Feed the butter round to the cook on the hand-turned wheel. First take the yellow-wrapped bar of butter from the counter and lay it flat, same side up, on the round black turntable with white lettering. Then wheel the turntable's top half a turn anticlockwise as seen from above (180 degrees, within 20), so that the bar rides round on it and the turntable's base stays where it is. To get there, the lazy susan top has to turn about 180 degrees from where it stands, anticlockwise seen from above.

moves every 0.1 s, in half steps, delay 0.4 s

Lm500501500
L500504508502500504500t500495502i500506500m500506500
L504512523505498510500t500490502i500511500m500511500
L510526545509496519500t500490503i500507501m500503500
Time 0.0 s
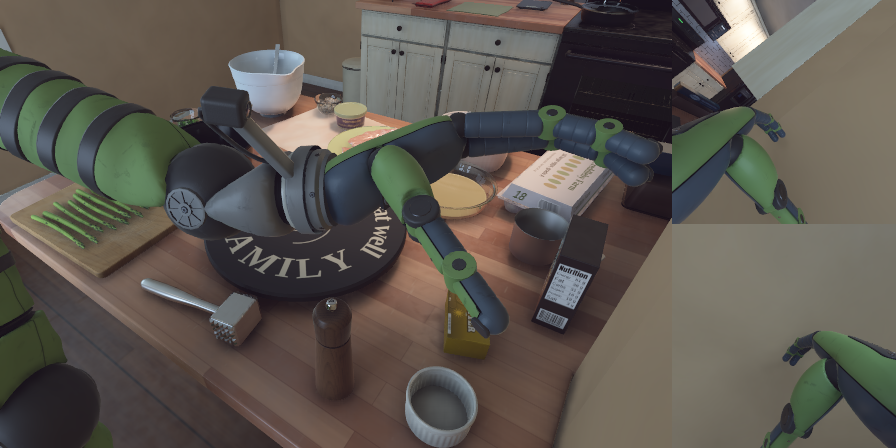C539 R468542217589505546546493411118t515472641i523610644m506610644e319526186 L529535292564498423425523437118t515527641i523390644m506390644e386529348

R497498500 L517538564515494531500t500499500i500501500m500501500
L520548578521494539500t500498500i500501500m500501500
L523552587524494544500t500486503i499511500m500508500
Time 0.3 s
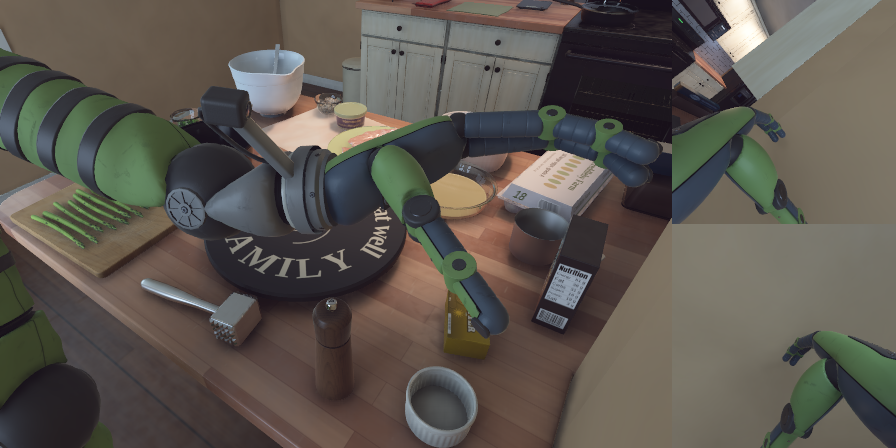C539 R468542217589505546546493411118t515472641i523610644m506610644e319526186 L529535292564498423425523438118t515527641i523391644m506392644e386529348

L523554590526494546500t500499500i500501500m500502500
L526554592529494546500t500496500i500503500m500502500
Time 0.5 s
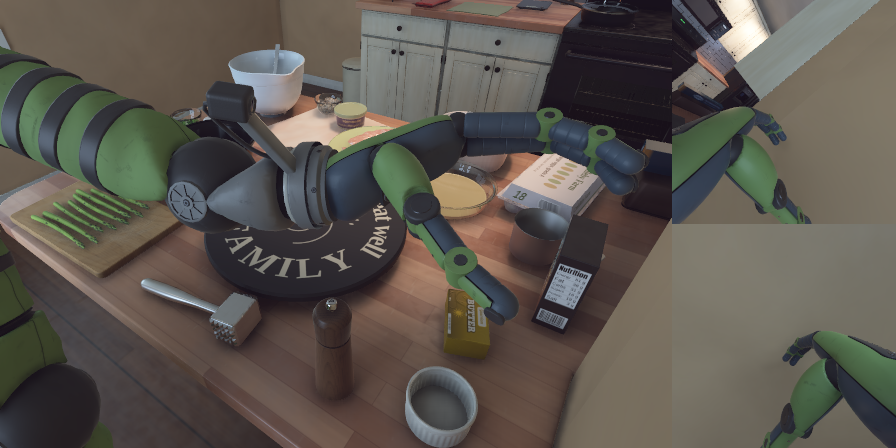C539 R468542217589505546546493411118t515472641i523610644m506610644e319526186 L529536295564501423425521437105t515518643i523399644m506398644e385530349

L526558595530496547500t500507498i501496500m500499500
L529560598531500545500
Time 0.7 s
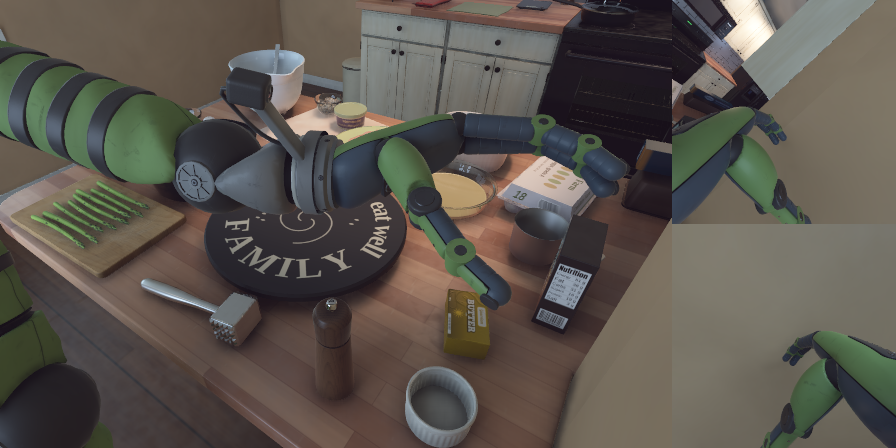C539 R468542217589505546546493411118t515472641i523610644m506610644e319526186 L531540300565511425424517437106t515519643i523398644m506397644e384530349

L531564602531504545500
L532570609533508544500t500501499i500499499
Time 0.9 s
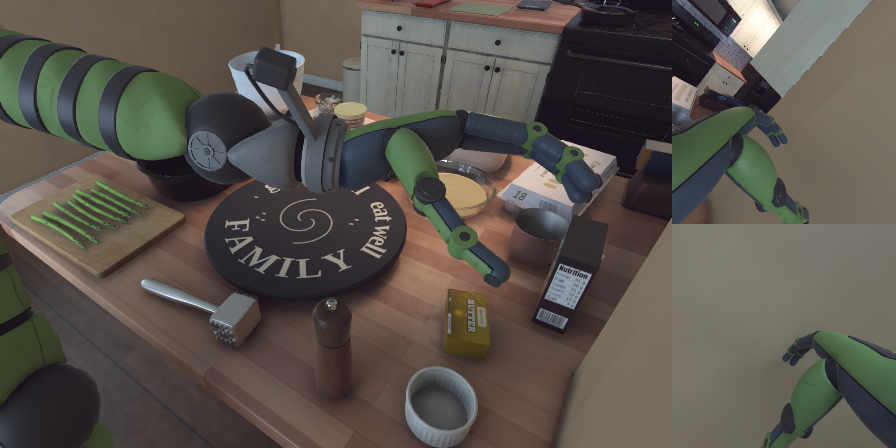C539 R468542217589505546546493411118t515472641i523610644m506610644e318526186 L533546309563526427423511437096t515513645i523403644m506401644e385530350

L536574618533512538500
L537580622532518533500
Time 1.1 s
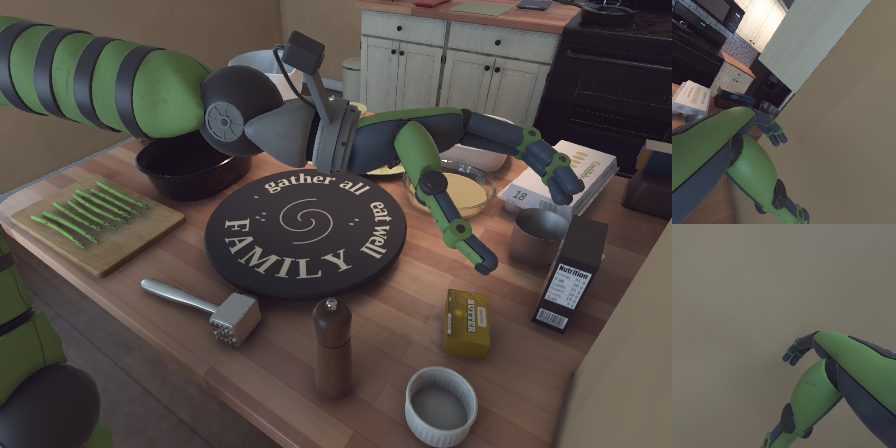C539 R468542217589505546546493411118t515472641i523610644m506610644e318526186 L535550314561535429423507437097t515514644i523403644m506401644e386530350

L539582623528524526500
L539584623525530517500
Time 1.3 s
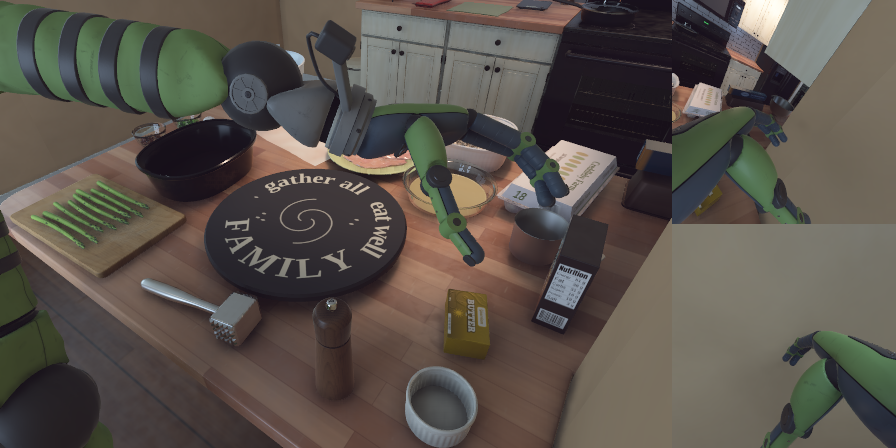C539 R468542217589505546546493411118t515472641i523610644m506610644e318526186 L536555322556548432422503438102t515517643i523401644m506401644e390530352

L536582618519532509500
L532580609516534501500
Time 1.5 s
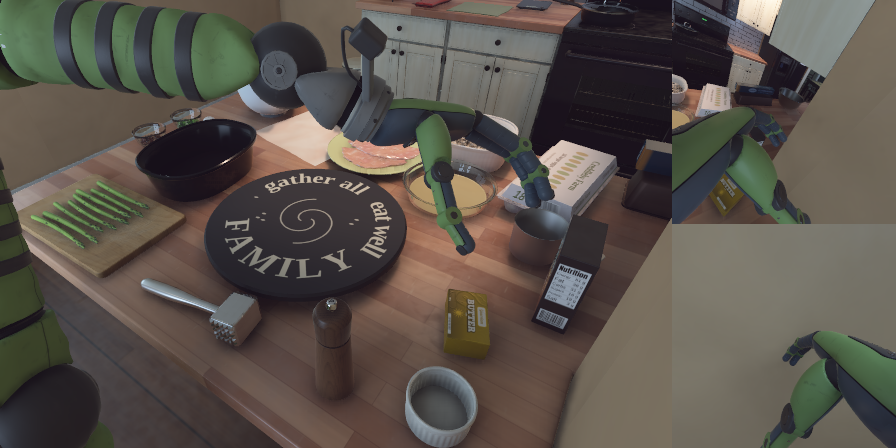C539 R468542217589505546546493411118t515472641i523610644m506610644e318526186 L539563333546561436420498441102t515517643i523401644m506401644e398531356

L529578601511536497500
L528582594510538493500
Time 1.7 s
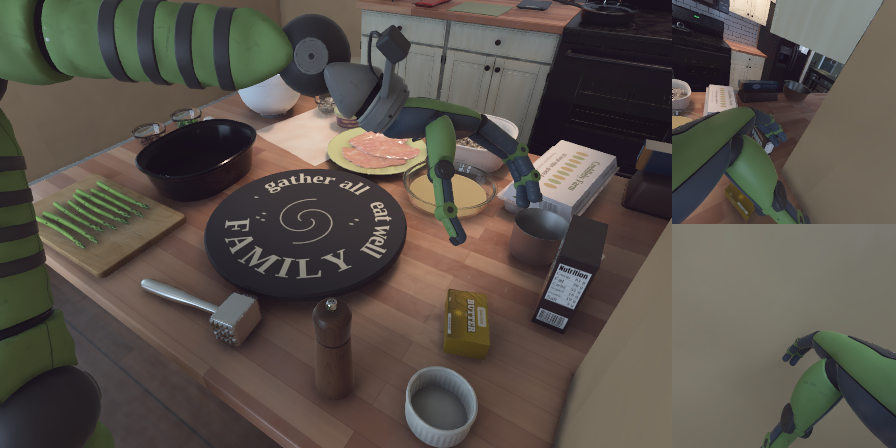C539 R468542217589505546546493411118t515472641i523610644m506610644e318526186 L541568340540567438417497444102t515518643i523401643m506401644e401531358

L526592587505540488500
L523608573502542486500
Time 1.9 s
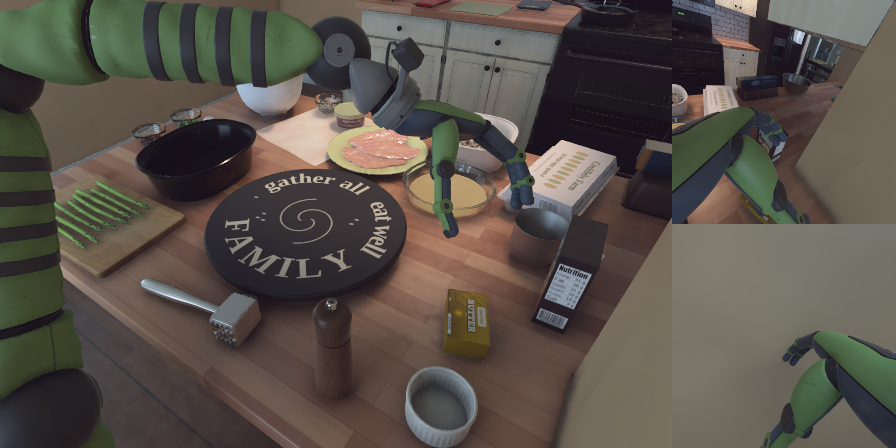C539 R468542217589505546546493411118t515472641i523610644m506610644e318526186 L544576351530573438412497453102t515518643i523401643m506401644e410536365

L518626552501544484500
L511630524499542483500
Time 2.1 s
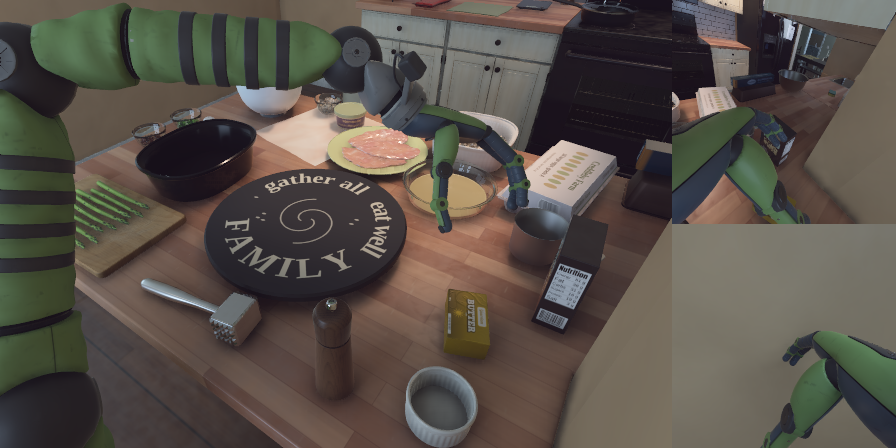C539 R468542217589505546546493411118t515472641i523610644m506610644e318526186 L546582359525574438408499461102t515518643i523401643m506401644e414541372

L503618494499534486500
L498588479500524489500
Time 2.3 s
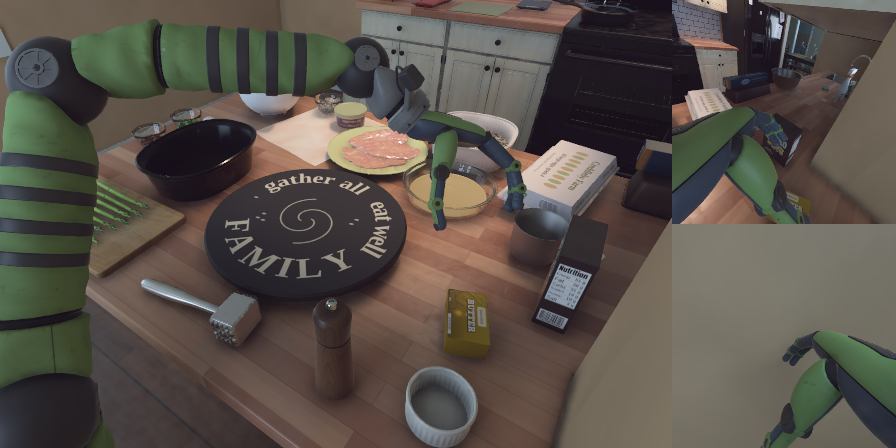C539 R468542217589505546546493411118t515472641i523610644m506610644e318526186 L547589366520575437404502471102t515518643i523401643m506401644e418549381

L495556476
L494530483
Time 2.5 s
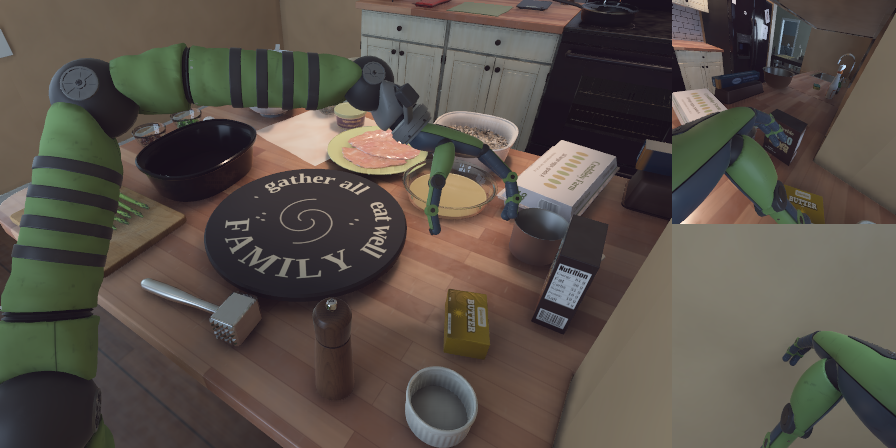C539 R468542217589505546546493411118t515472641i523610644m506610644e318526186 L548598370516574434402506483102t515518643i523401643m506401644e421559390

hold
hold
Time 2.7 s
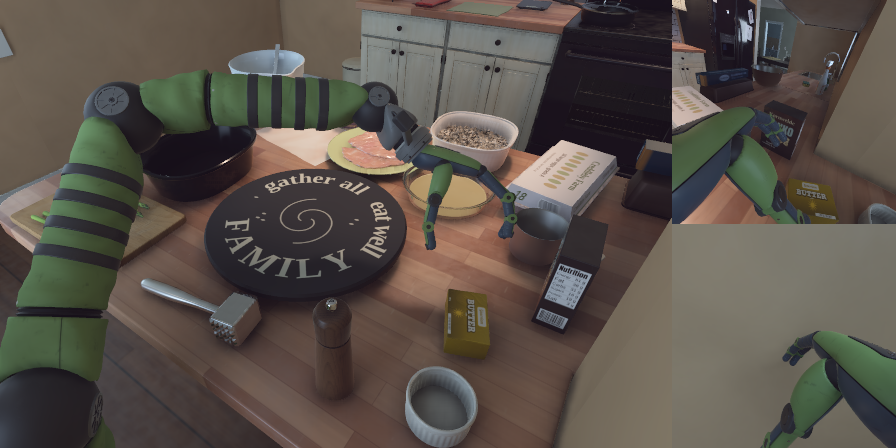C539 R468542217589505546546493411118t515472641i523610644m506610644e318526186 L549605370513573433401509490102t515518643i523401643m506401644e422564393

hold
L499498499
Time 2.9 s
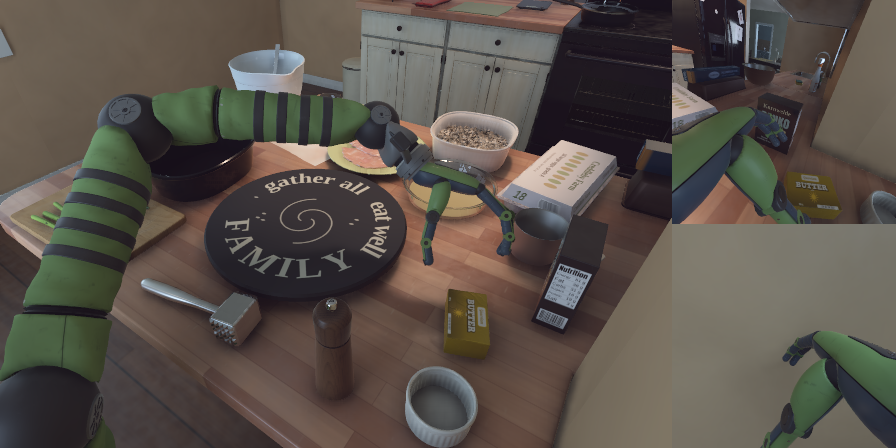C539 R468542217589505546546493411118t515472641i523610644m506610644e318526186 L548611368511573432401511495102t515518643i523401643m506401644e423568396

hold
hold
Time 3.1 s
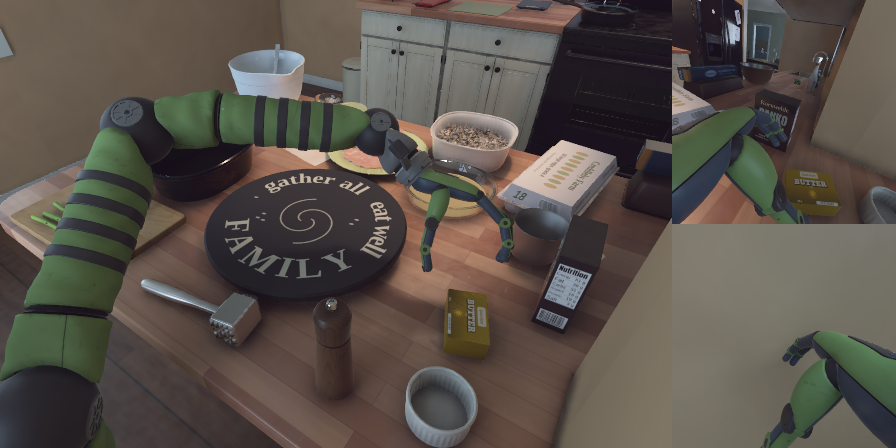C539 R468542217589505546546493411118t515472641i523610644m506610644e318526186 L548613367511573432401511496102t515518643i523401643m506401644e422569396

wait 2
L497496497
hold
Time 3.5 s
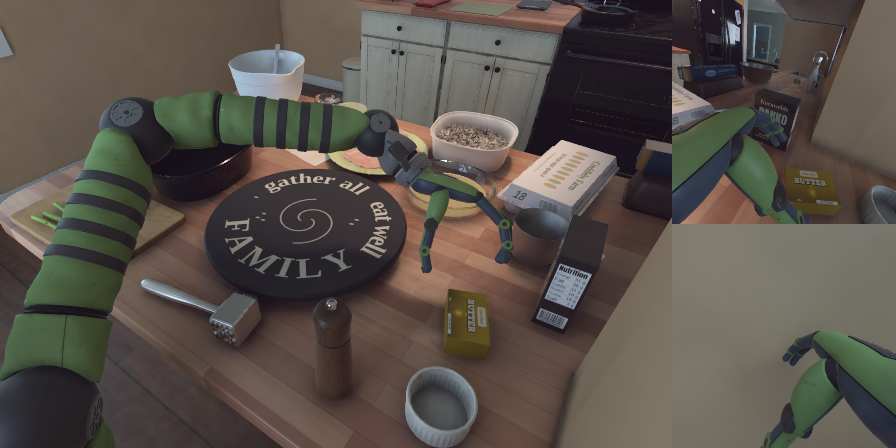C539 R468542217589505546546493411118t515472641i523610644m506610644e318526186 L548613367511573432401511496102t515518643i523401643m506401644e422569396

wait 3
L498508487
L499524475499502499500
L498544458
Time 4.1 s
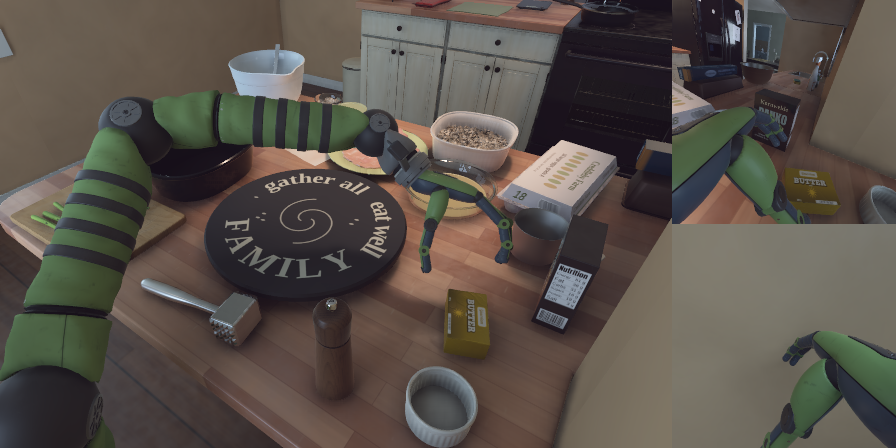C539 R468542217589505546546493411118t515472641i523610644m506610644e318526186 L548613367511573432401511496102t515518643i523401643m506401644e422569396

L496562442
L493572434
L489574432
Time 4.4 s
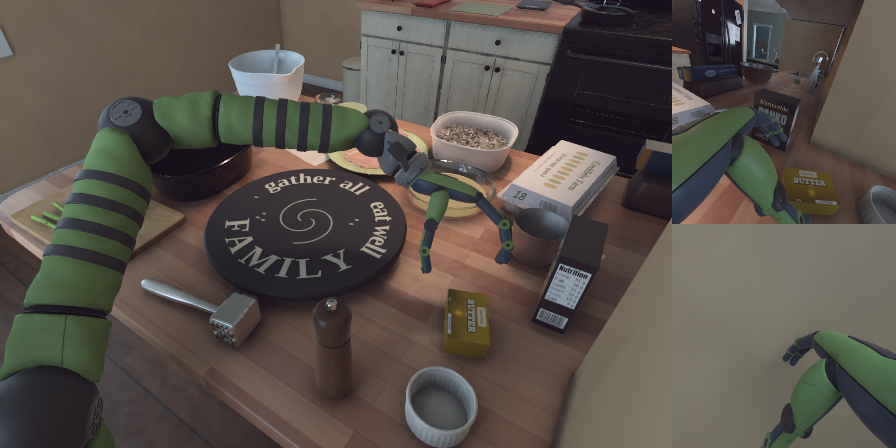C539 R468542217589505546546493411118t515472641i523610644m506610644e318526186 L548613367511573432401511496102t515518643i523401643m506401644e422569396

L489564441
L488550454
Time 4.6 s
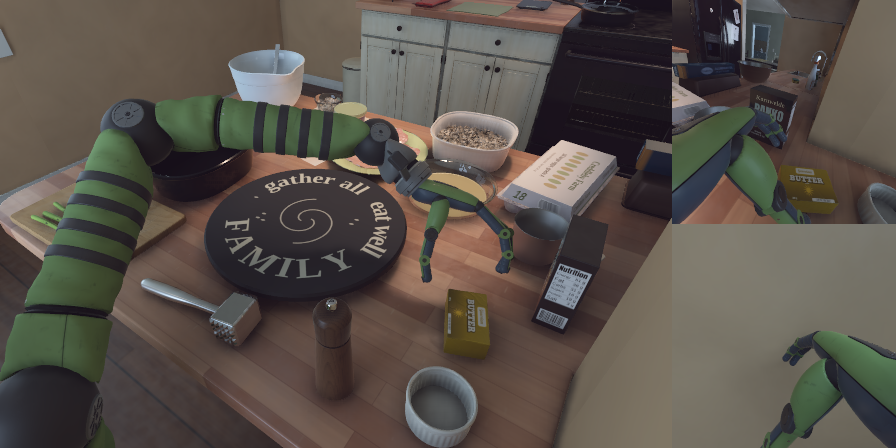C539 R468542217589505546546493411118t515472641i523610644m506610644e318526186 L548617364511572432401512496102t515518643i523401643m506401644e422570397

L492532471
hold
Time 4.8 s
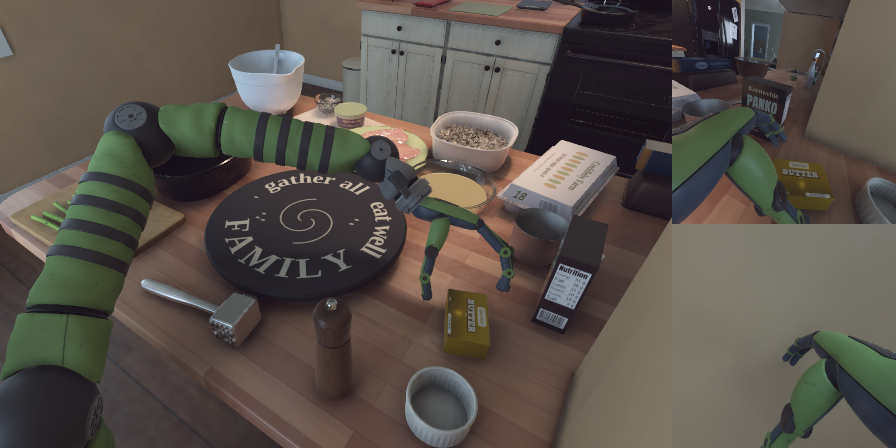C539 R468542217589505546546493411118t515472641i523610644m506610644e318526186 L547624357511572432401512497102t515518643i523401643m506401644e423572398

hold
Lt500497501i500504500m500503500
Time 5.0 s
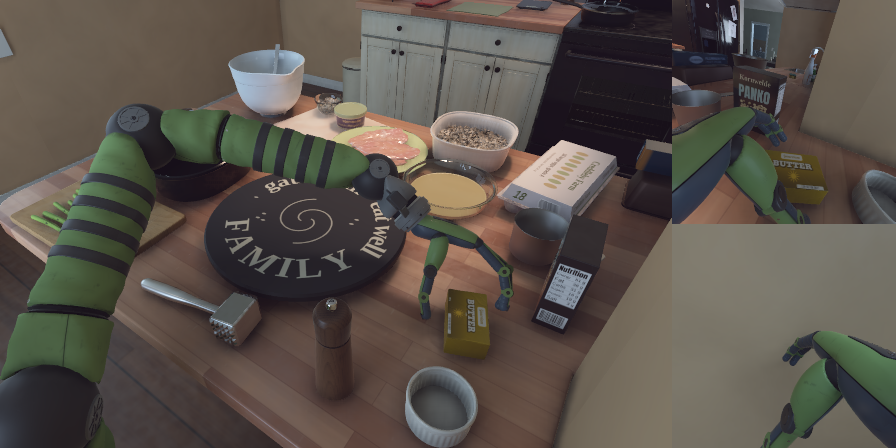C539 R468542217589505546546493411118t515472641i523610644m506610644e318526186 L547627354511572432401512497102t515518643i523401643m506401644e423572398

Lt500496502i500506500m500505500
Lt500495500i500506500m500505500
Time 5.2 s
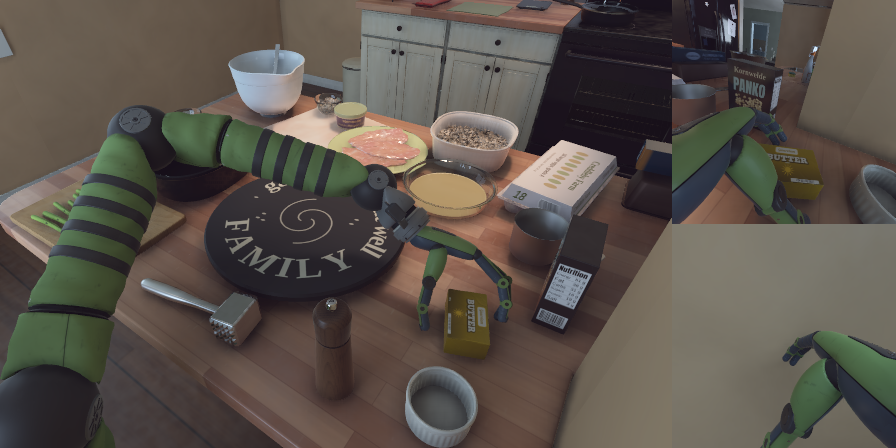C539 R468542217589505546546493411118t515472641i523610644m506610644e318526186 L546630352511572432401512497102t515518643i523401643m506401644e423573398

Lt500498500i500506500m500505500
Lt500499500i500506501m500505500
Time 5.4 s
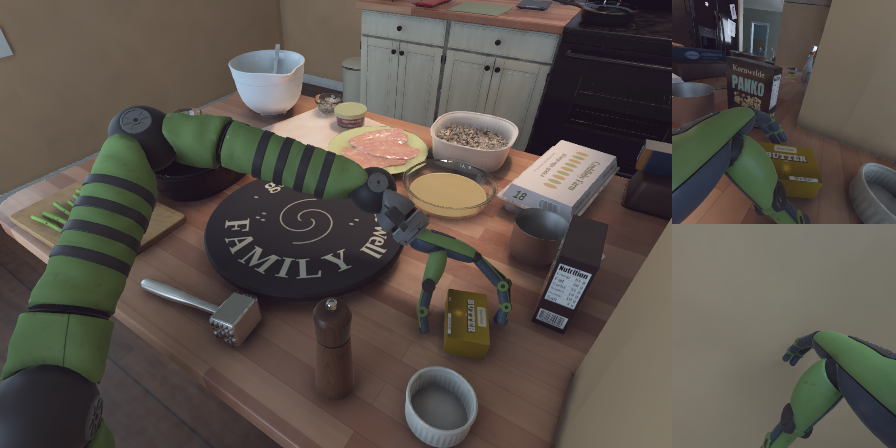C539 R468542217589505546546493411118t515472641i523610644m506610644e318526186 L546631352511572432401512497101t515517643i523402643m506402644e423573398

Lt500497499i500506500m500505500
Lt500494498i500505500m500505500
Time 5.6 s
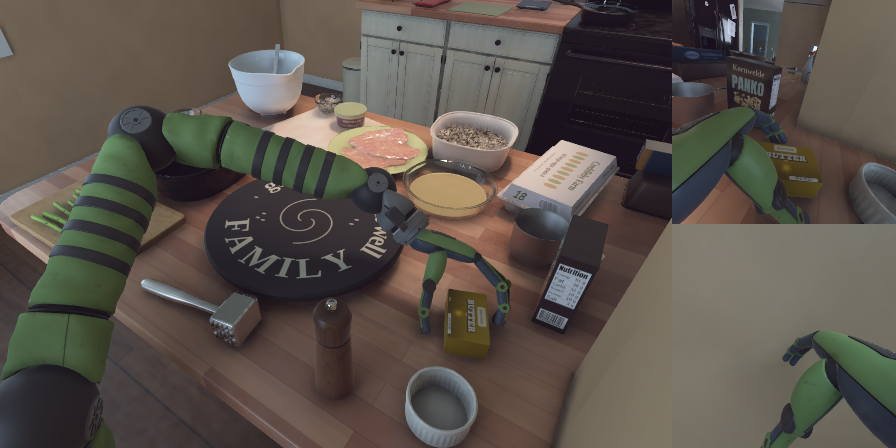C539 R468542217589505546546493411118t515472641i523610644m506610644e318526186 L546631351511572432401512497095t515515644i523405643m506405644e423573398

Lt500493499i500505500m500505500
Lt500495501i500505500m500505500
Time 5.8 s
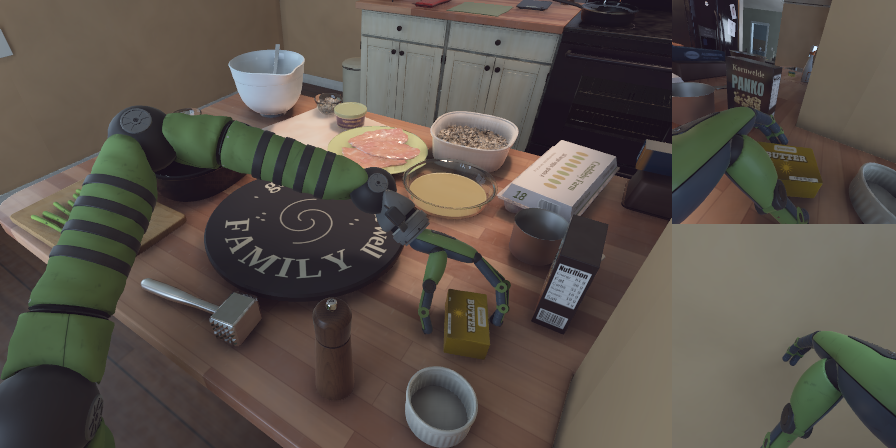C539 R468542217589505546546493411118t515472641i523610644m506610644e318526186 L546631351511572432401512497091t515515645i523410644m506409644e423573398

Lt500495501i500505500m501500500
Lt500495501i500499500m500499500
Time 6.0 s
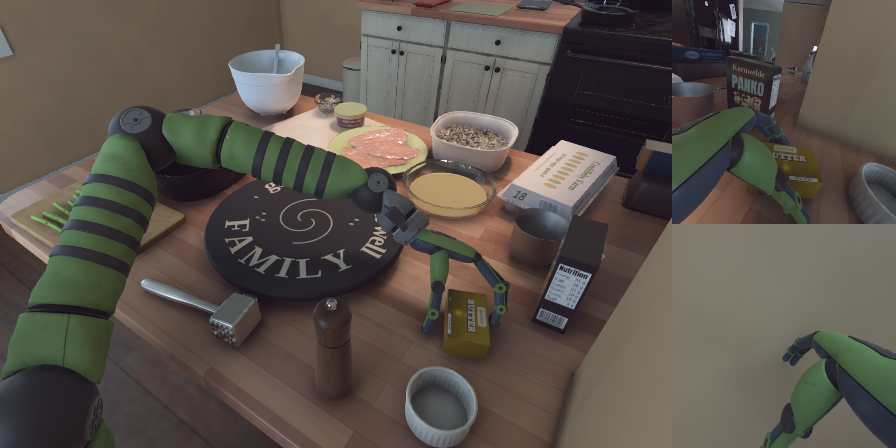C539 R468542217589505546546493411118t515472641i523610644m506610644e318526186 L546631351511572432401512497087t515513643i523413644m506411644e423573398

Lt500497501i500502500m500502500
Lt500490503i499510499m500506499
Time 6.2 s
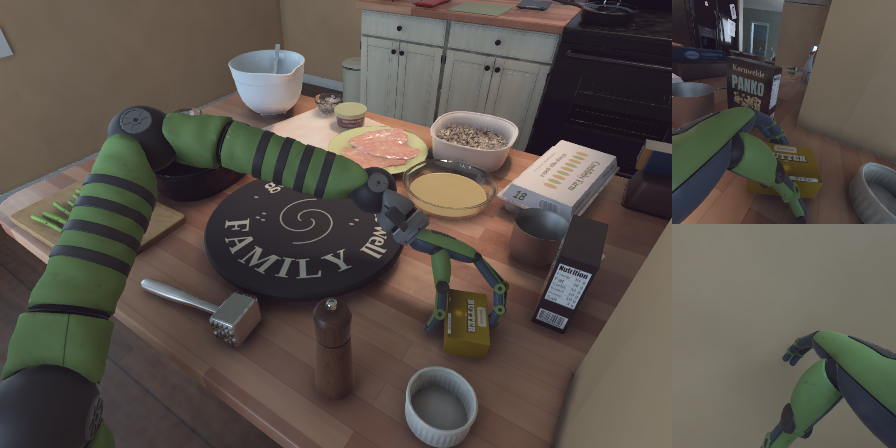C539 R468542217589505546546493411118t515472641i523610644m506610644e318526186 L546631352511572432401512497079t515508643i523416644m506413644e423573398

Lt500481504i498517497m500509498
Lt500478504i498517497m500509498
Lt501478503i499518496m500510498
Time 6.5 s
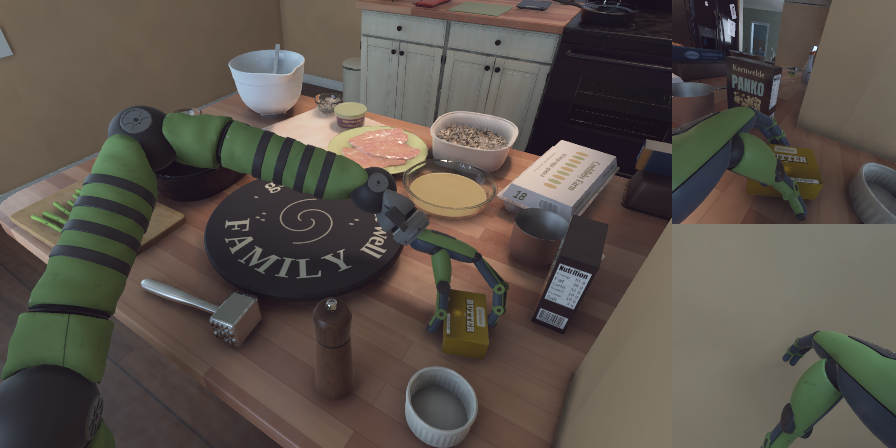C539 R468542217589505546546493411118t515472641i523610644m506610644e318526186 L546631352511572432401512497076t515505644i523416644m506413644e423573398

Li499518497m500511498
hold
Lt501480503
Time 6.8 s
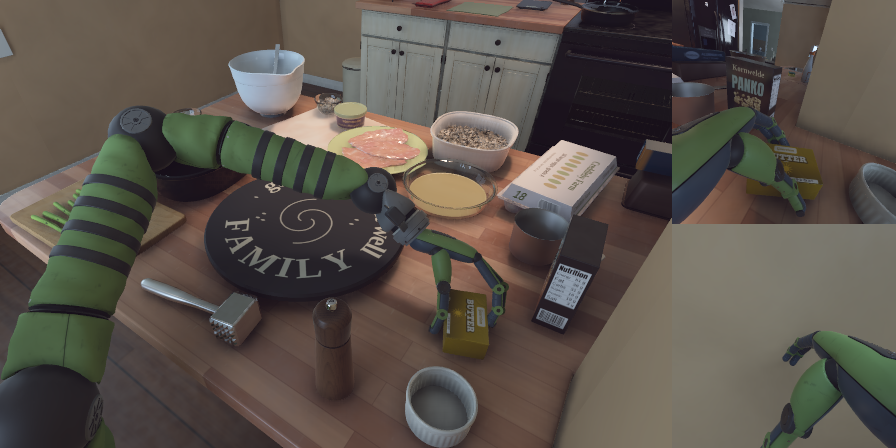C539 R468542217589505546546493411118t515472641i523610644m506610644e318526186 L546631351511572432401512497070t514502646i523418644m506416644e423573398

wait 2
L499478499
L497456500
L489420506500498500500
L475392515500492500500
L450384536500482500500
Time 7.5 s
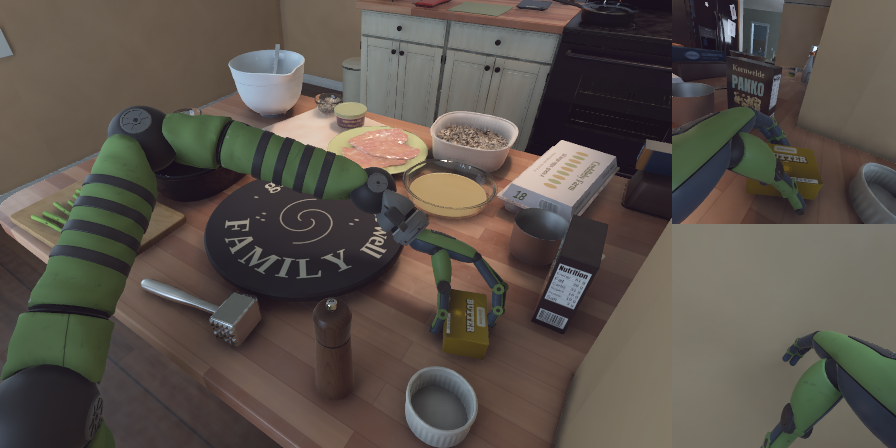C539 R468542217589505546546493411118t515472641i523610644m506610644e318526186 L546631352511572432401512497069t514501646i523419644m507416644e423573399

L424390552500470500500t502481503
L401420572500460500500
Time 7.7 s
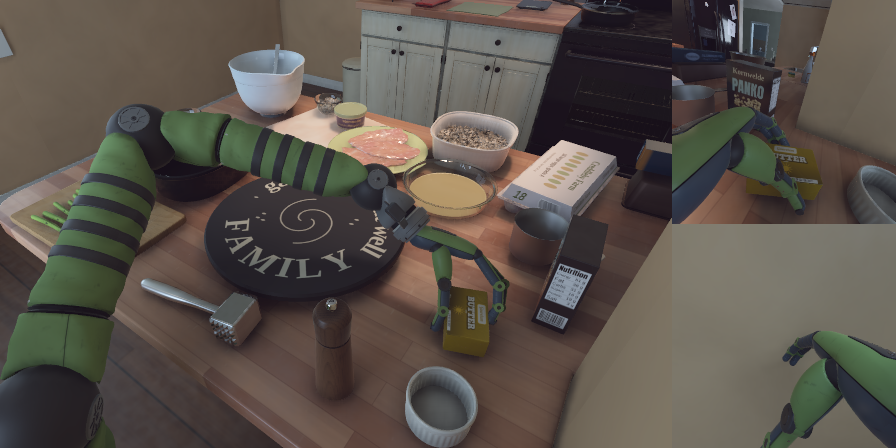C539 R468542217589505546546493411118t515472641i523610644m506610644e318526186 L546628352511572432401512497069t514501646i523419644m507416644e422572398

L386448582500452500500
L380474585500450500500
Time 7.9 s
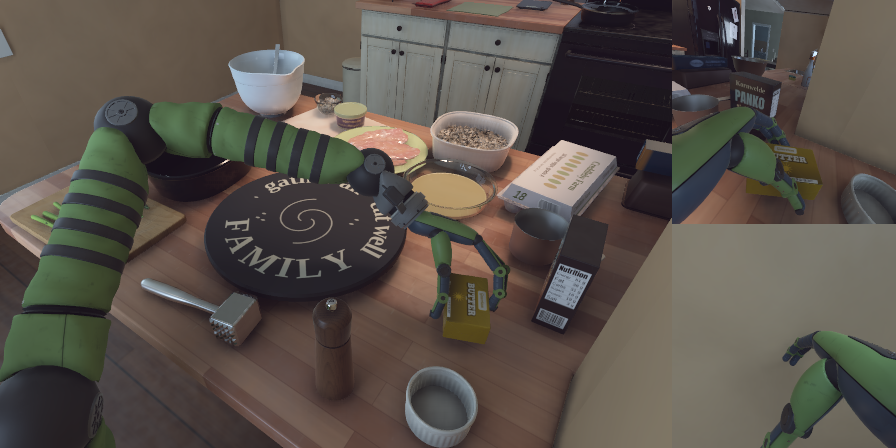C539 R468542217589505546546493411118t515472641i523610644m506610644e318526186 L545620353512572432401512495069t514501646i523419644m507416644e420569396

L379488584500448500500
L381496581500448500500
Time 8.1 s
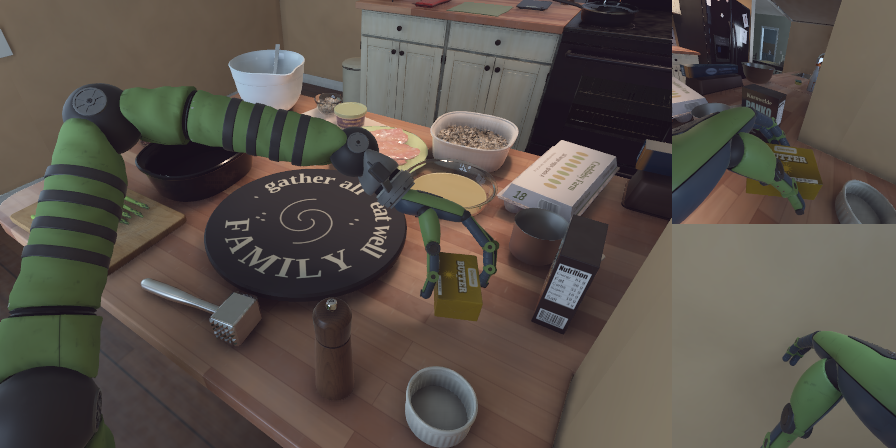C539 R468542217589505546546493412118t515472641i523610644m506610644e318526186 L539612357518572433402512487069t515501646i523419644m507416644e413562393

L383500579500448500500
L386500579500446500500
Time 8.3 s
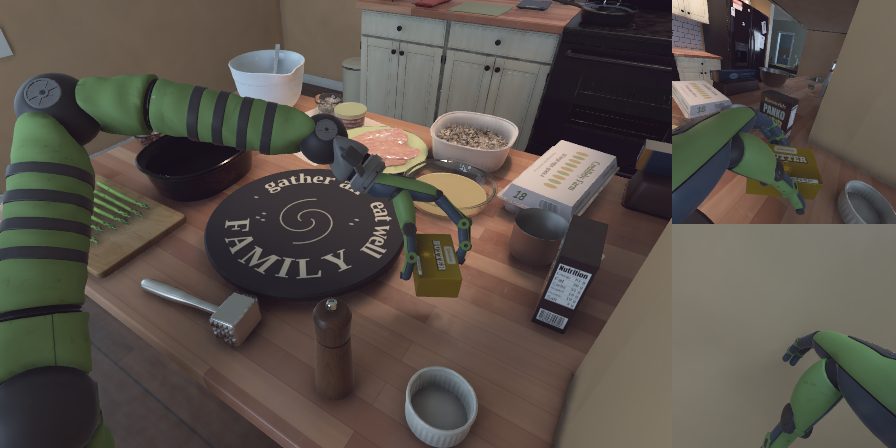C539 R468542217589505546546493411118t515472641i523610644m506610644e318526186 L531608364526572436404512475069t515501646i523419644m507416644e402557389

L387502578500446500500
R500500497 L388500579500446500500m499510499
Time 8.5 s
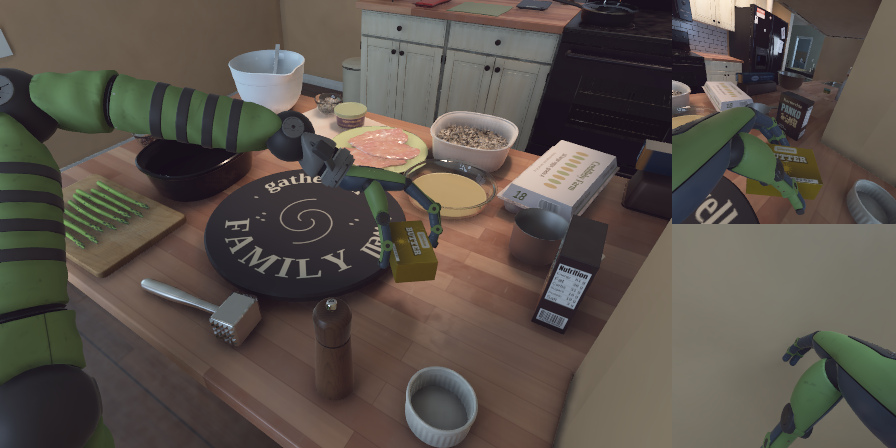C539 R468542217589505546546493411118t515472641i523610644m506610644e318526186 L521607372537572442410512459069t515501646i523419644m507416644e385552381

L387502578501446501500
L383502582501448501500
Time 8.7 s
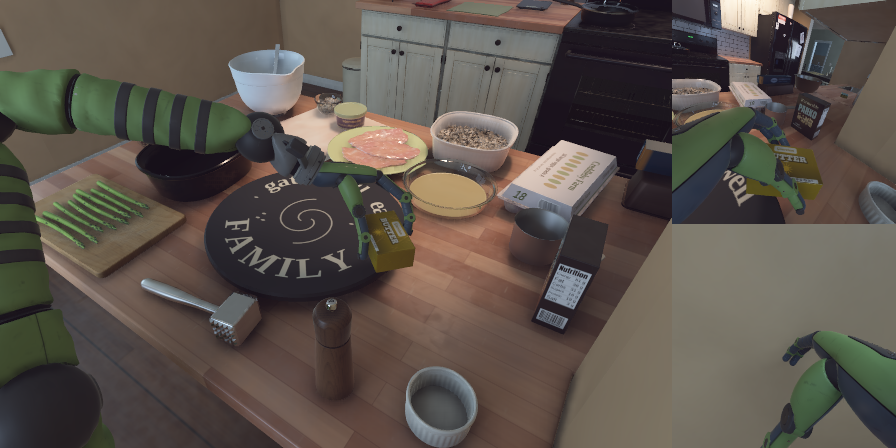C539 R468541217589505546546493411118t515472641i523610644m506610644e318526186 L512608378545572447416512447069t515501646i523419644m507416644e376550374

L380502585501448501500
L376504590500450500500t502482503
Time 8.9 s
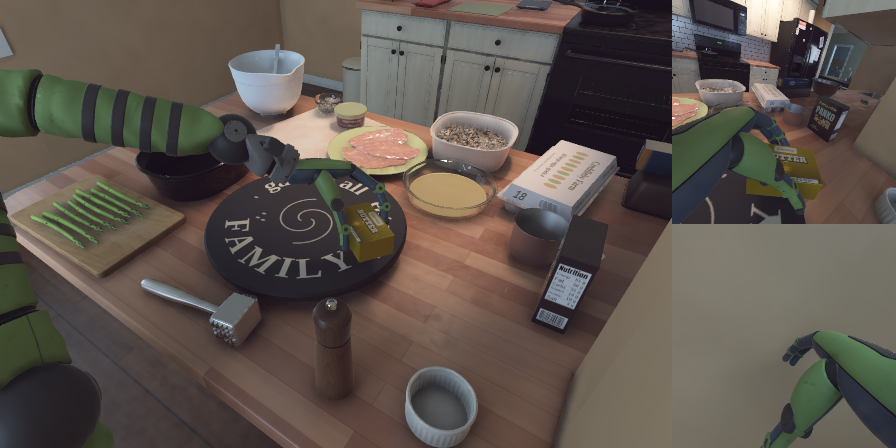C539 R468541217589505546546493411118t515472641i523610644m506610644e318526186 L506608383550572452423512438069t515501646i523419644m506416644e372548370

L376508590500454500500
L383518585500462500500
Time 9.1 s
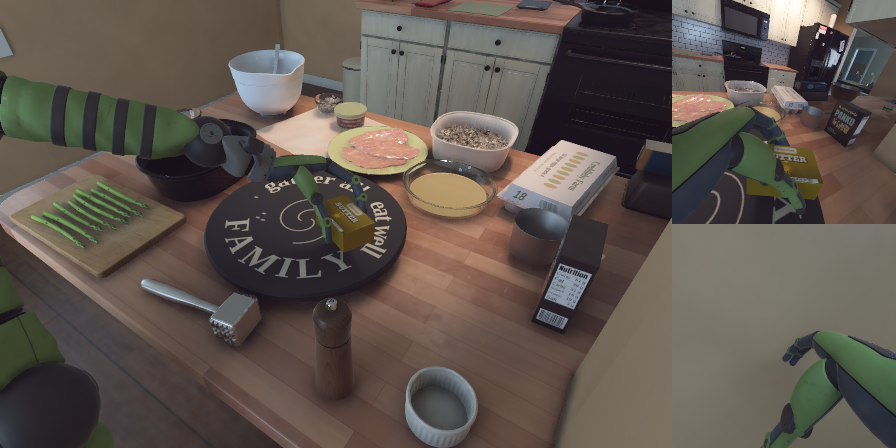C539 R468542217589505546546493411118t515472641i523610644m506610644e319526186 L498608389556572460432513428069t515501646i523419644m506416645e365546363

L394530579500472500500
L422540561
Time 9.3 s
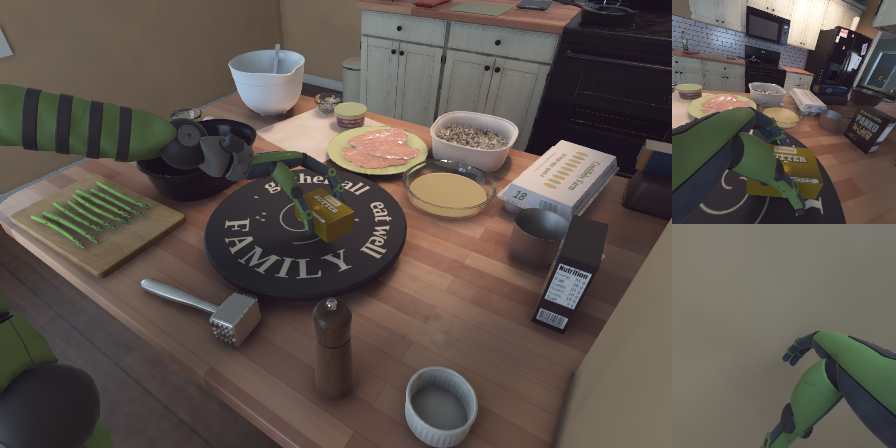C539 R468542217589505546546493411118t515472641i523610644m506610644e319526186 L490608396561572468443513419069t515501646i523419644m506416645e361543354

L449544540
L474534519
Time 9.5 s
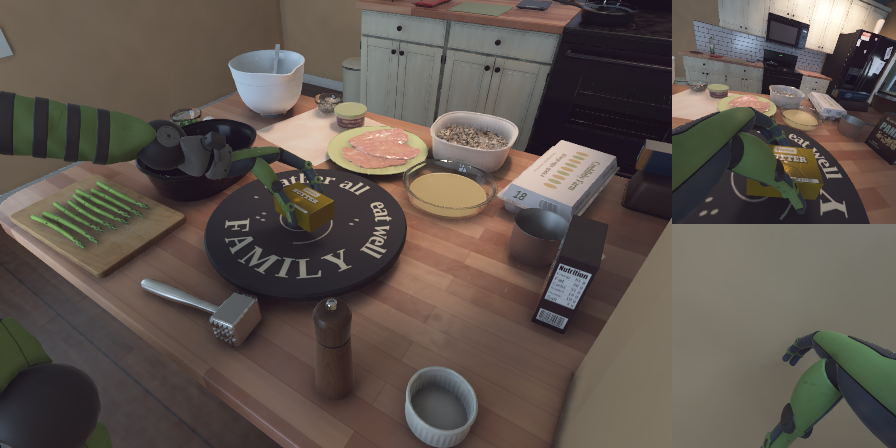C539 R468542217589505546546493411118t515472641i523610644m506610644e319526186 L478609405565572477455513412068t516501646i523419644m506417645e355543345

Lt501483502m500509498
hold
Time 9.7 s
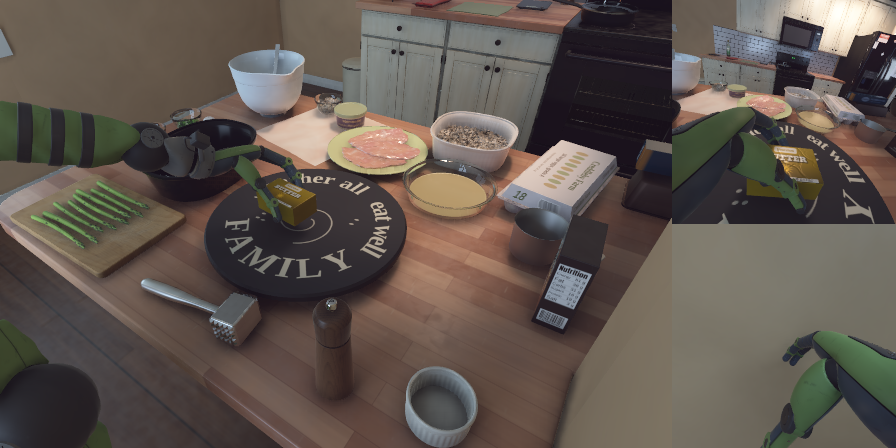C539 R468542217589505546546493411118t515472641i523610644m506610644e319526186 L472611409567572480460513409068t516501646i523419644m506417645e353543344

hold
hold
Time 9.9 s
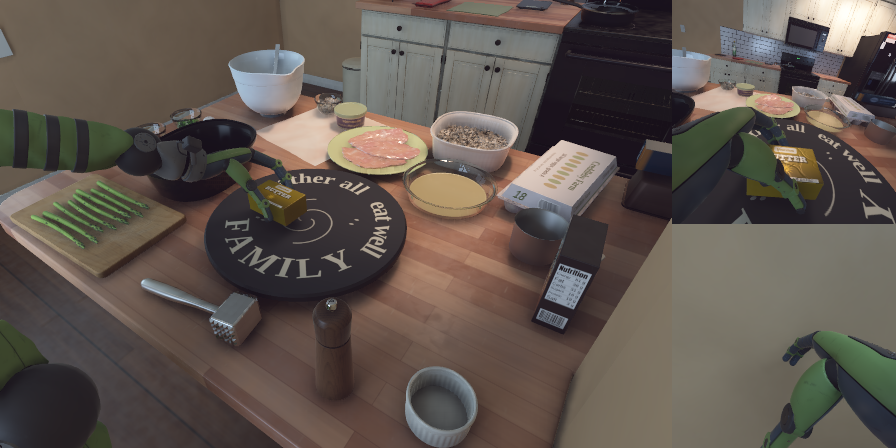C539 R468542217589505546546493411118t515472641i523610644m506610644e319526186 L469615413567572481461512409068t516501646i523419644m506417645e350546345

hold
hold
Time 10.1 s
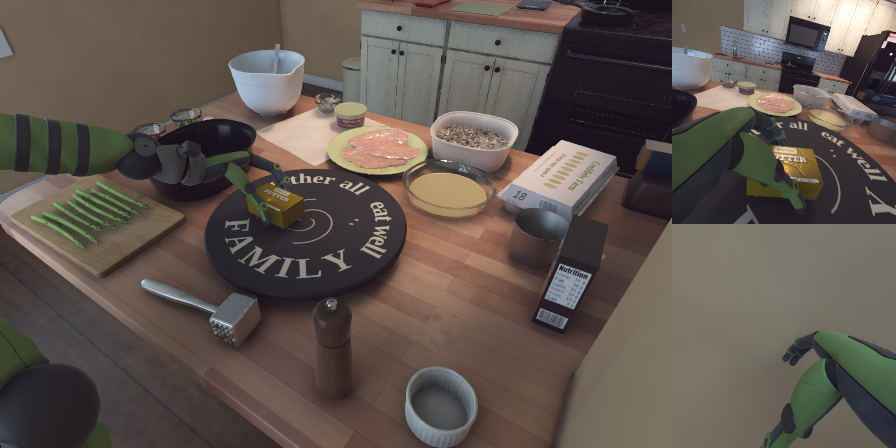C539 R468542217589505546546493411118t515472641i523610644m506610644e319526186 L468617413567572481461512409068t515501646i523419644m506417645e349547346

L501498499
Lt500483502
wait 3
L500498500
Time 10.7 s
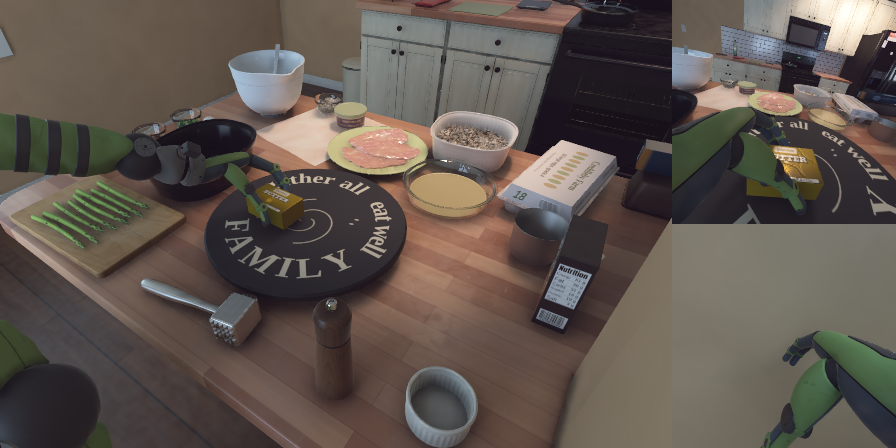C539 R468542217589505546546493411118t515472641i523610644m506610644e319526186 L468617413567572482461512409069t515502646i523419644m506417645e349547346

L500502500
L500508500
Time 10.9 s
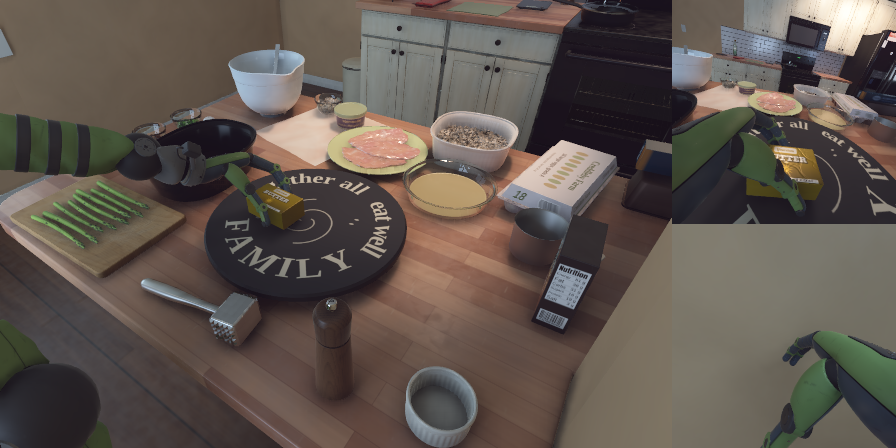C539 R468542217589505546546493411118t515472641i523610644m506610644e319526186 L468617413567572482461512409070t515503645i523419644m506417645e350547346

L500512500
L500514497
L500514497
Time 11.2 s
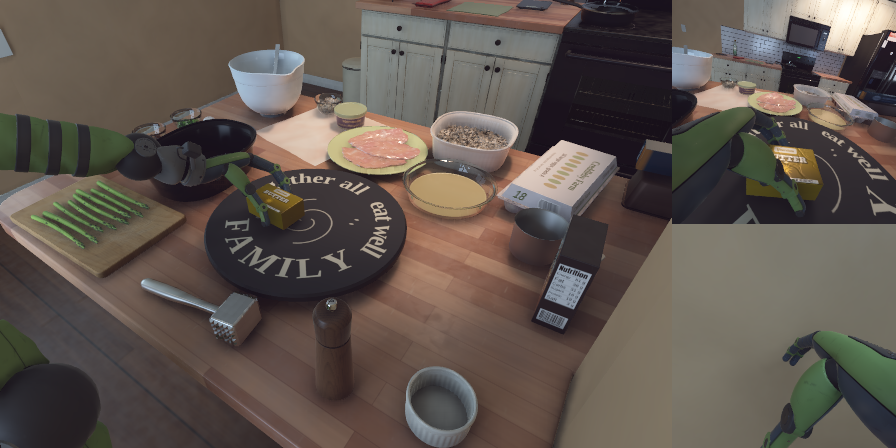C539 R468542217589505546546493411118t515472641i523610644m506610644e319526186 L468617413567572482461512409070t514503645i523419644m506417645e350547346

L500514497
L499514499
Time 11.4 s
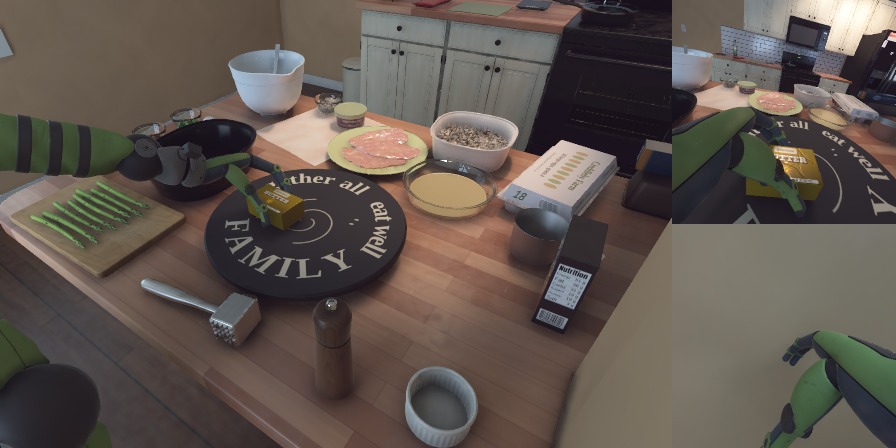C539 R468542217589505546546493411118t515472641i523610644m506610644e319526186 L468618413567572482461512409070t514503645i523419644m506417645e350547347

L500496500
L501496499
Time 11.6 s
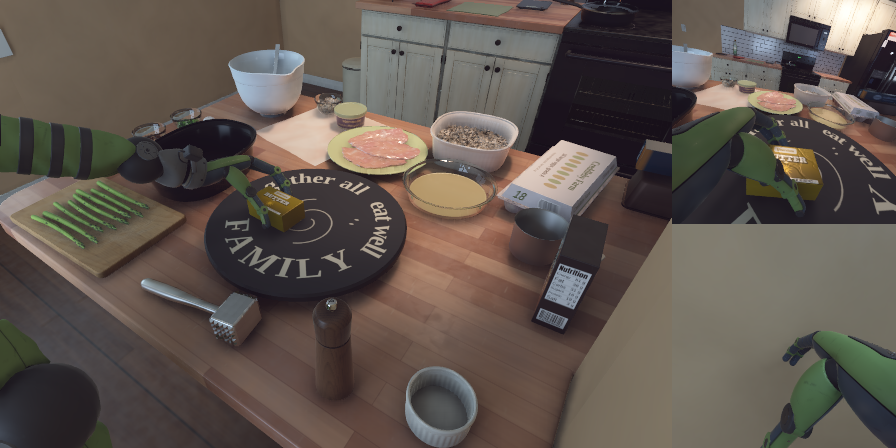C539 R468542217589505546546493411118t515472641i523610644m506610644e319526186 L468619413567572482461512409070t514503645i523419644m506417645e349548347

hold
hold
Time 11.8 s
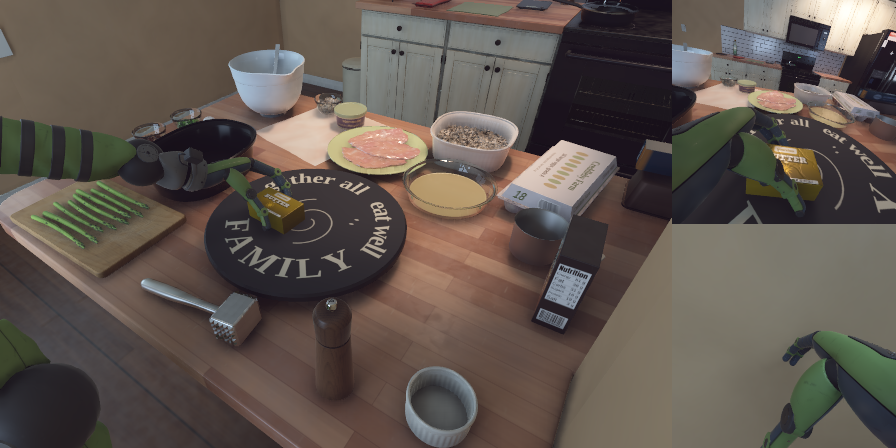C539 R468541217589505546546493411118t515472641i523610644m506610644e319526186 L468620413567572482461513409070t515503645i524419644m506417644e349549348

hold
hold
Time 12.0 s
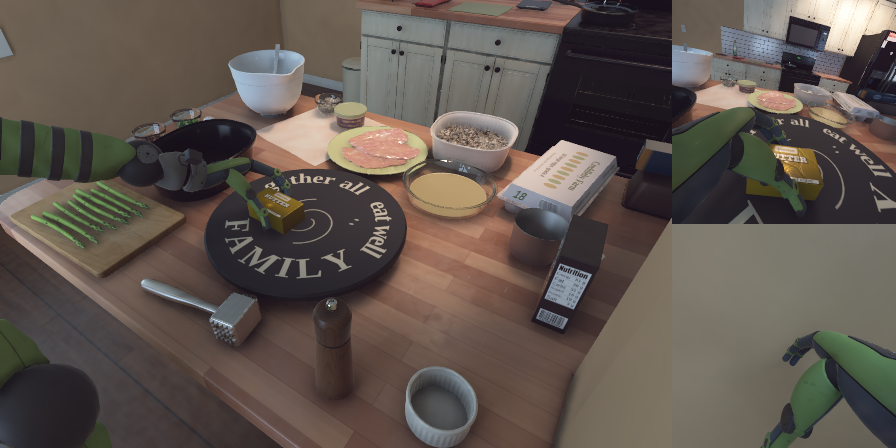C539 R468542217589505546546493411118t515472641i523610644m506610644e319526186 L468620413567572482461513409070t515503645i524419644m506417644e349549348

Lt501487502i499512498m500506499
Lt500496501i500504500m500502500
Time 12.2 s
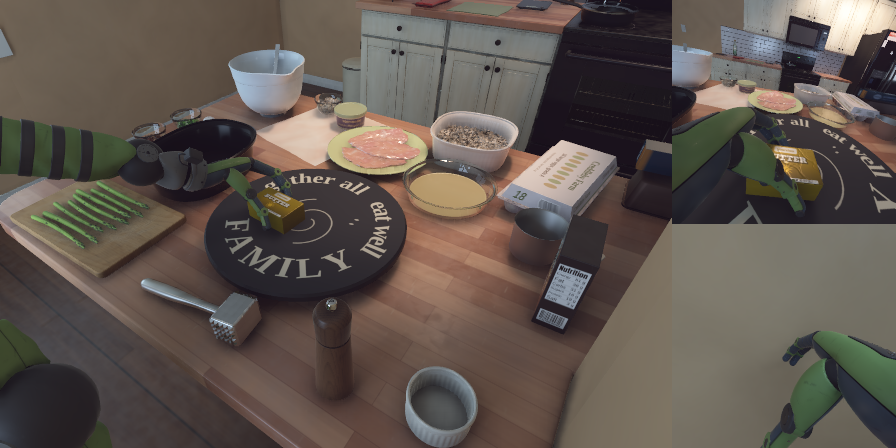C539 R468542217589505546546493411118t515472641i523610644m506610644e319526186 L468619413567572482461513409070t514503645i523419644m506417644e349548348

Lt500501500i500499500m500499500
Lt500501500i500499500m500499500
Lt500501500i500498500m500498500
Lt500501500i500498500m500498500
Lt501505499i500493499m500493499
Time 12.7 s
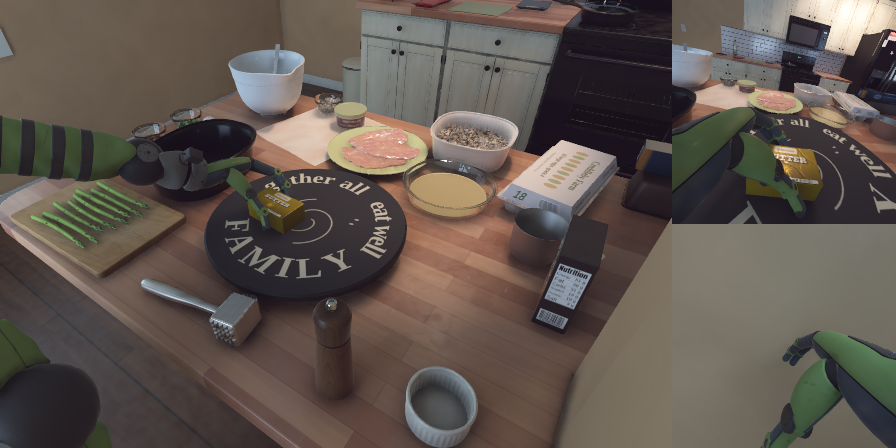C539 R468541217589505546546493411118t515472641i523610644m506610644e319526186 L468619413567572482461513409073t514505645i523418644m506416645e349548348

Lt501509500i500487499m500490499
Lt501509498i500490500
Lt501503499
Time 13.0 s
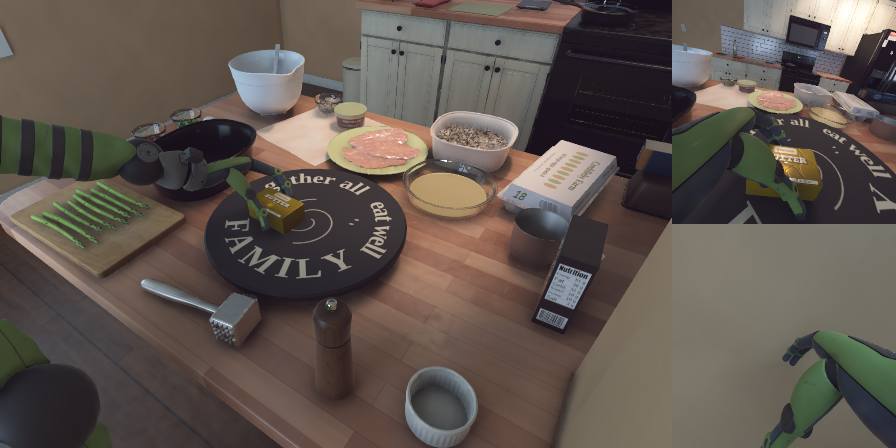C539 R468542217589505546546493411118t515472641i523610644m506610644e319526186 L468619413567572482461513409076t514506644i523416644m506414645e349548348

L499496499t500501500i500498500m500498500
L499480499t500503500i500496500m500496500
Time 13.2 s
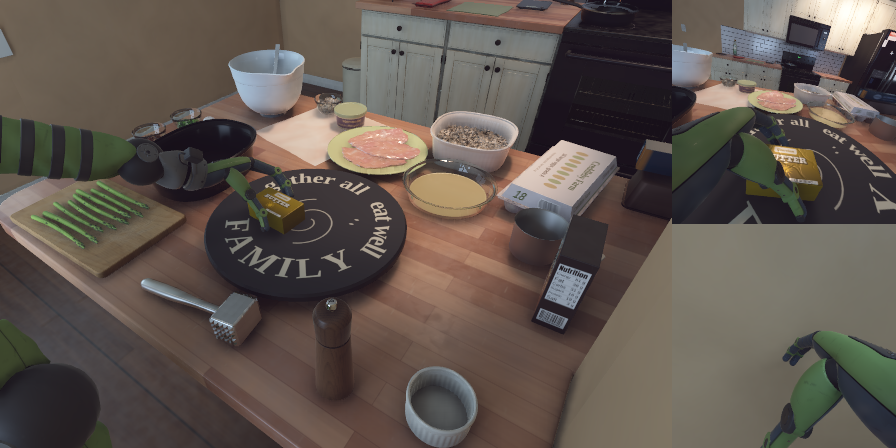C539 R468542217589505546546493411118t515472641i523610644m506610644e319526186 L468619413567572482461513409083t514509644i523412644m506410644e349548348

L497458497
L506428481499502501500
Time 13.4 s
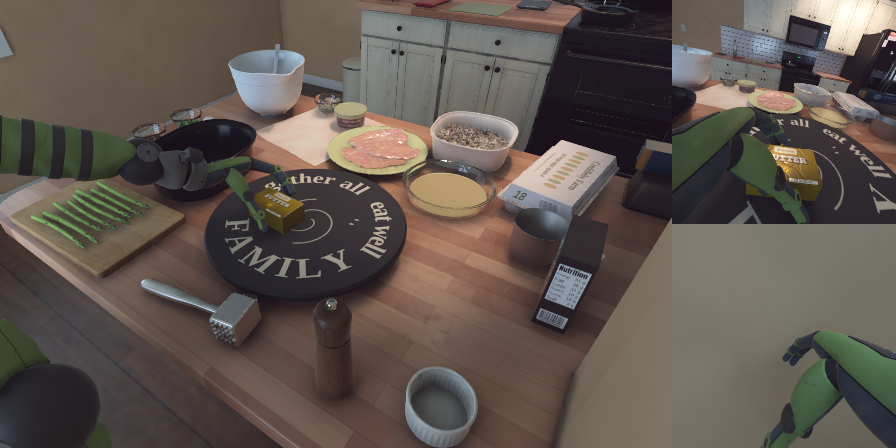C539 R468542217589505546546493411118t515472641i523610644m506610644e319526186 L468619413567572482461512409096t515515643i524404644m506404644e349548348

L518412460497506503500t500500501i500503500m500503500
L540424428493514507500t500488500i500509500m500509500
L560452400489522512500t500486500i500512500m500512500
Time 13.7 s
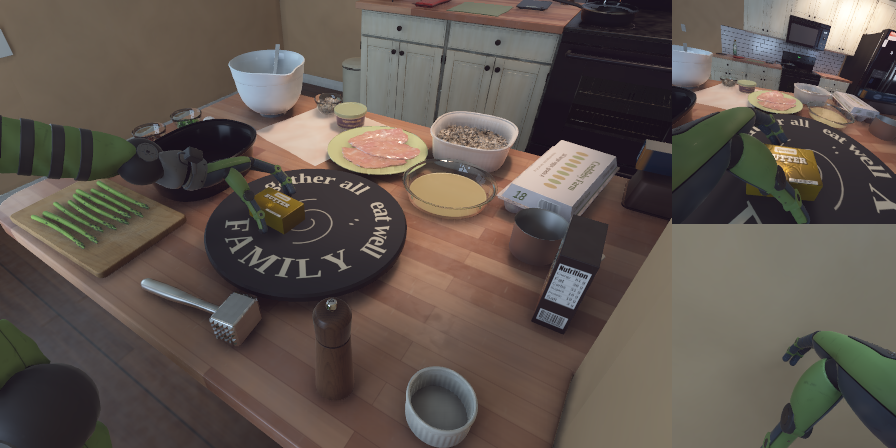C539 R468542217589505546546493411118t515472641i523610644m506610644e319526186 L468618413567572482461512409099t515516644i524402644m506402644e349547346

L575478381484528515500i500512500m500512500
L583494372482532516500t500498499i500512500m500512500
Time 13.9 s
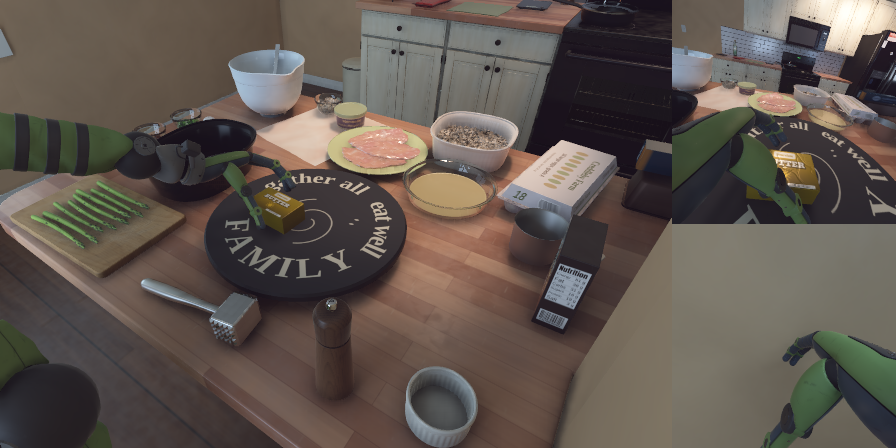C539 R468541217589505546546493411118t515472641i523610644m506610644e319526186 L468615413567572482461512409102t515517644i524401644m506401644e350546345

L584504371481534518500t500499500i500510500m500510500
L583514372481534518500i500505500m500505500
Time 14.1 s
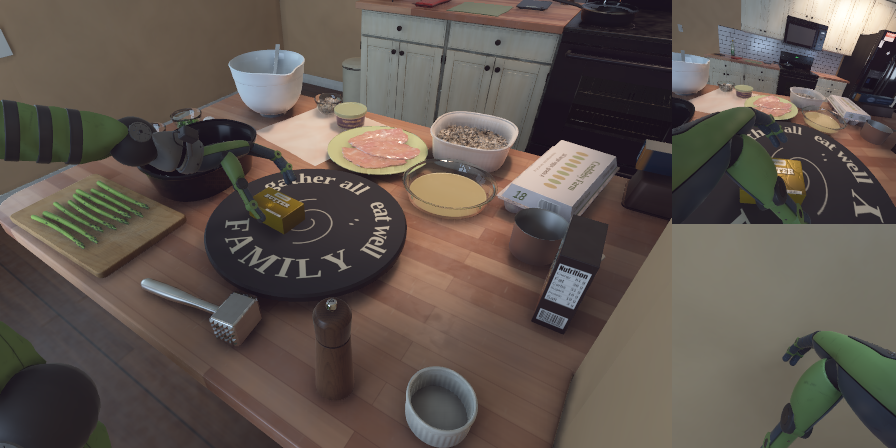C539 R468542217589505546546493411118t515472641i523610644m506610644e319526186 L471607407565573478458510410088t515510645i524407644m506407644e354541339

L574538388484530515500t500494499i500503500m500503500
L560560406486526512500t500494501
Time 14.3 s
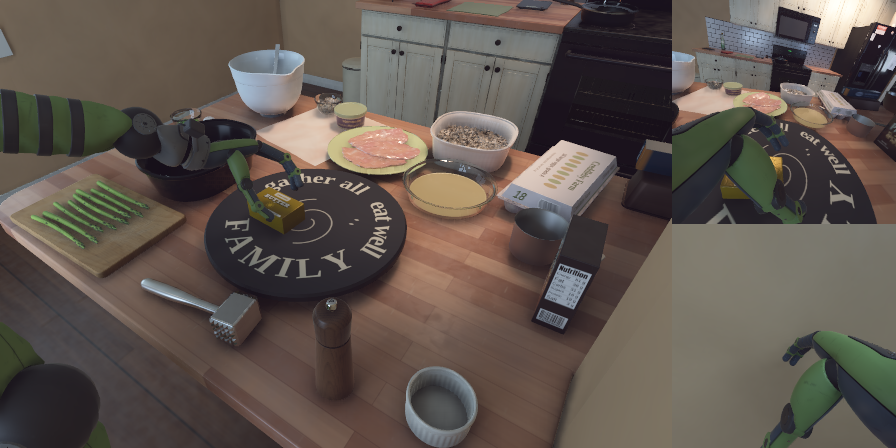C539 R468542217589505546546493411118t515472641i523610644m506610644e319526186 L475606400561574473453506412076t515504645i524413644m506413644e356539338

L540568436
L521564462t500496501
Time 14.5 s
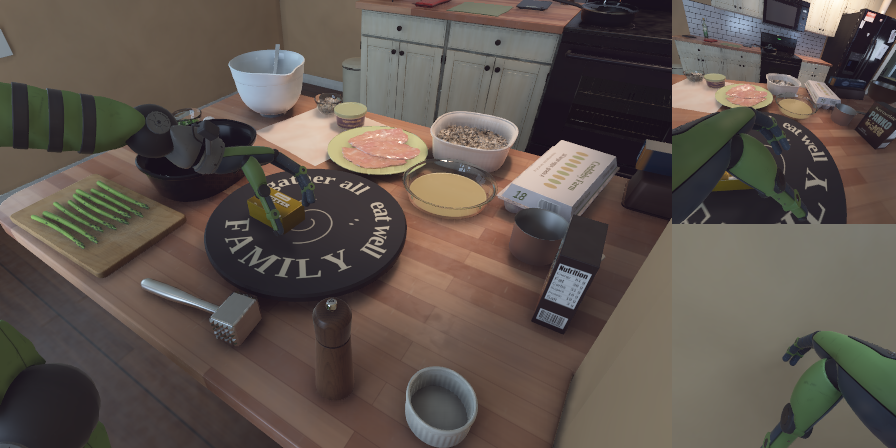C539 R468542217589505546546493411118t515472641i523610644m506610644e319526186 L482606388553576462444498417069t515506645i524422644m506422644e363535339

L509544484499504501500t500497500
Lt500497500
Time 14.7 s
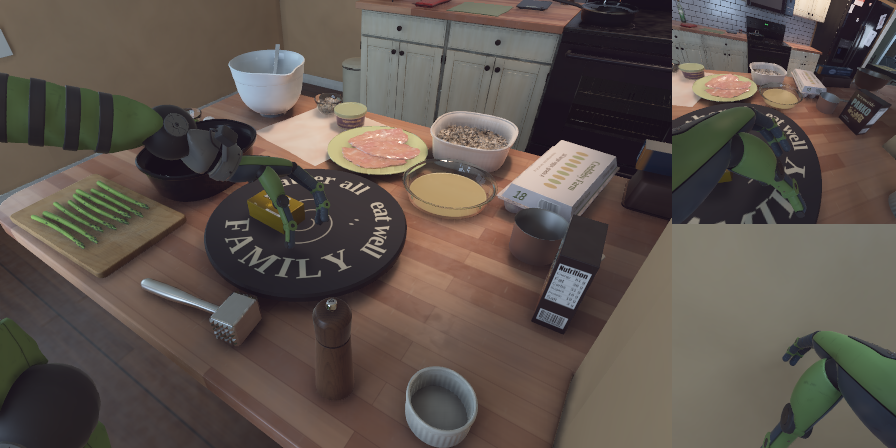C539 R468542217589505546546493411118t515472641i523610644m506610644e319526186 L488608379547576455438492422064t515502645i524423644m506423644e367534342

Lt500499500i499502500m500501500
Lt500495501i499505499m500503499
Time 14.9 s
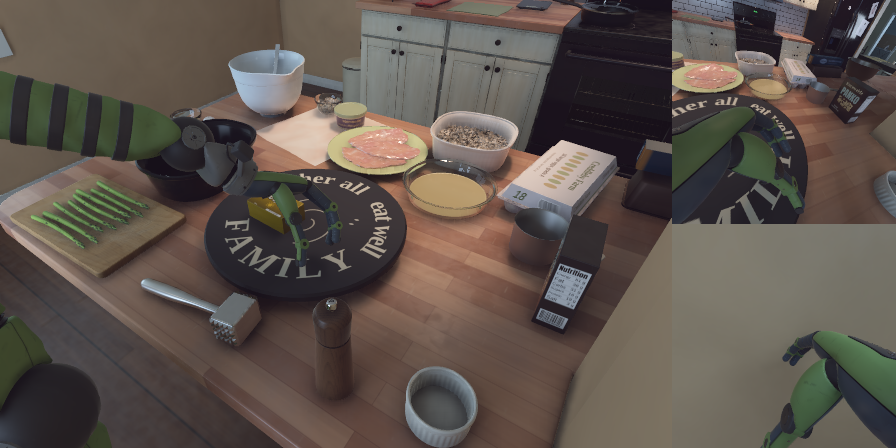C539 R468542217589505546546493411118t515472641i523610644m506610644e319526186 L490613374544576451435489425061t515499645i523423644m506423644e369534344

Lt500499500i500499500m500500499
Li500498500m500499500
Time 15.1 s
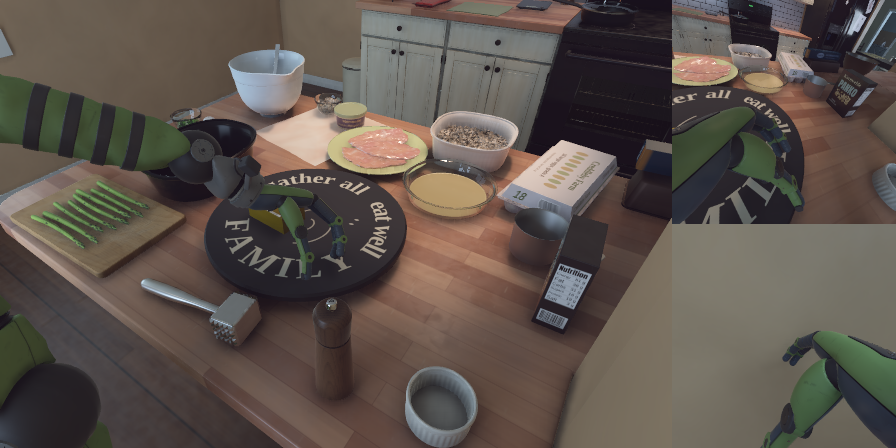C539 R468542217589505546546493411118t515472641i523610644m506610644e319526186 L492618372542575450433488426059t515497646i523423644m506423644e370535348

L499500499
L499504499
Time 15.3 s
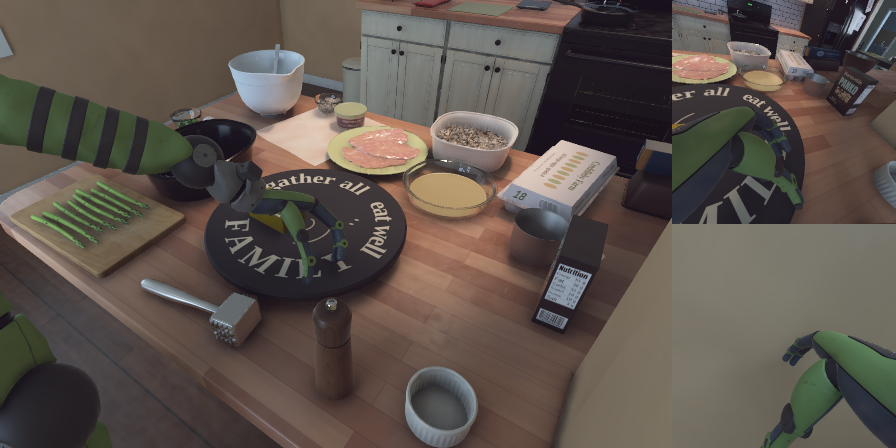C539 R468542217589505546546493411118t515472641i523610644m506610644e319526186 L492618372542576450433488426057t515496646i523425644m506424644e371535348

L499508499
L500512500
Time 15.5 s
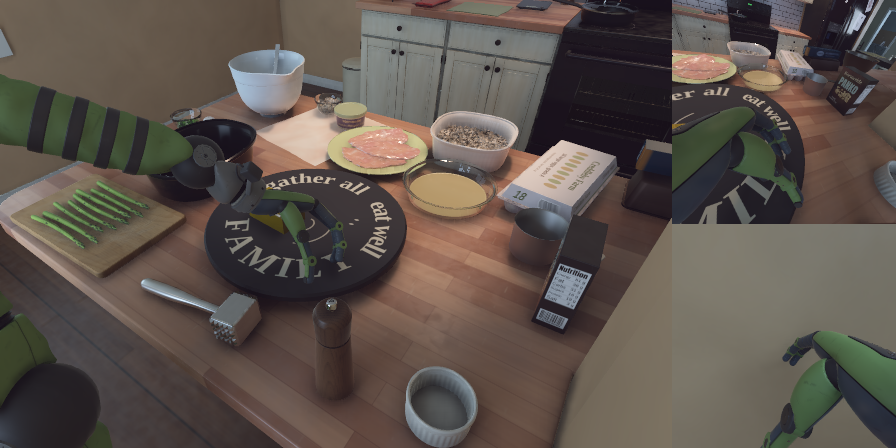C539 R468542217589505546546493411118t515472641i523610644m506610644e319526186 L492618372542576450433488426055t515494646i523425644m506425643e371535348

L500514500
L500516500
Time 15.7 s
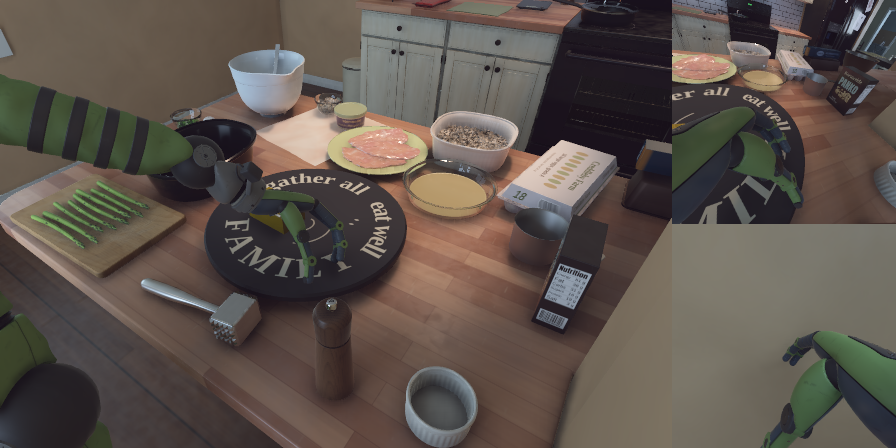C539 R468542217589505546546493411118t515472641i523610644m506610644e319526186 L492618372542576450433488426056t515495646i523424644m506424643e371535348

L500516500
L500516497
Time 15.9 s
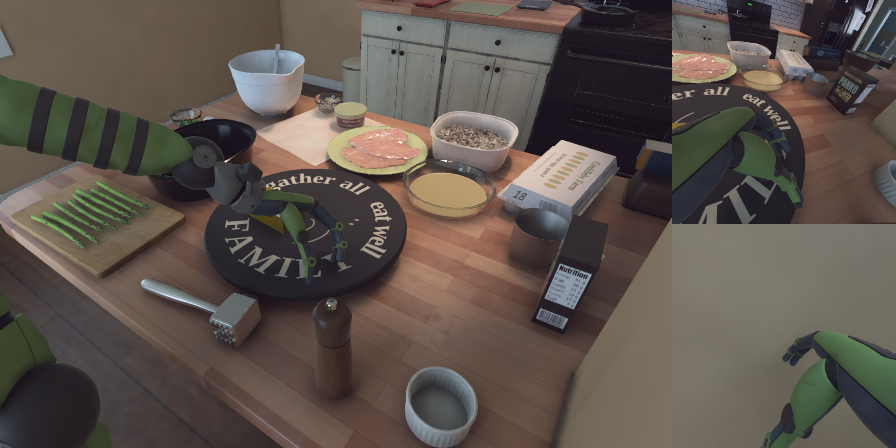C539 R468542217589505546546493411118t515472641i523610644m506610644e319526186 L492619372542576450433488426057t515495646i523424644m506424644e371535349

L499498499
hold
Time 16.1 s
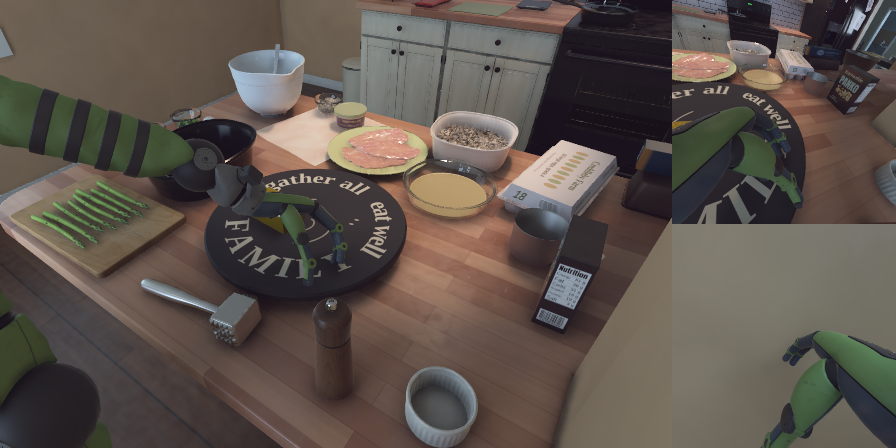C539 R468542217589505546546493411118t515472641i523610644m506610644e319526186 L492620372542576450433488426057t515495646i523424644m506424644e371535349

Lm499496502
Lm499497502
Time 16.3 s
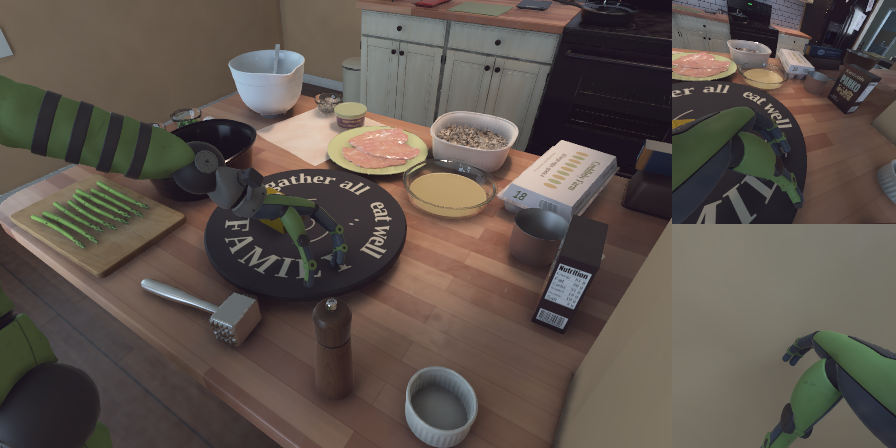C539 R468542217589505546546493411118t515472641i523610644m506610644e319526186 L492621373543576450433489426056t515495646i523424644m507425643e371536350

hold
hold
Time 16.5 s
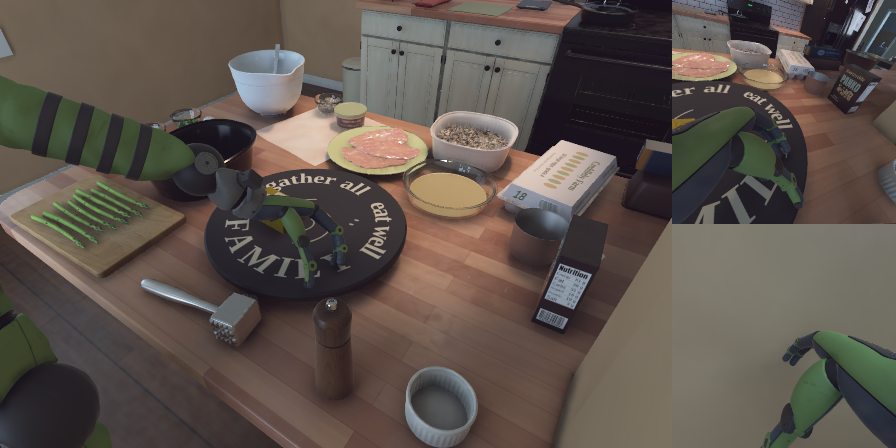C539 R468542217589505546546493411118t515472641i523610644m506610644e319526186 L492621373543576450433489426055t515495646i523424644m507426642e371536350

L501500499m500498501
L510500501
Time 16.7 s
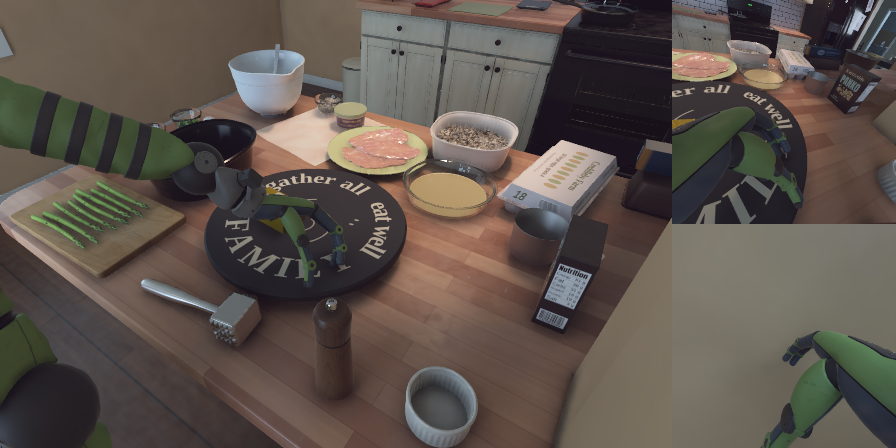C539 R468542217589505546546493411118t515472641i523610644m506610644e319526186 L491621373542576450433489426056t515495646i523424644m506424643e371535350

L520500508499498501500
L537502518499496501500
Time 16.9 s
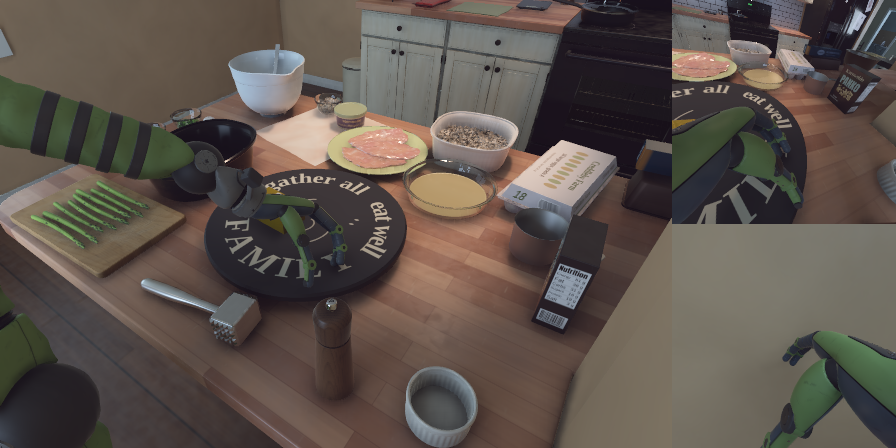C539 R468542217589505546546493411118t515472641i523610644m506610644e319526186 L491621373542576450433489426057t515495646i523424644m506424644e371535350

L554502531500492500500
L568502547500488500500
L576500562500484500500m499498500
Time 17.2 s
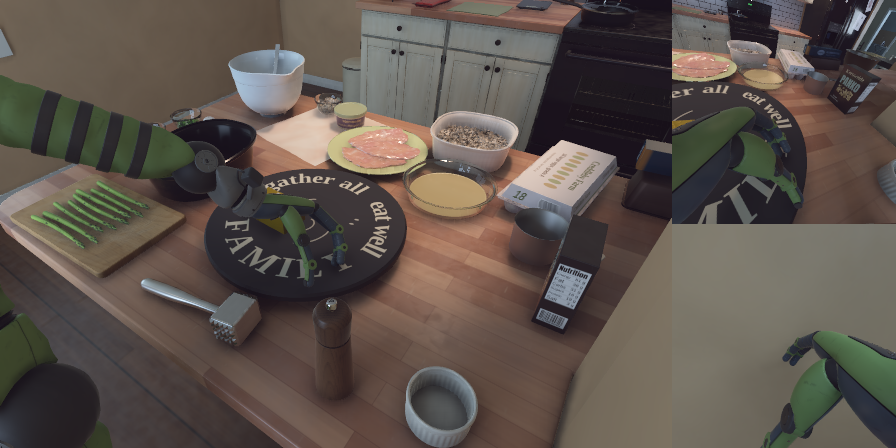C539 R468542217589505546546493411118t515472641i523610644m506610644e319526186 L492621373542576450433489426057t515495646i523424644m506423644e371535350

L575500578500480500500
L571500588500478500500
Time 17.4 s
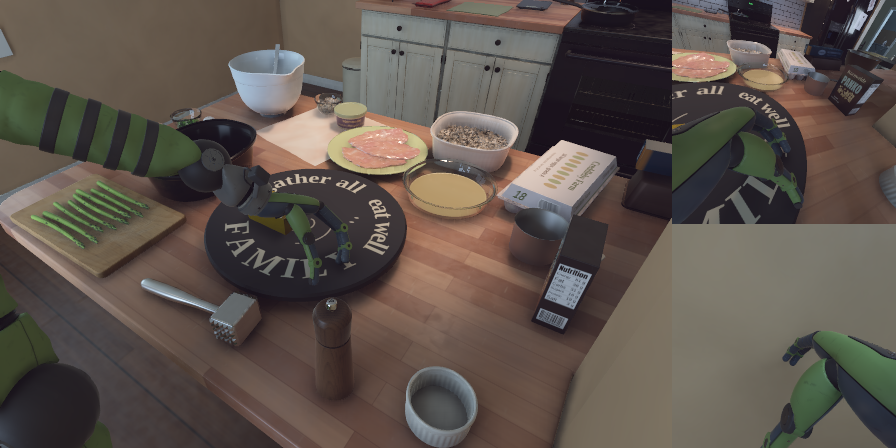C539 R468542217589505546546493411118t515472641i523610644m506610644e319526186 L495621374543576450434488426057t515495646i523424644m506424644e373535351

L560502600500474500500
L549502606500472500500m499498501
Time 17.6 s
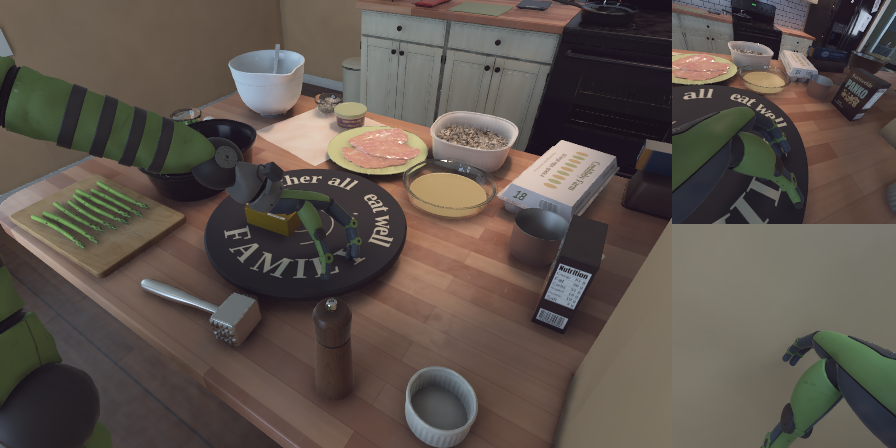C539 R468542217589505546546493411118t515472641i523610644m506610644e319526186 L501621379544576452437488423056t515495646i523424644m506424644e381533354

L535502612500468500500
L519502615501466501500
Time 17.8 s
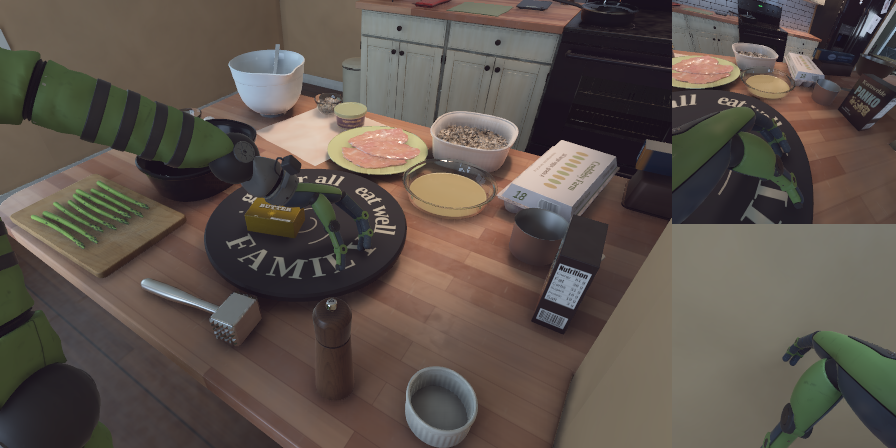C539 R468542217589505546546493411118t515472641i523610644m506610644e319526186 L507621385547575454441488420057t515495646i523424644m506424644e388533356

L503502617501464501500
L487502617501464501500
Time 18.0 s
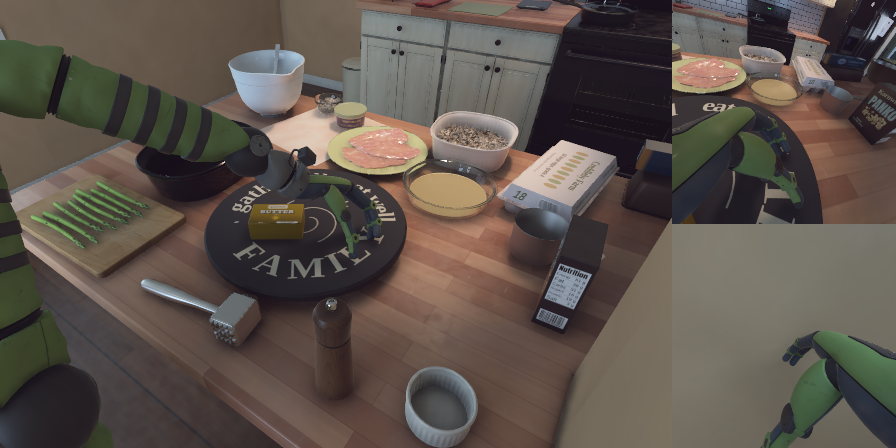C539 R468542217589505546546493411118t515472641i523610644m506610644e319526186 L510621391549575456445488418057t515495646i523424644m506423644e391532357

L470502614500462500500
L455502608499462501500
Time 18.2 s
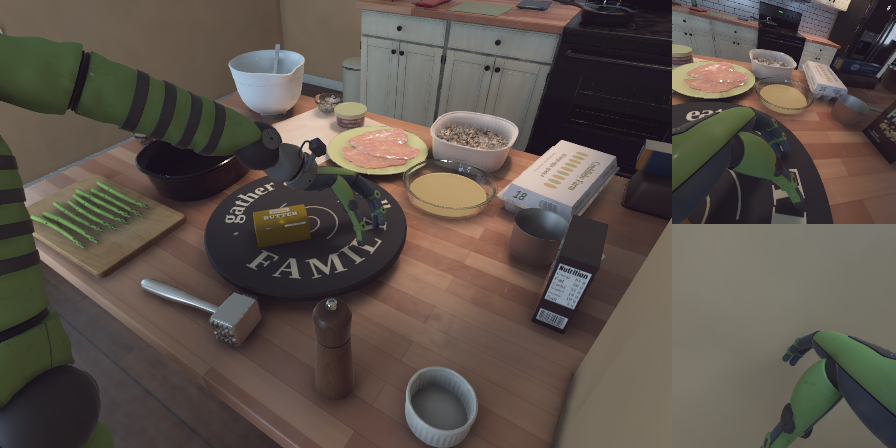C539 R468542217589505546546493411118t515472641i523610644m506610644e319526186 L513621399552575460451488414057t515495646i523424644m506423644e396532358

L439502601499460501500m499500500
L426502592499458501500
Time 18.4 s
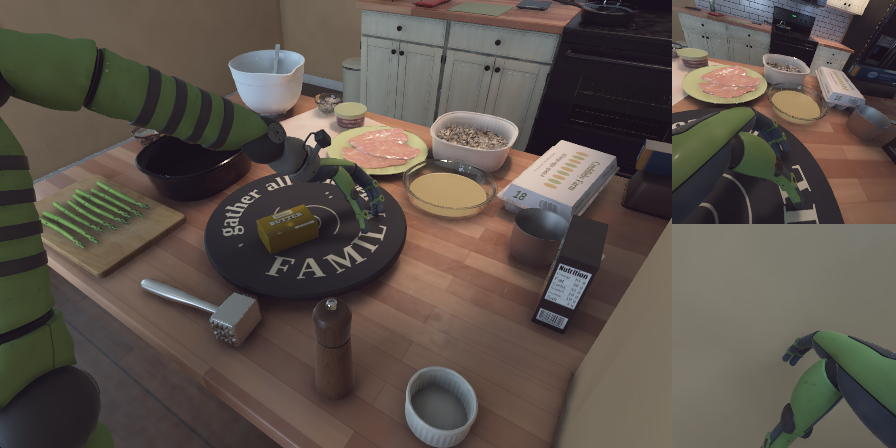C539 R468542217589505546546493411118t515472641i523610644m506610644e319526186 L514621411556576467461489409057t515495646i523424644m506422644e402532358

L412500580499458501500m499501500
L402500567499458501500
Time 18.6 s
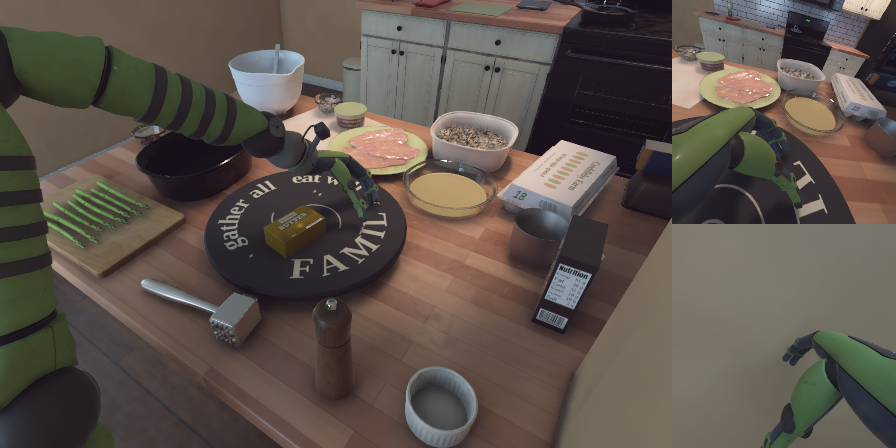C539 R468542217589505546546493411118t515472641i523610644m506610644e319526186 L512621417559575471467489406057t515495646i523424644m506422644e403532358

L392500552500458500500m499502501
L385502538500460500500
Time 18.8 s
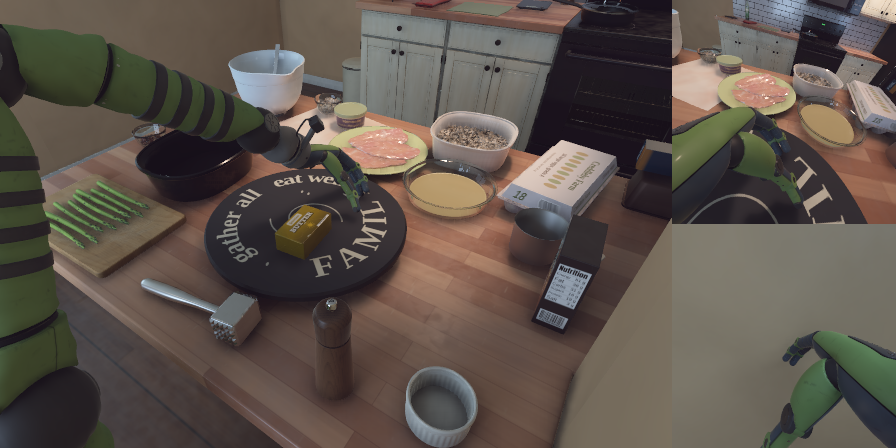C539 R468542217589505546546493411118t515472641i523610644m506610644e319526186 L507621427562576478479489403058t515495646i523424644m506422644e405531357

L383502520500460500500
L383502506499462501500
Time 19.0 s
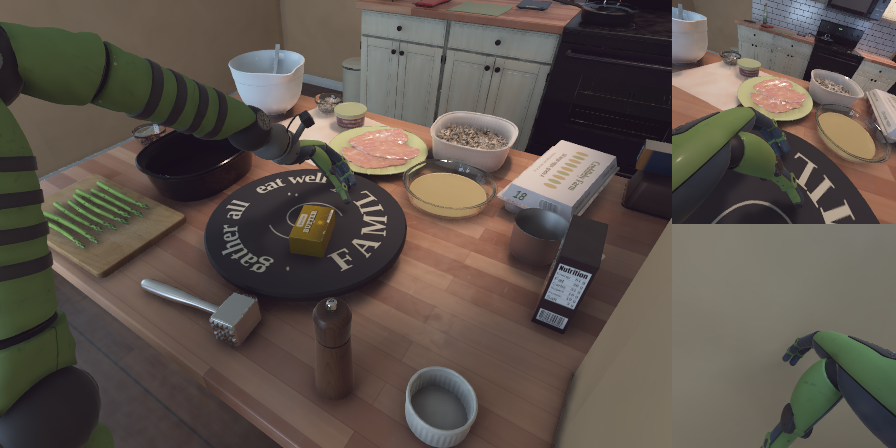C539 R468542217589505546546493411118t515472641i523610644m506610644e319526186 L500621433564576485490488401057t515495646i523424644m506422644e405529354

L394500491499466501500m500501500
L407500482499472501500
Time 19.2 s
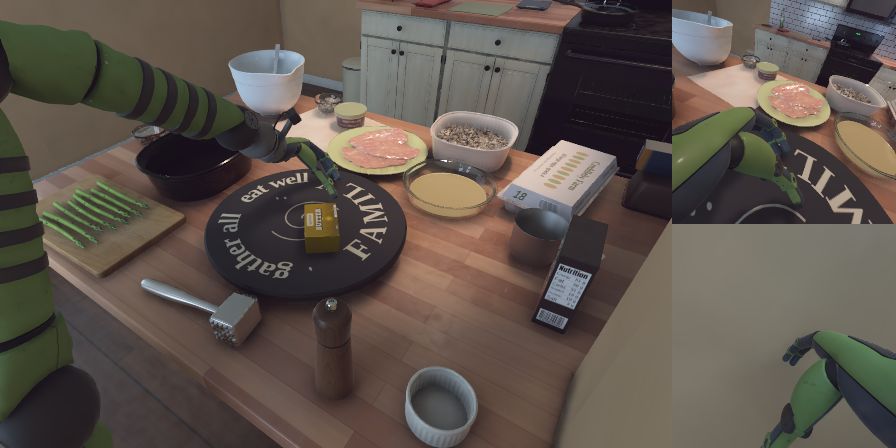C539 R468542217589505546546493411118t515472641i523610644m506610644e319526186 L494620436565576490498489401057t515495646i523424644m506423644e405529353

L431500480499478501500
L451500482m500499500
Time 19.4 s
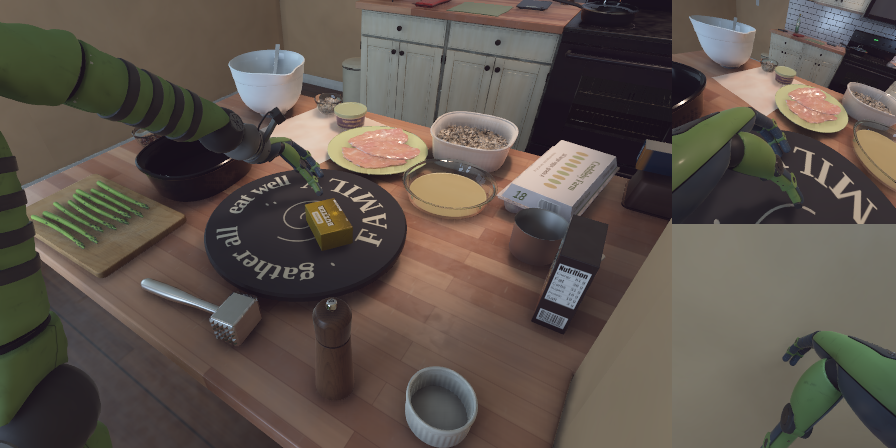C539 R468542217589505546546493411118t515472641i523610644m506610644e319526186 L483620438566575498510489401056t515495646i523424644m506424644e403526347

L471502487500492500500
L486500492500496500500m500498500
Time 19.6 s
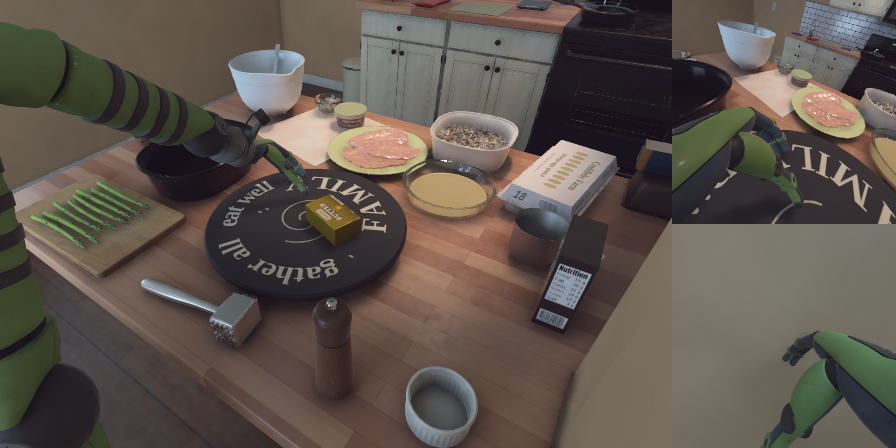C539 R468542217589505546546493411118t515472641i523610644m506610644e319526186 L476621437565576504518489402056t515495646i523424644m506425644e402524342

hold
Lm500497501
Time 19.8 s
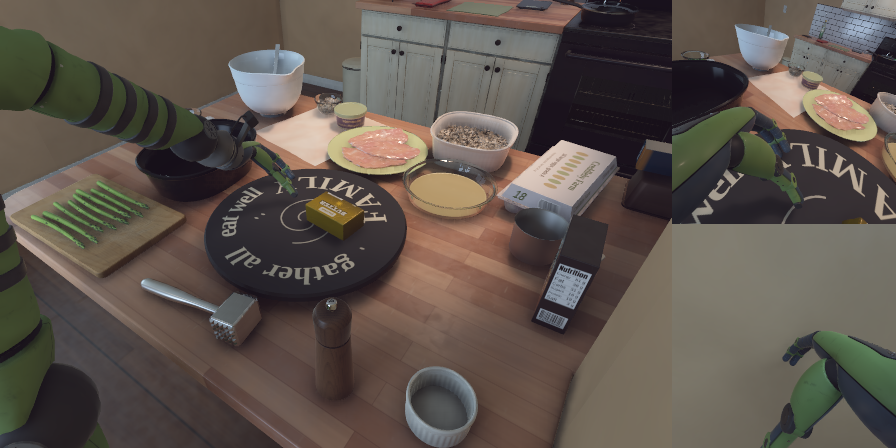C539 R468542217589505546546493411118t515472641i523610644m506610644e319526186 L472621436565576506522489403056t515495646i523424644m506425644e402524339

hold
hold
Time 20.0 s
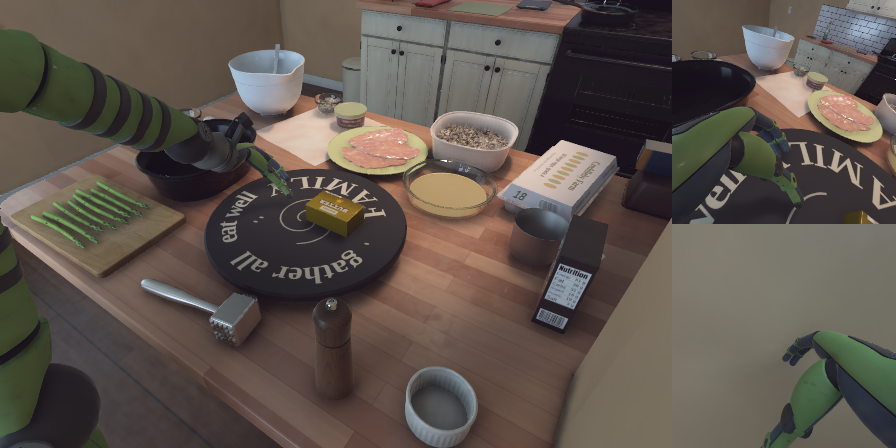C539 R468542217589505546546493411118t515472641i523610644m506610644e319526186 L470621435565576508524489404056t515495646i523424644m506425643e402523337

L500484500
L499466499t500503500i500497500m500495501
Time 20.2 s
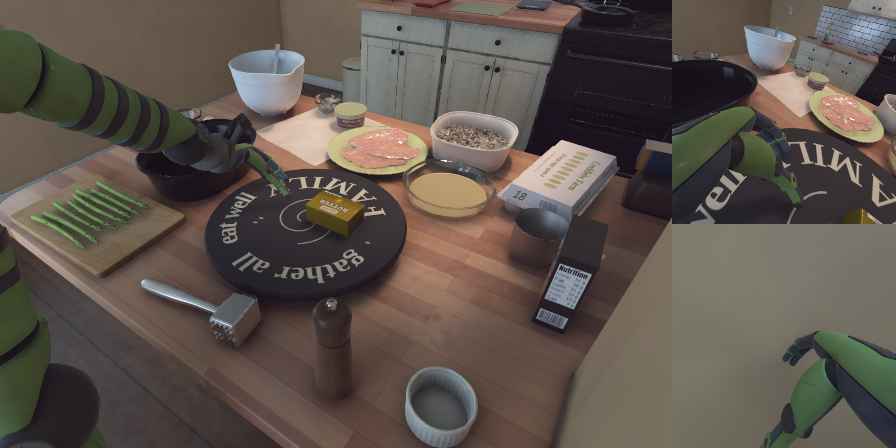C539 R468542217589505546546493411118t515472641i523610644m506610644e319526186 L469621435565576508525489404056t515495646i523424644m506425643e402523337

L496434496t500508499i500491500m500489500
L492410488t500513497i500487500m500487499
L485394472t500515499i500484500m500485499
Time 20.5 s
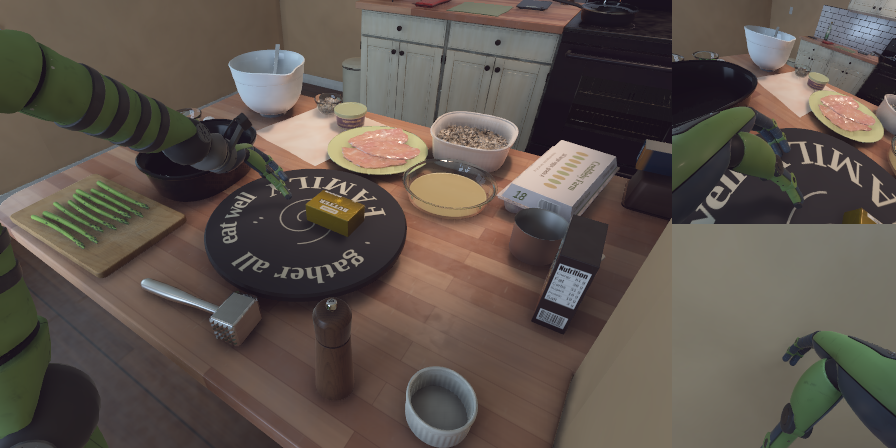C539 R468542217589505546546493411118t515472641i523610644m506610644e319526186 L469621435565576508525489404056t515495646i523424644m506424644e402523336

L476388453t500516499i500483500m500485500
L466398431t500516498i500483500m500484500
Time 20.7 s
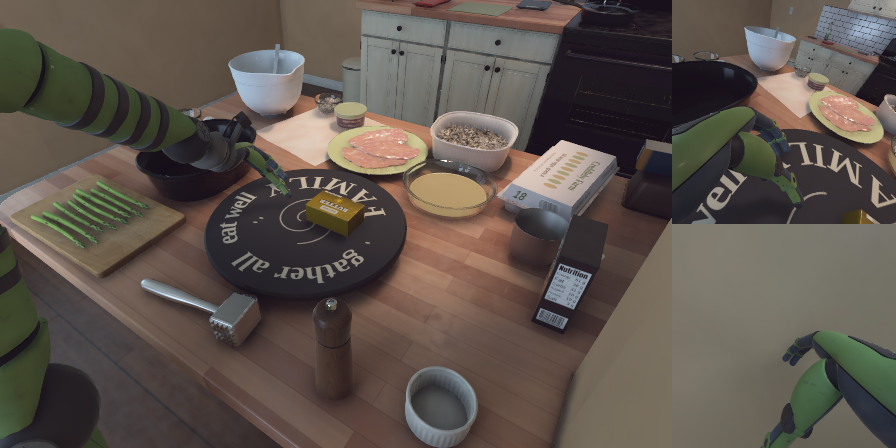C539 R468542217589505546546493411118t515472641i523610644m506610644e319526186 L469618435565576508525489404061t515497646i523422644m506420644e403522334

L457410411t500516496i500486500m500486500
L454426403t500510497
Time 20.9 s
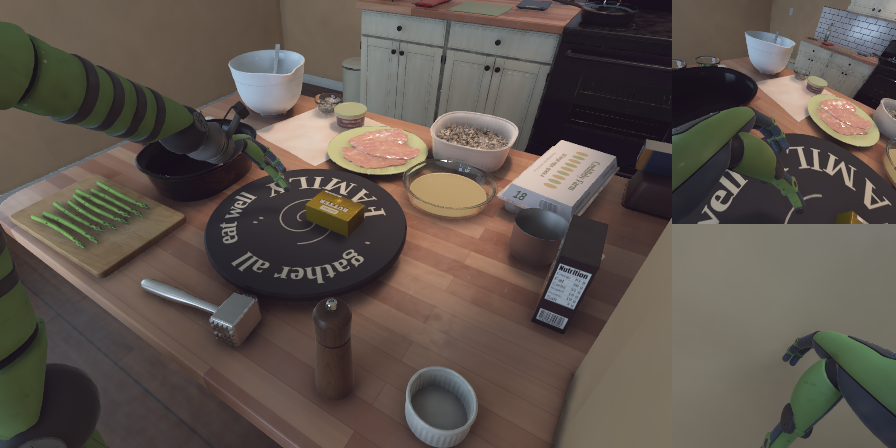C539 R468542217589505546546493411118t515472641i523610644m506610644e319526186 L469614435565576508525489404074t515503645i523415644m506413644e403521331

L452438404
L459450418
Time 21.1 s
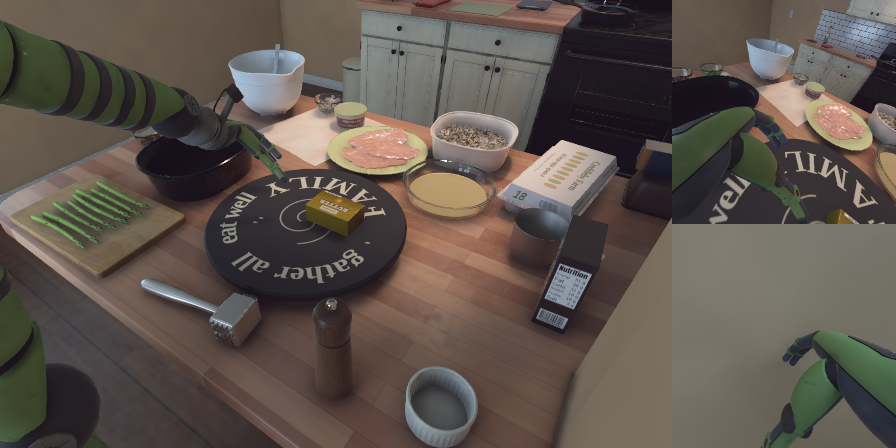C539 R468542217589505546546493411118t515472641i523610644m506610644e319526186 L467603431565576508525489404099t515515644i523401644m506401644e402520319

L468462435
L479476458
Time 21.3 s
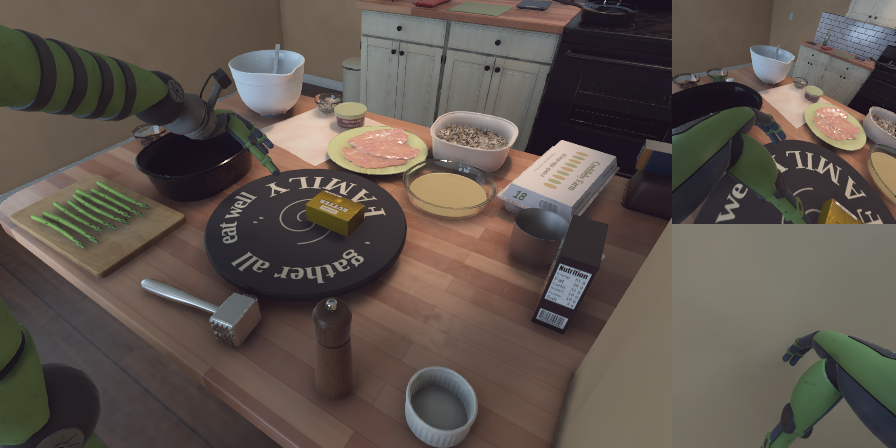C539 R468542217589505546546493411118t515472641i523610644m506610644e319526186 L465598427565576508525489404115t515523643i523393644m506393644e401520314

hold
hold
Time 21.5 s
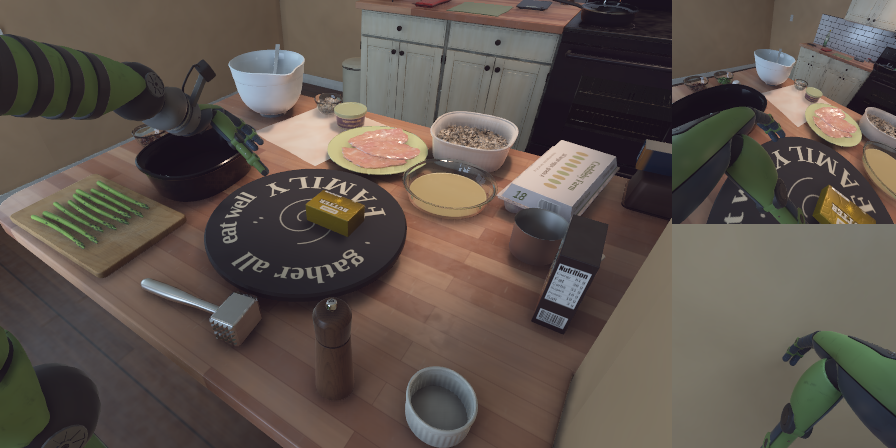C539 R468542217589505546546493411118t515472641i523610644m506610644e319526186 L461593419565576508525489404118t515527641i523390644m506390644e398520305

hold
L499500499
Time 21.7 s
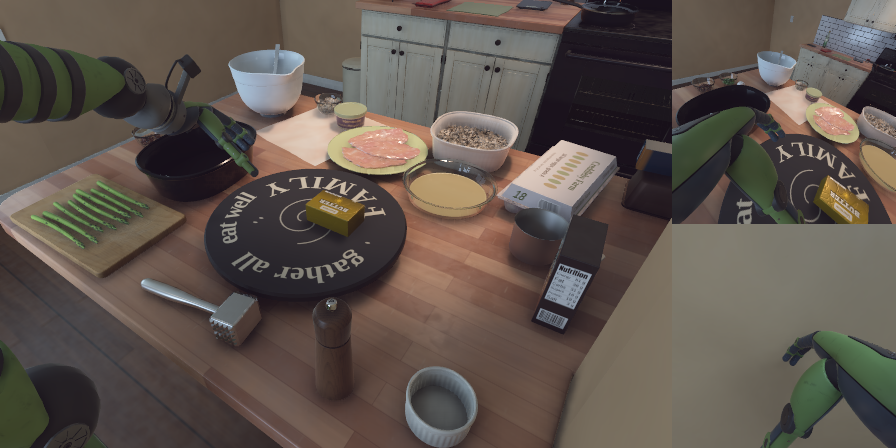C539 R468542217589505546546493411118t515472641i523610644m506610644e319526186 L459590413565576508525489404118t515527641i523390644m506390644e396521297

hold
hold
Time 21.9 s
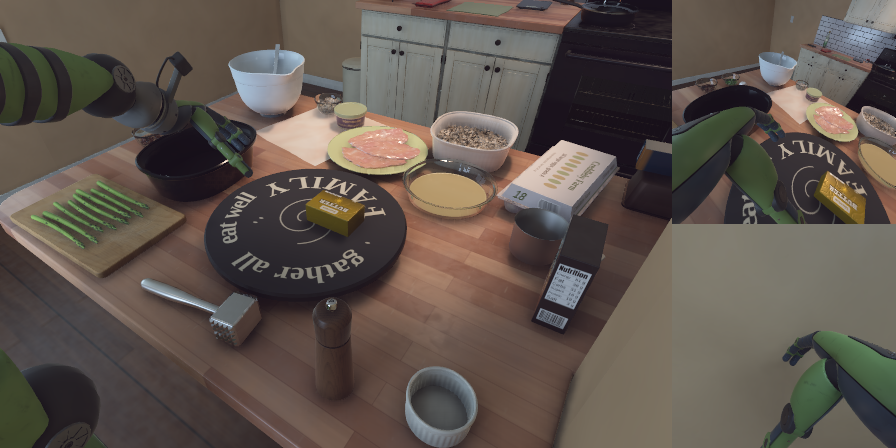C539 R468542217589505546546493411118t515472641i523610644m506610644e319526186 L457588411565576508525489404118t515528641i523390644m506390644e395522294

hold
hold
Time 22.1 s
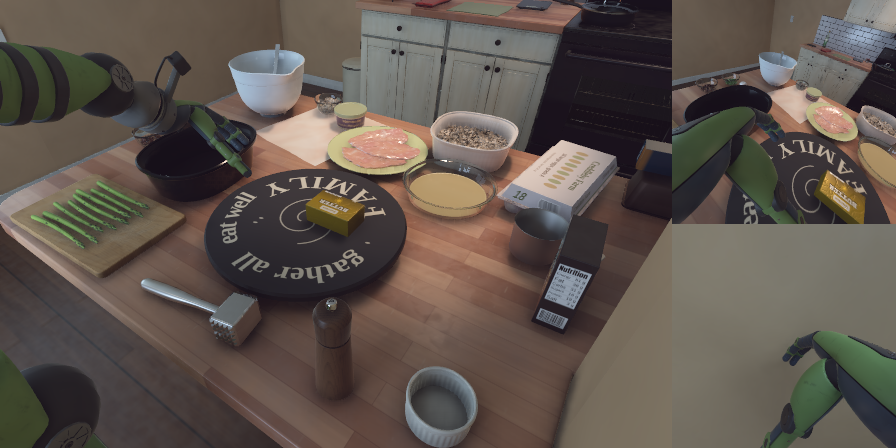C539 R468542217589505546546493411118t515472641i523610644m506610644e319526186 L457588411565576508525489404118t515528641i523390644m506390644e395522294

hold
hold
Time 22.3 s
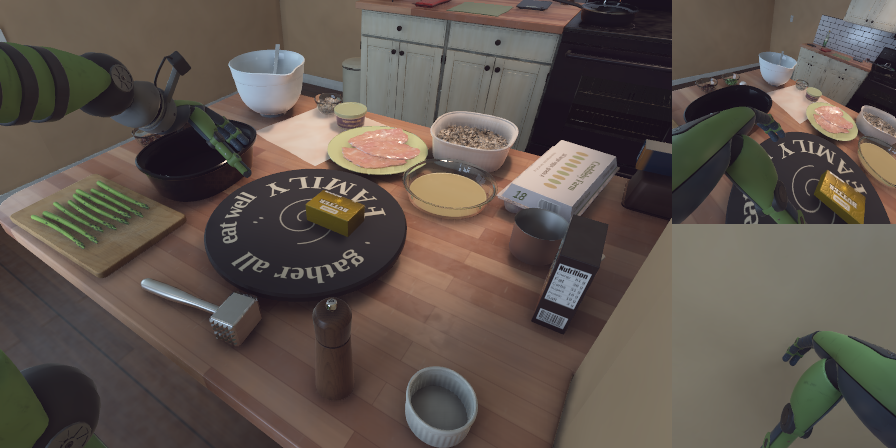C539 R468542217589505546546493411118t515472641i523610644m506610644e319526186 L457588411565576508525489404118t515528641i523390644m506390644e395522294

hold
hold
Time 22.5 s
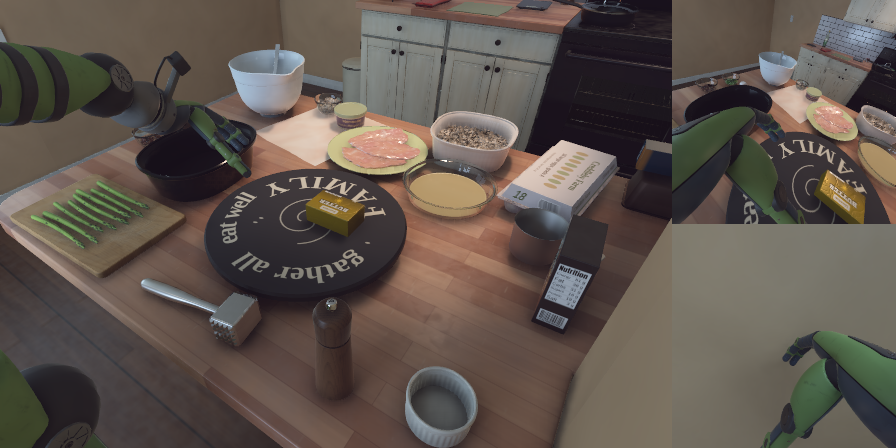C539 R468542217589505546546493411118t515472641i523610644m506610644e319526186 L457588410565576508525489404118t515528641i523390644m506390644e395522294

hold
hold
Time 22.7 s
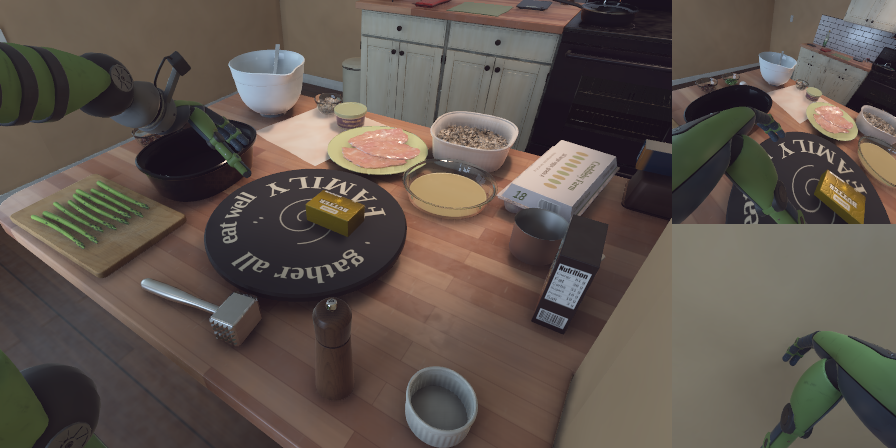C539 R468542217589505546546493411118t515472641i523610644m506610644e319526186 L457588410565576508525489404118t515528641i523390644m506390644e395522294

hold
hold
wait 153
done
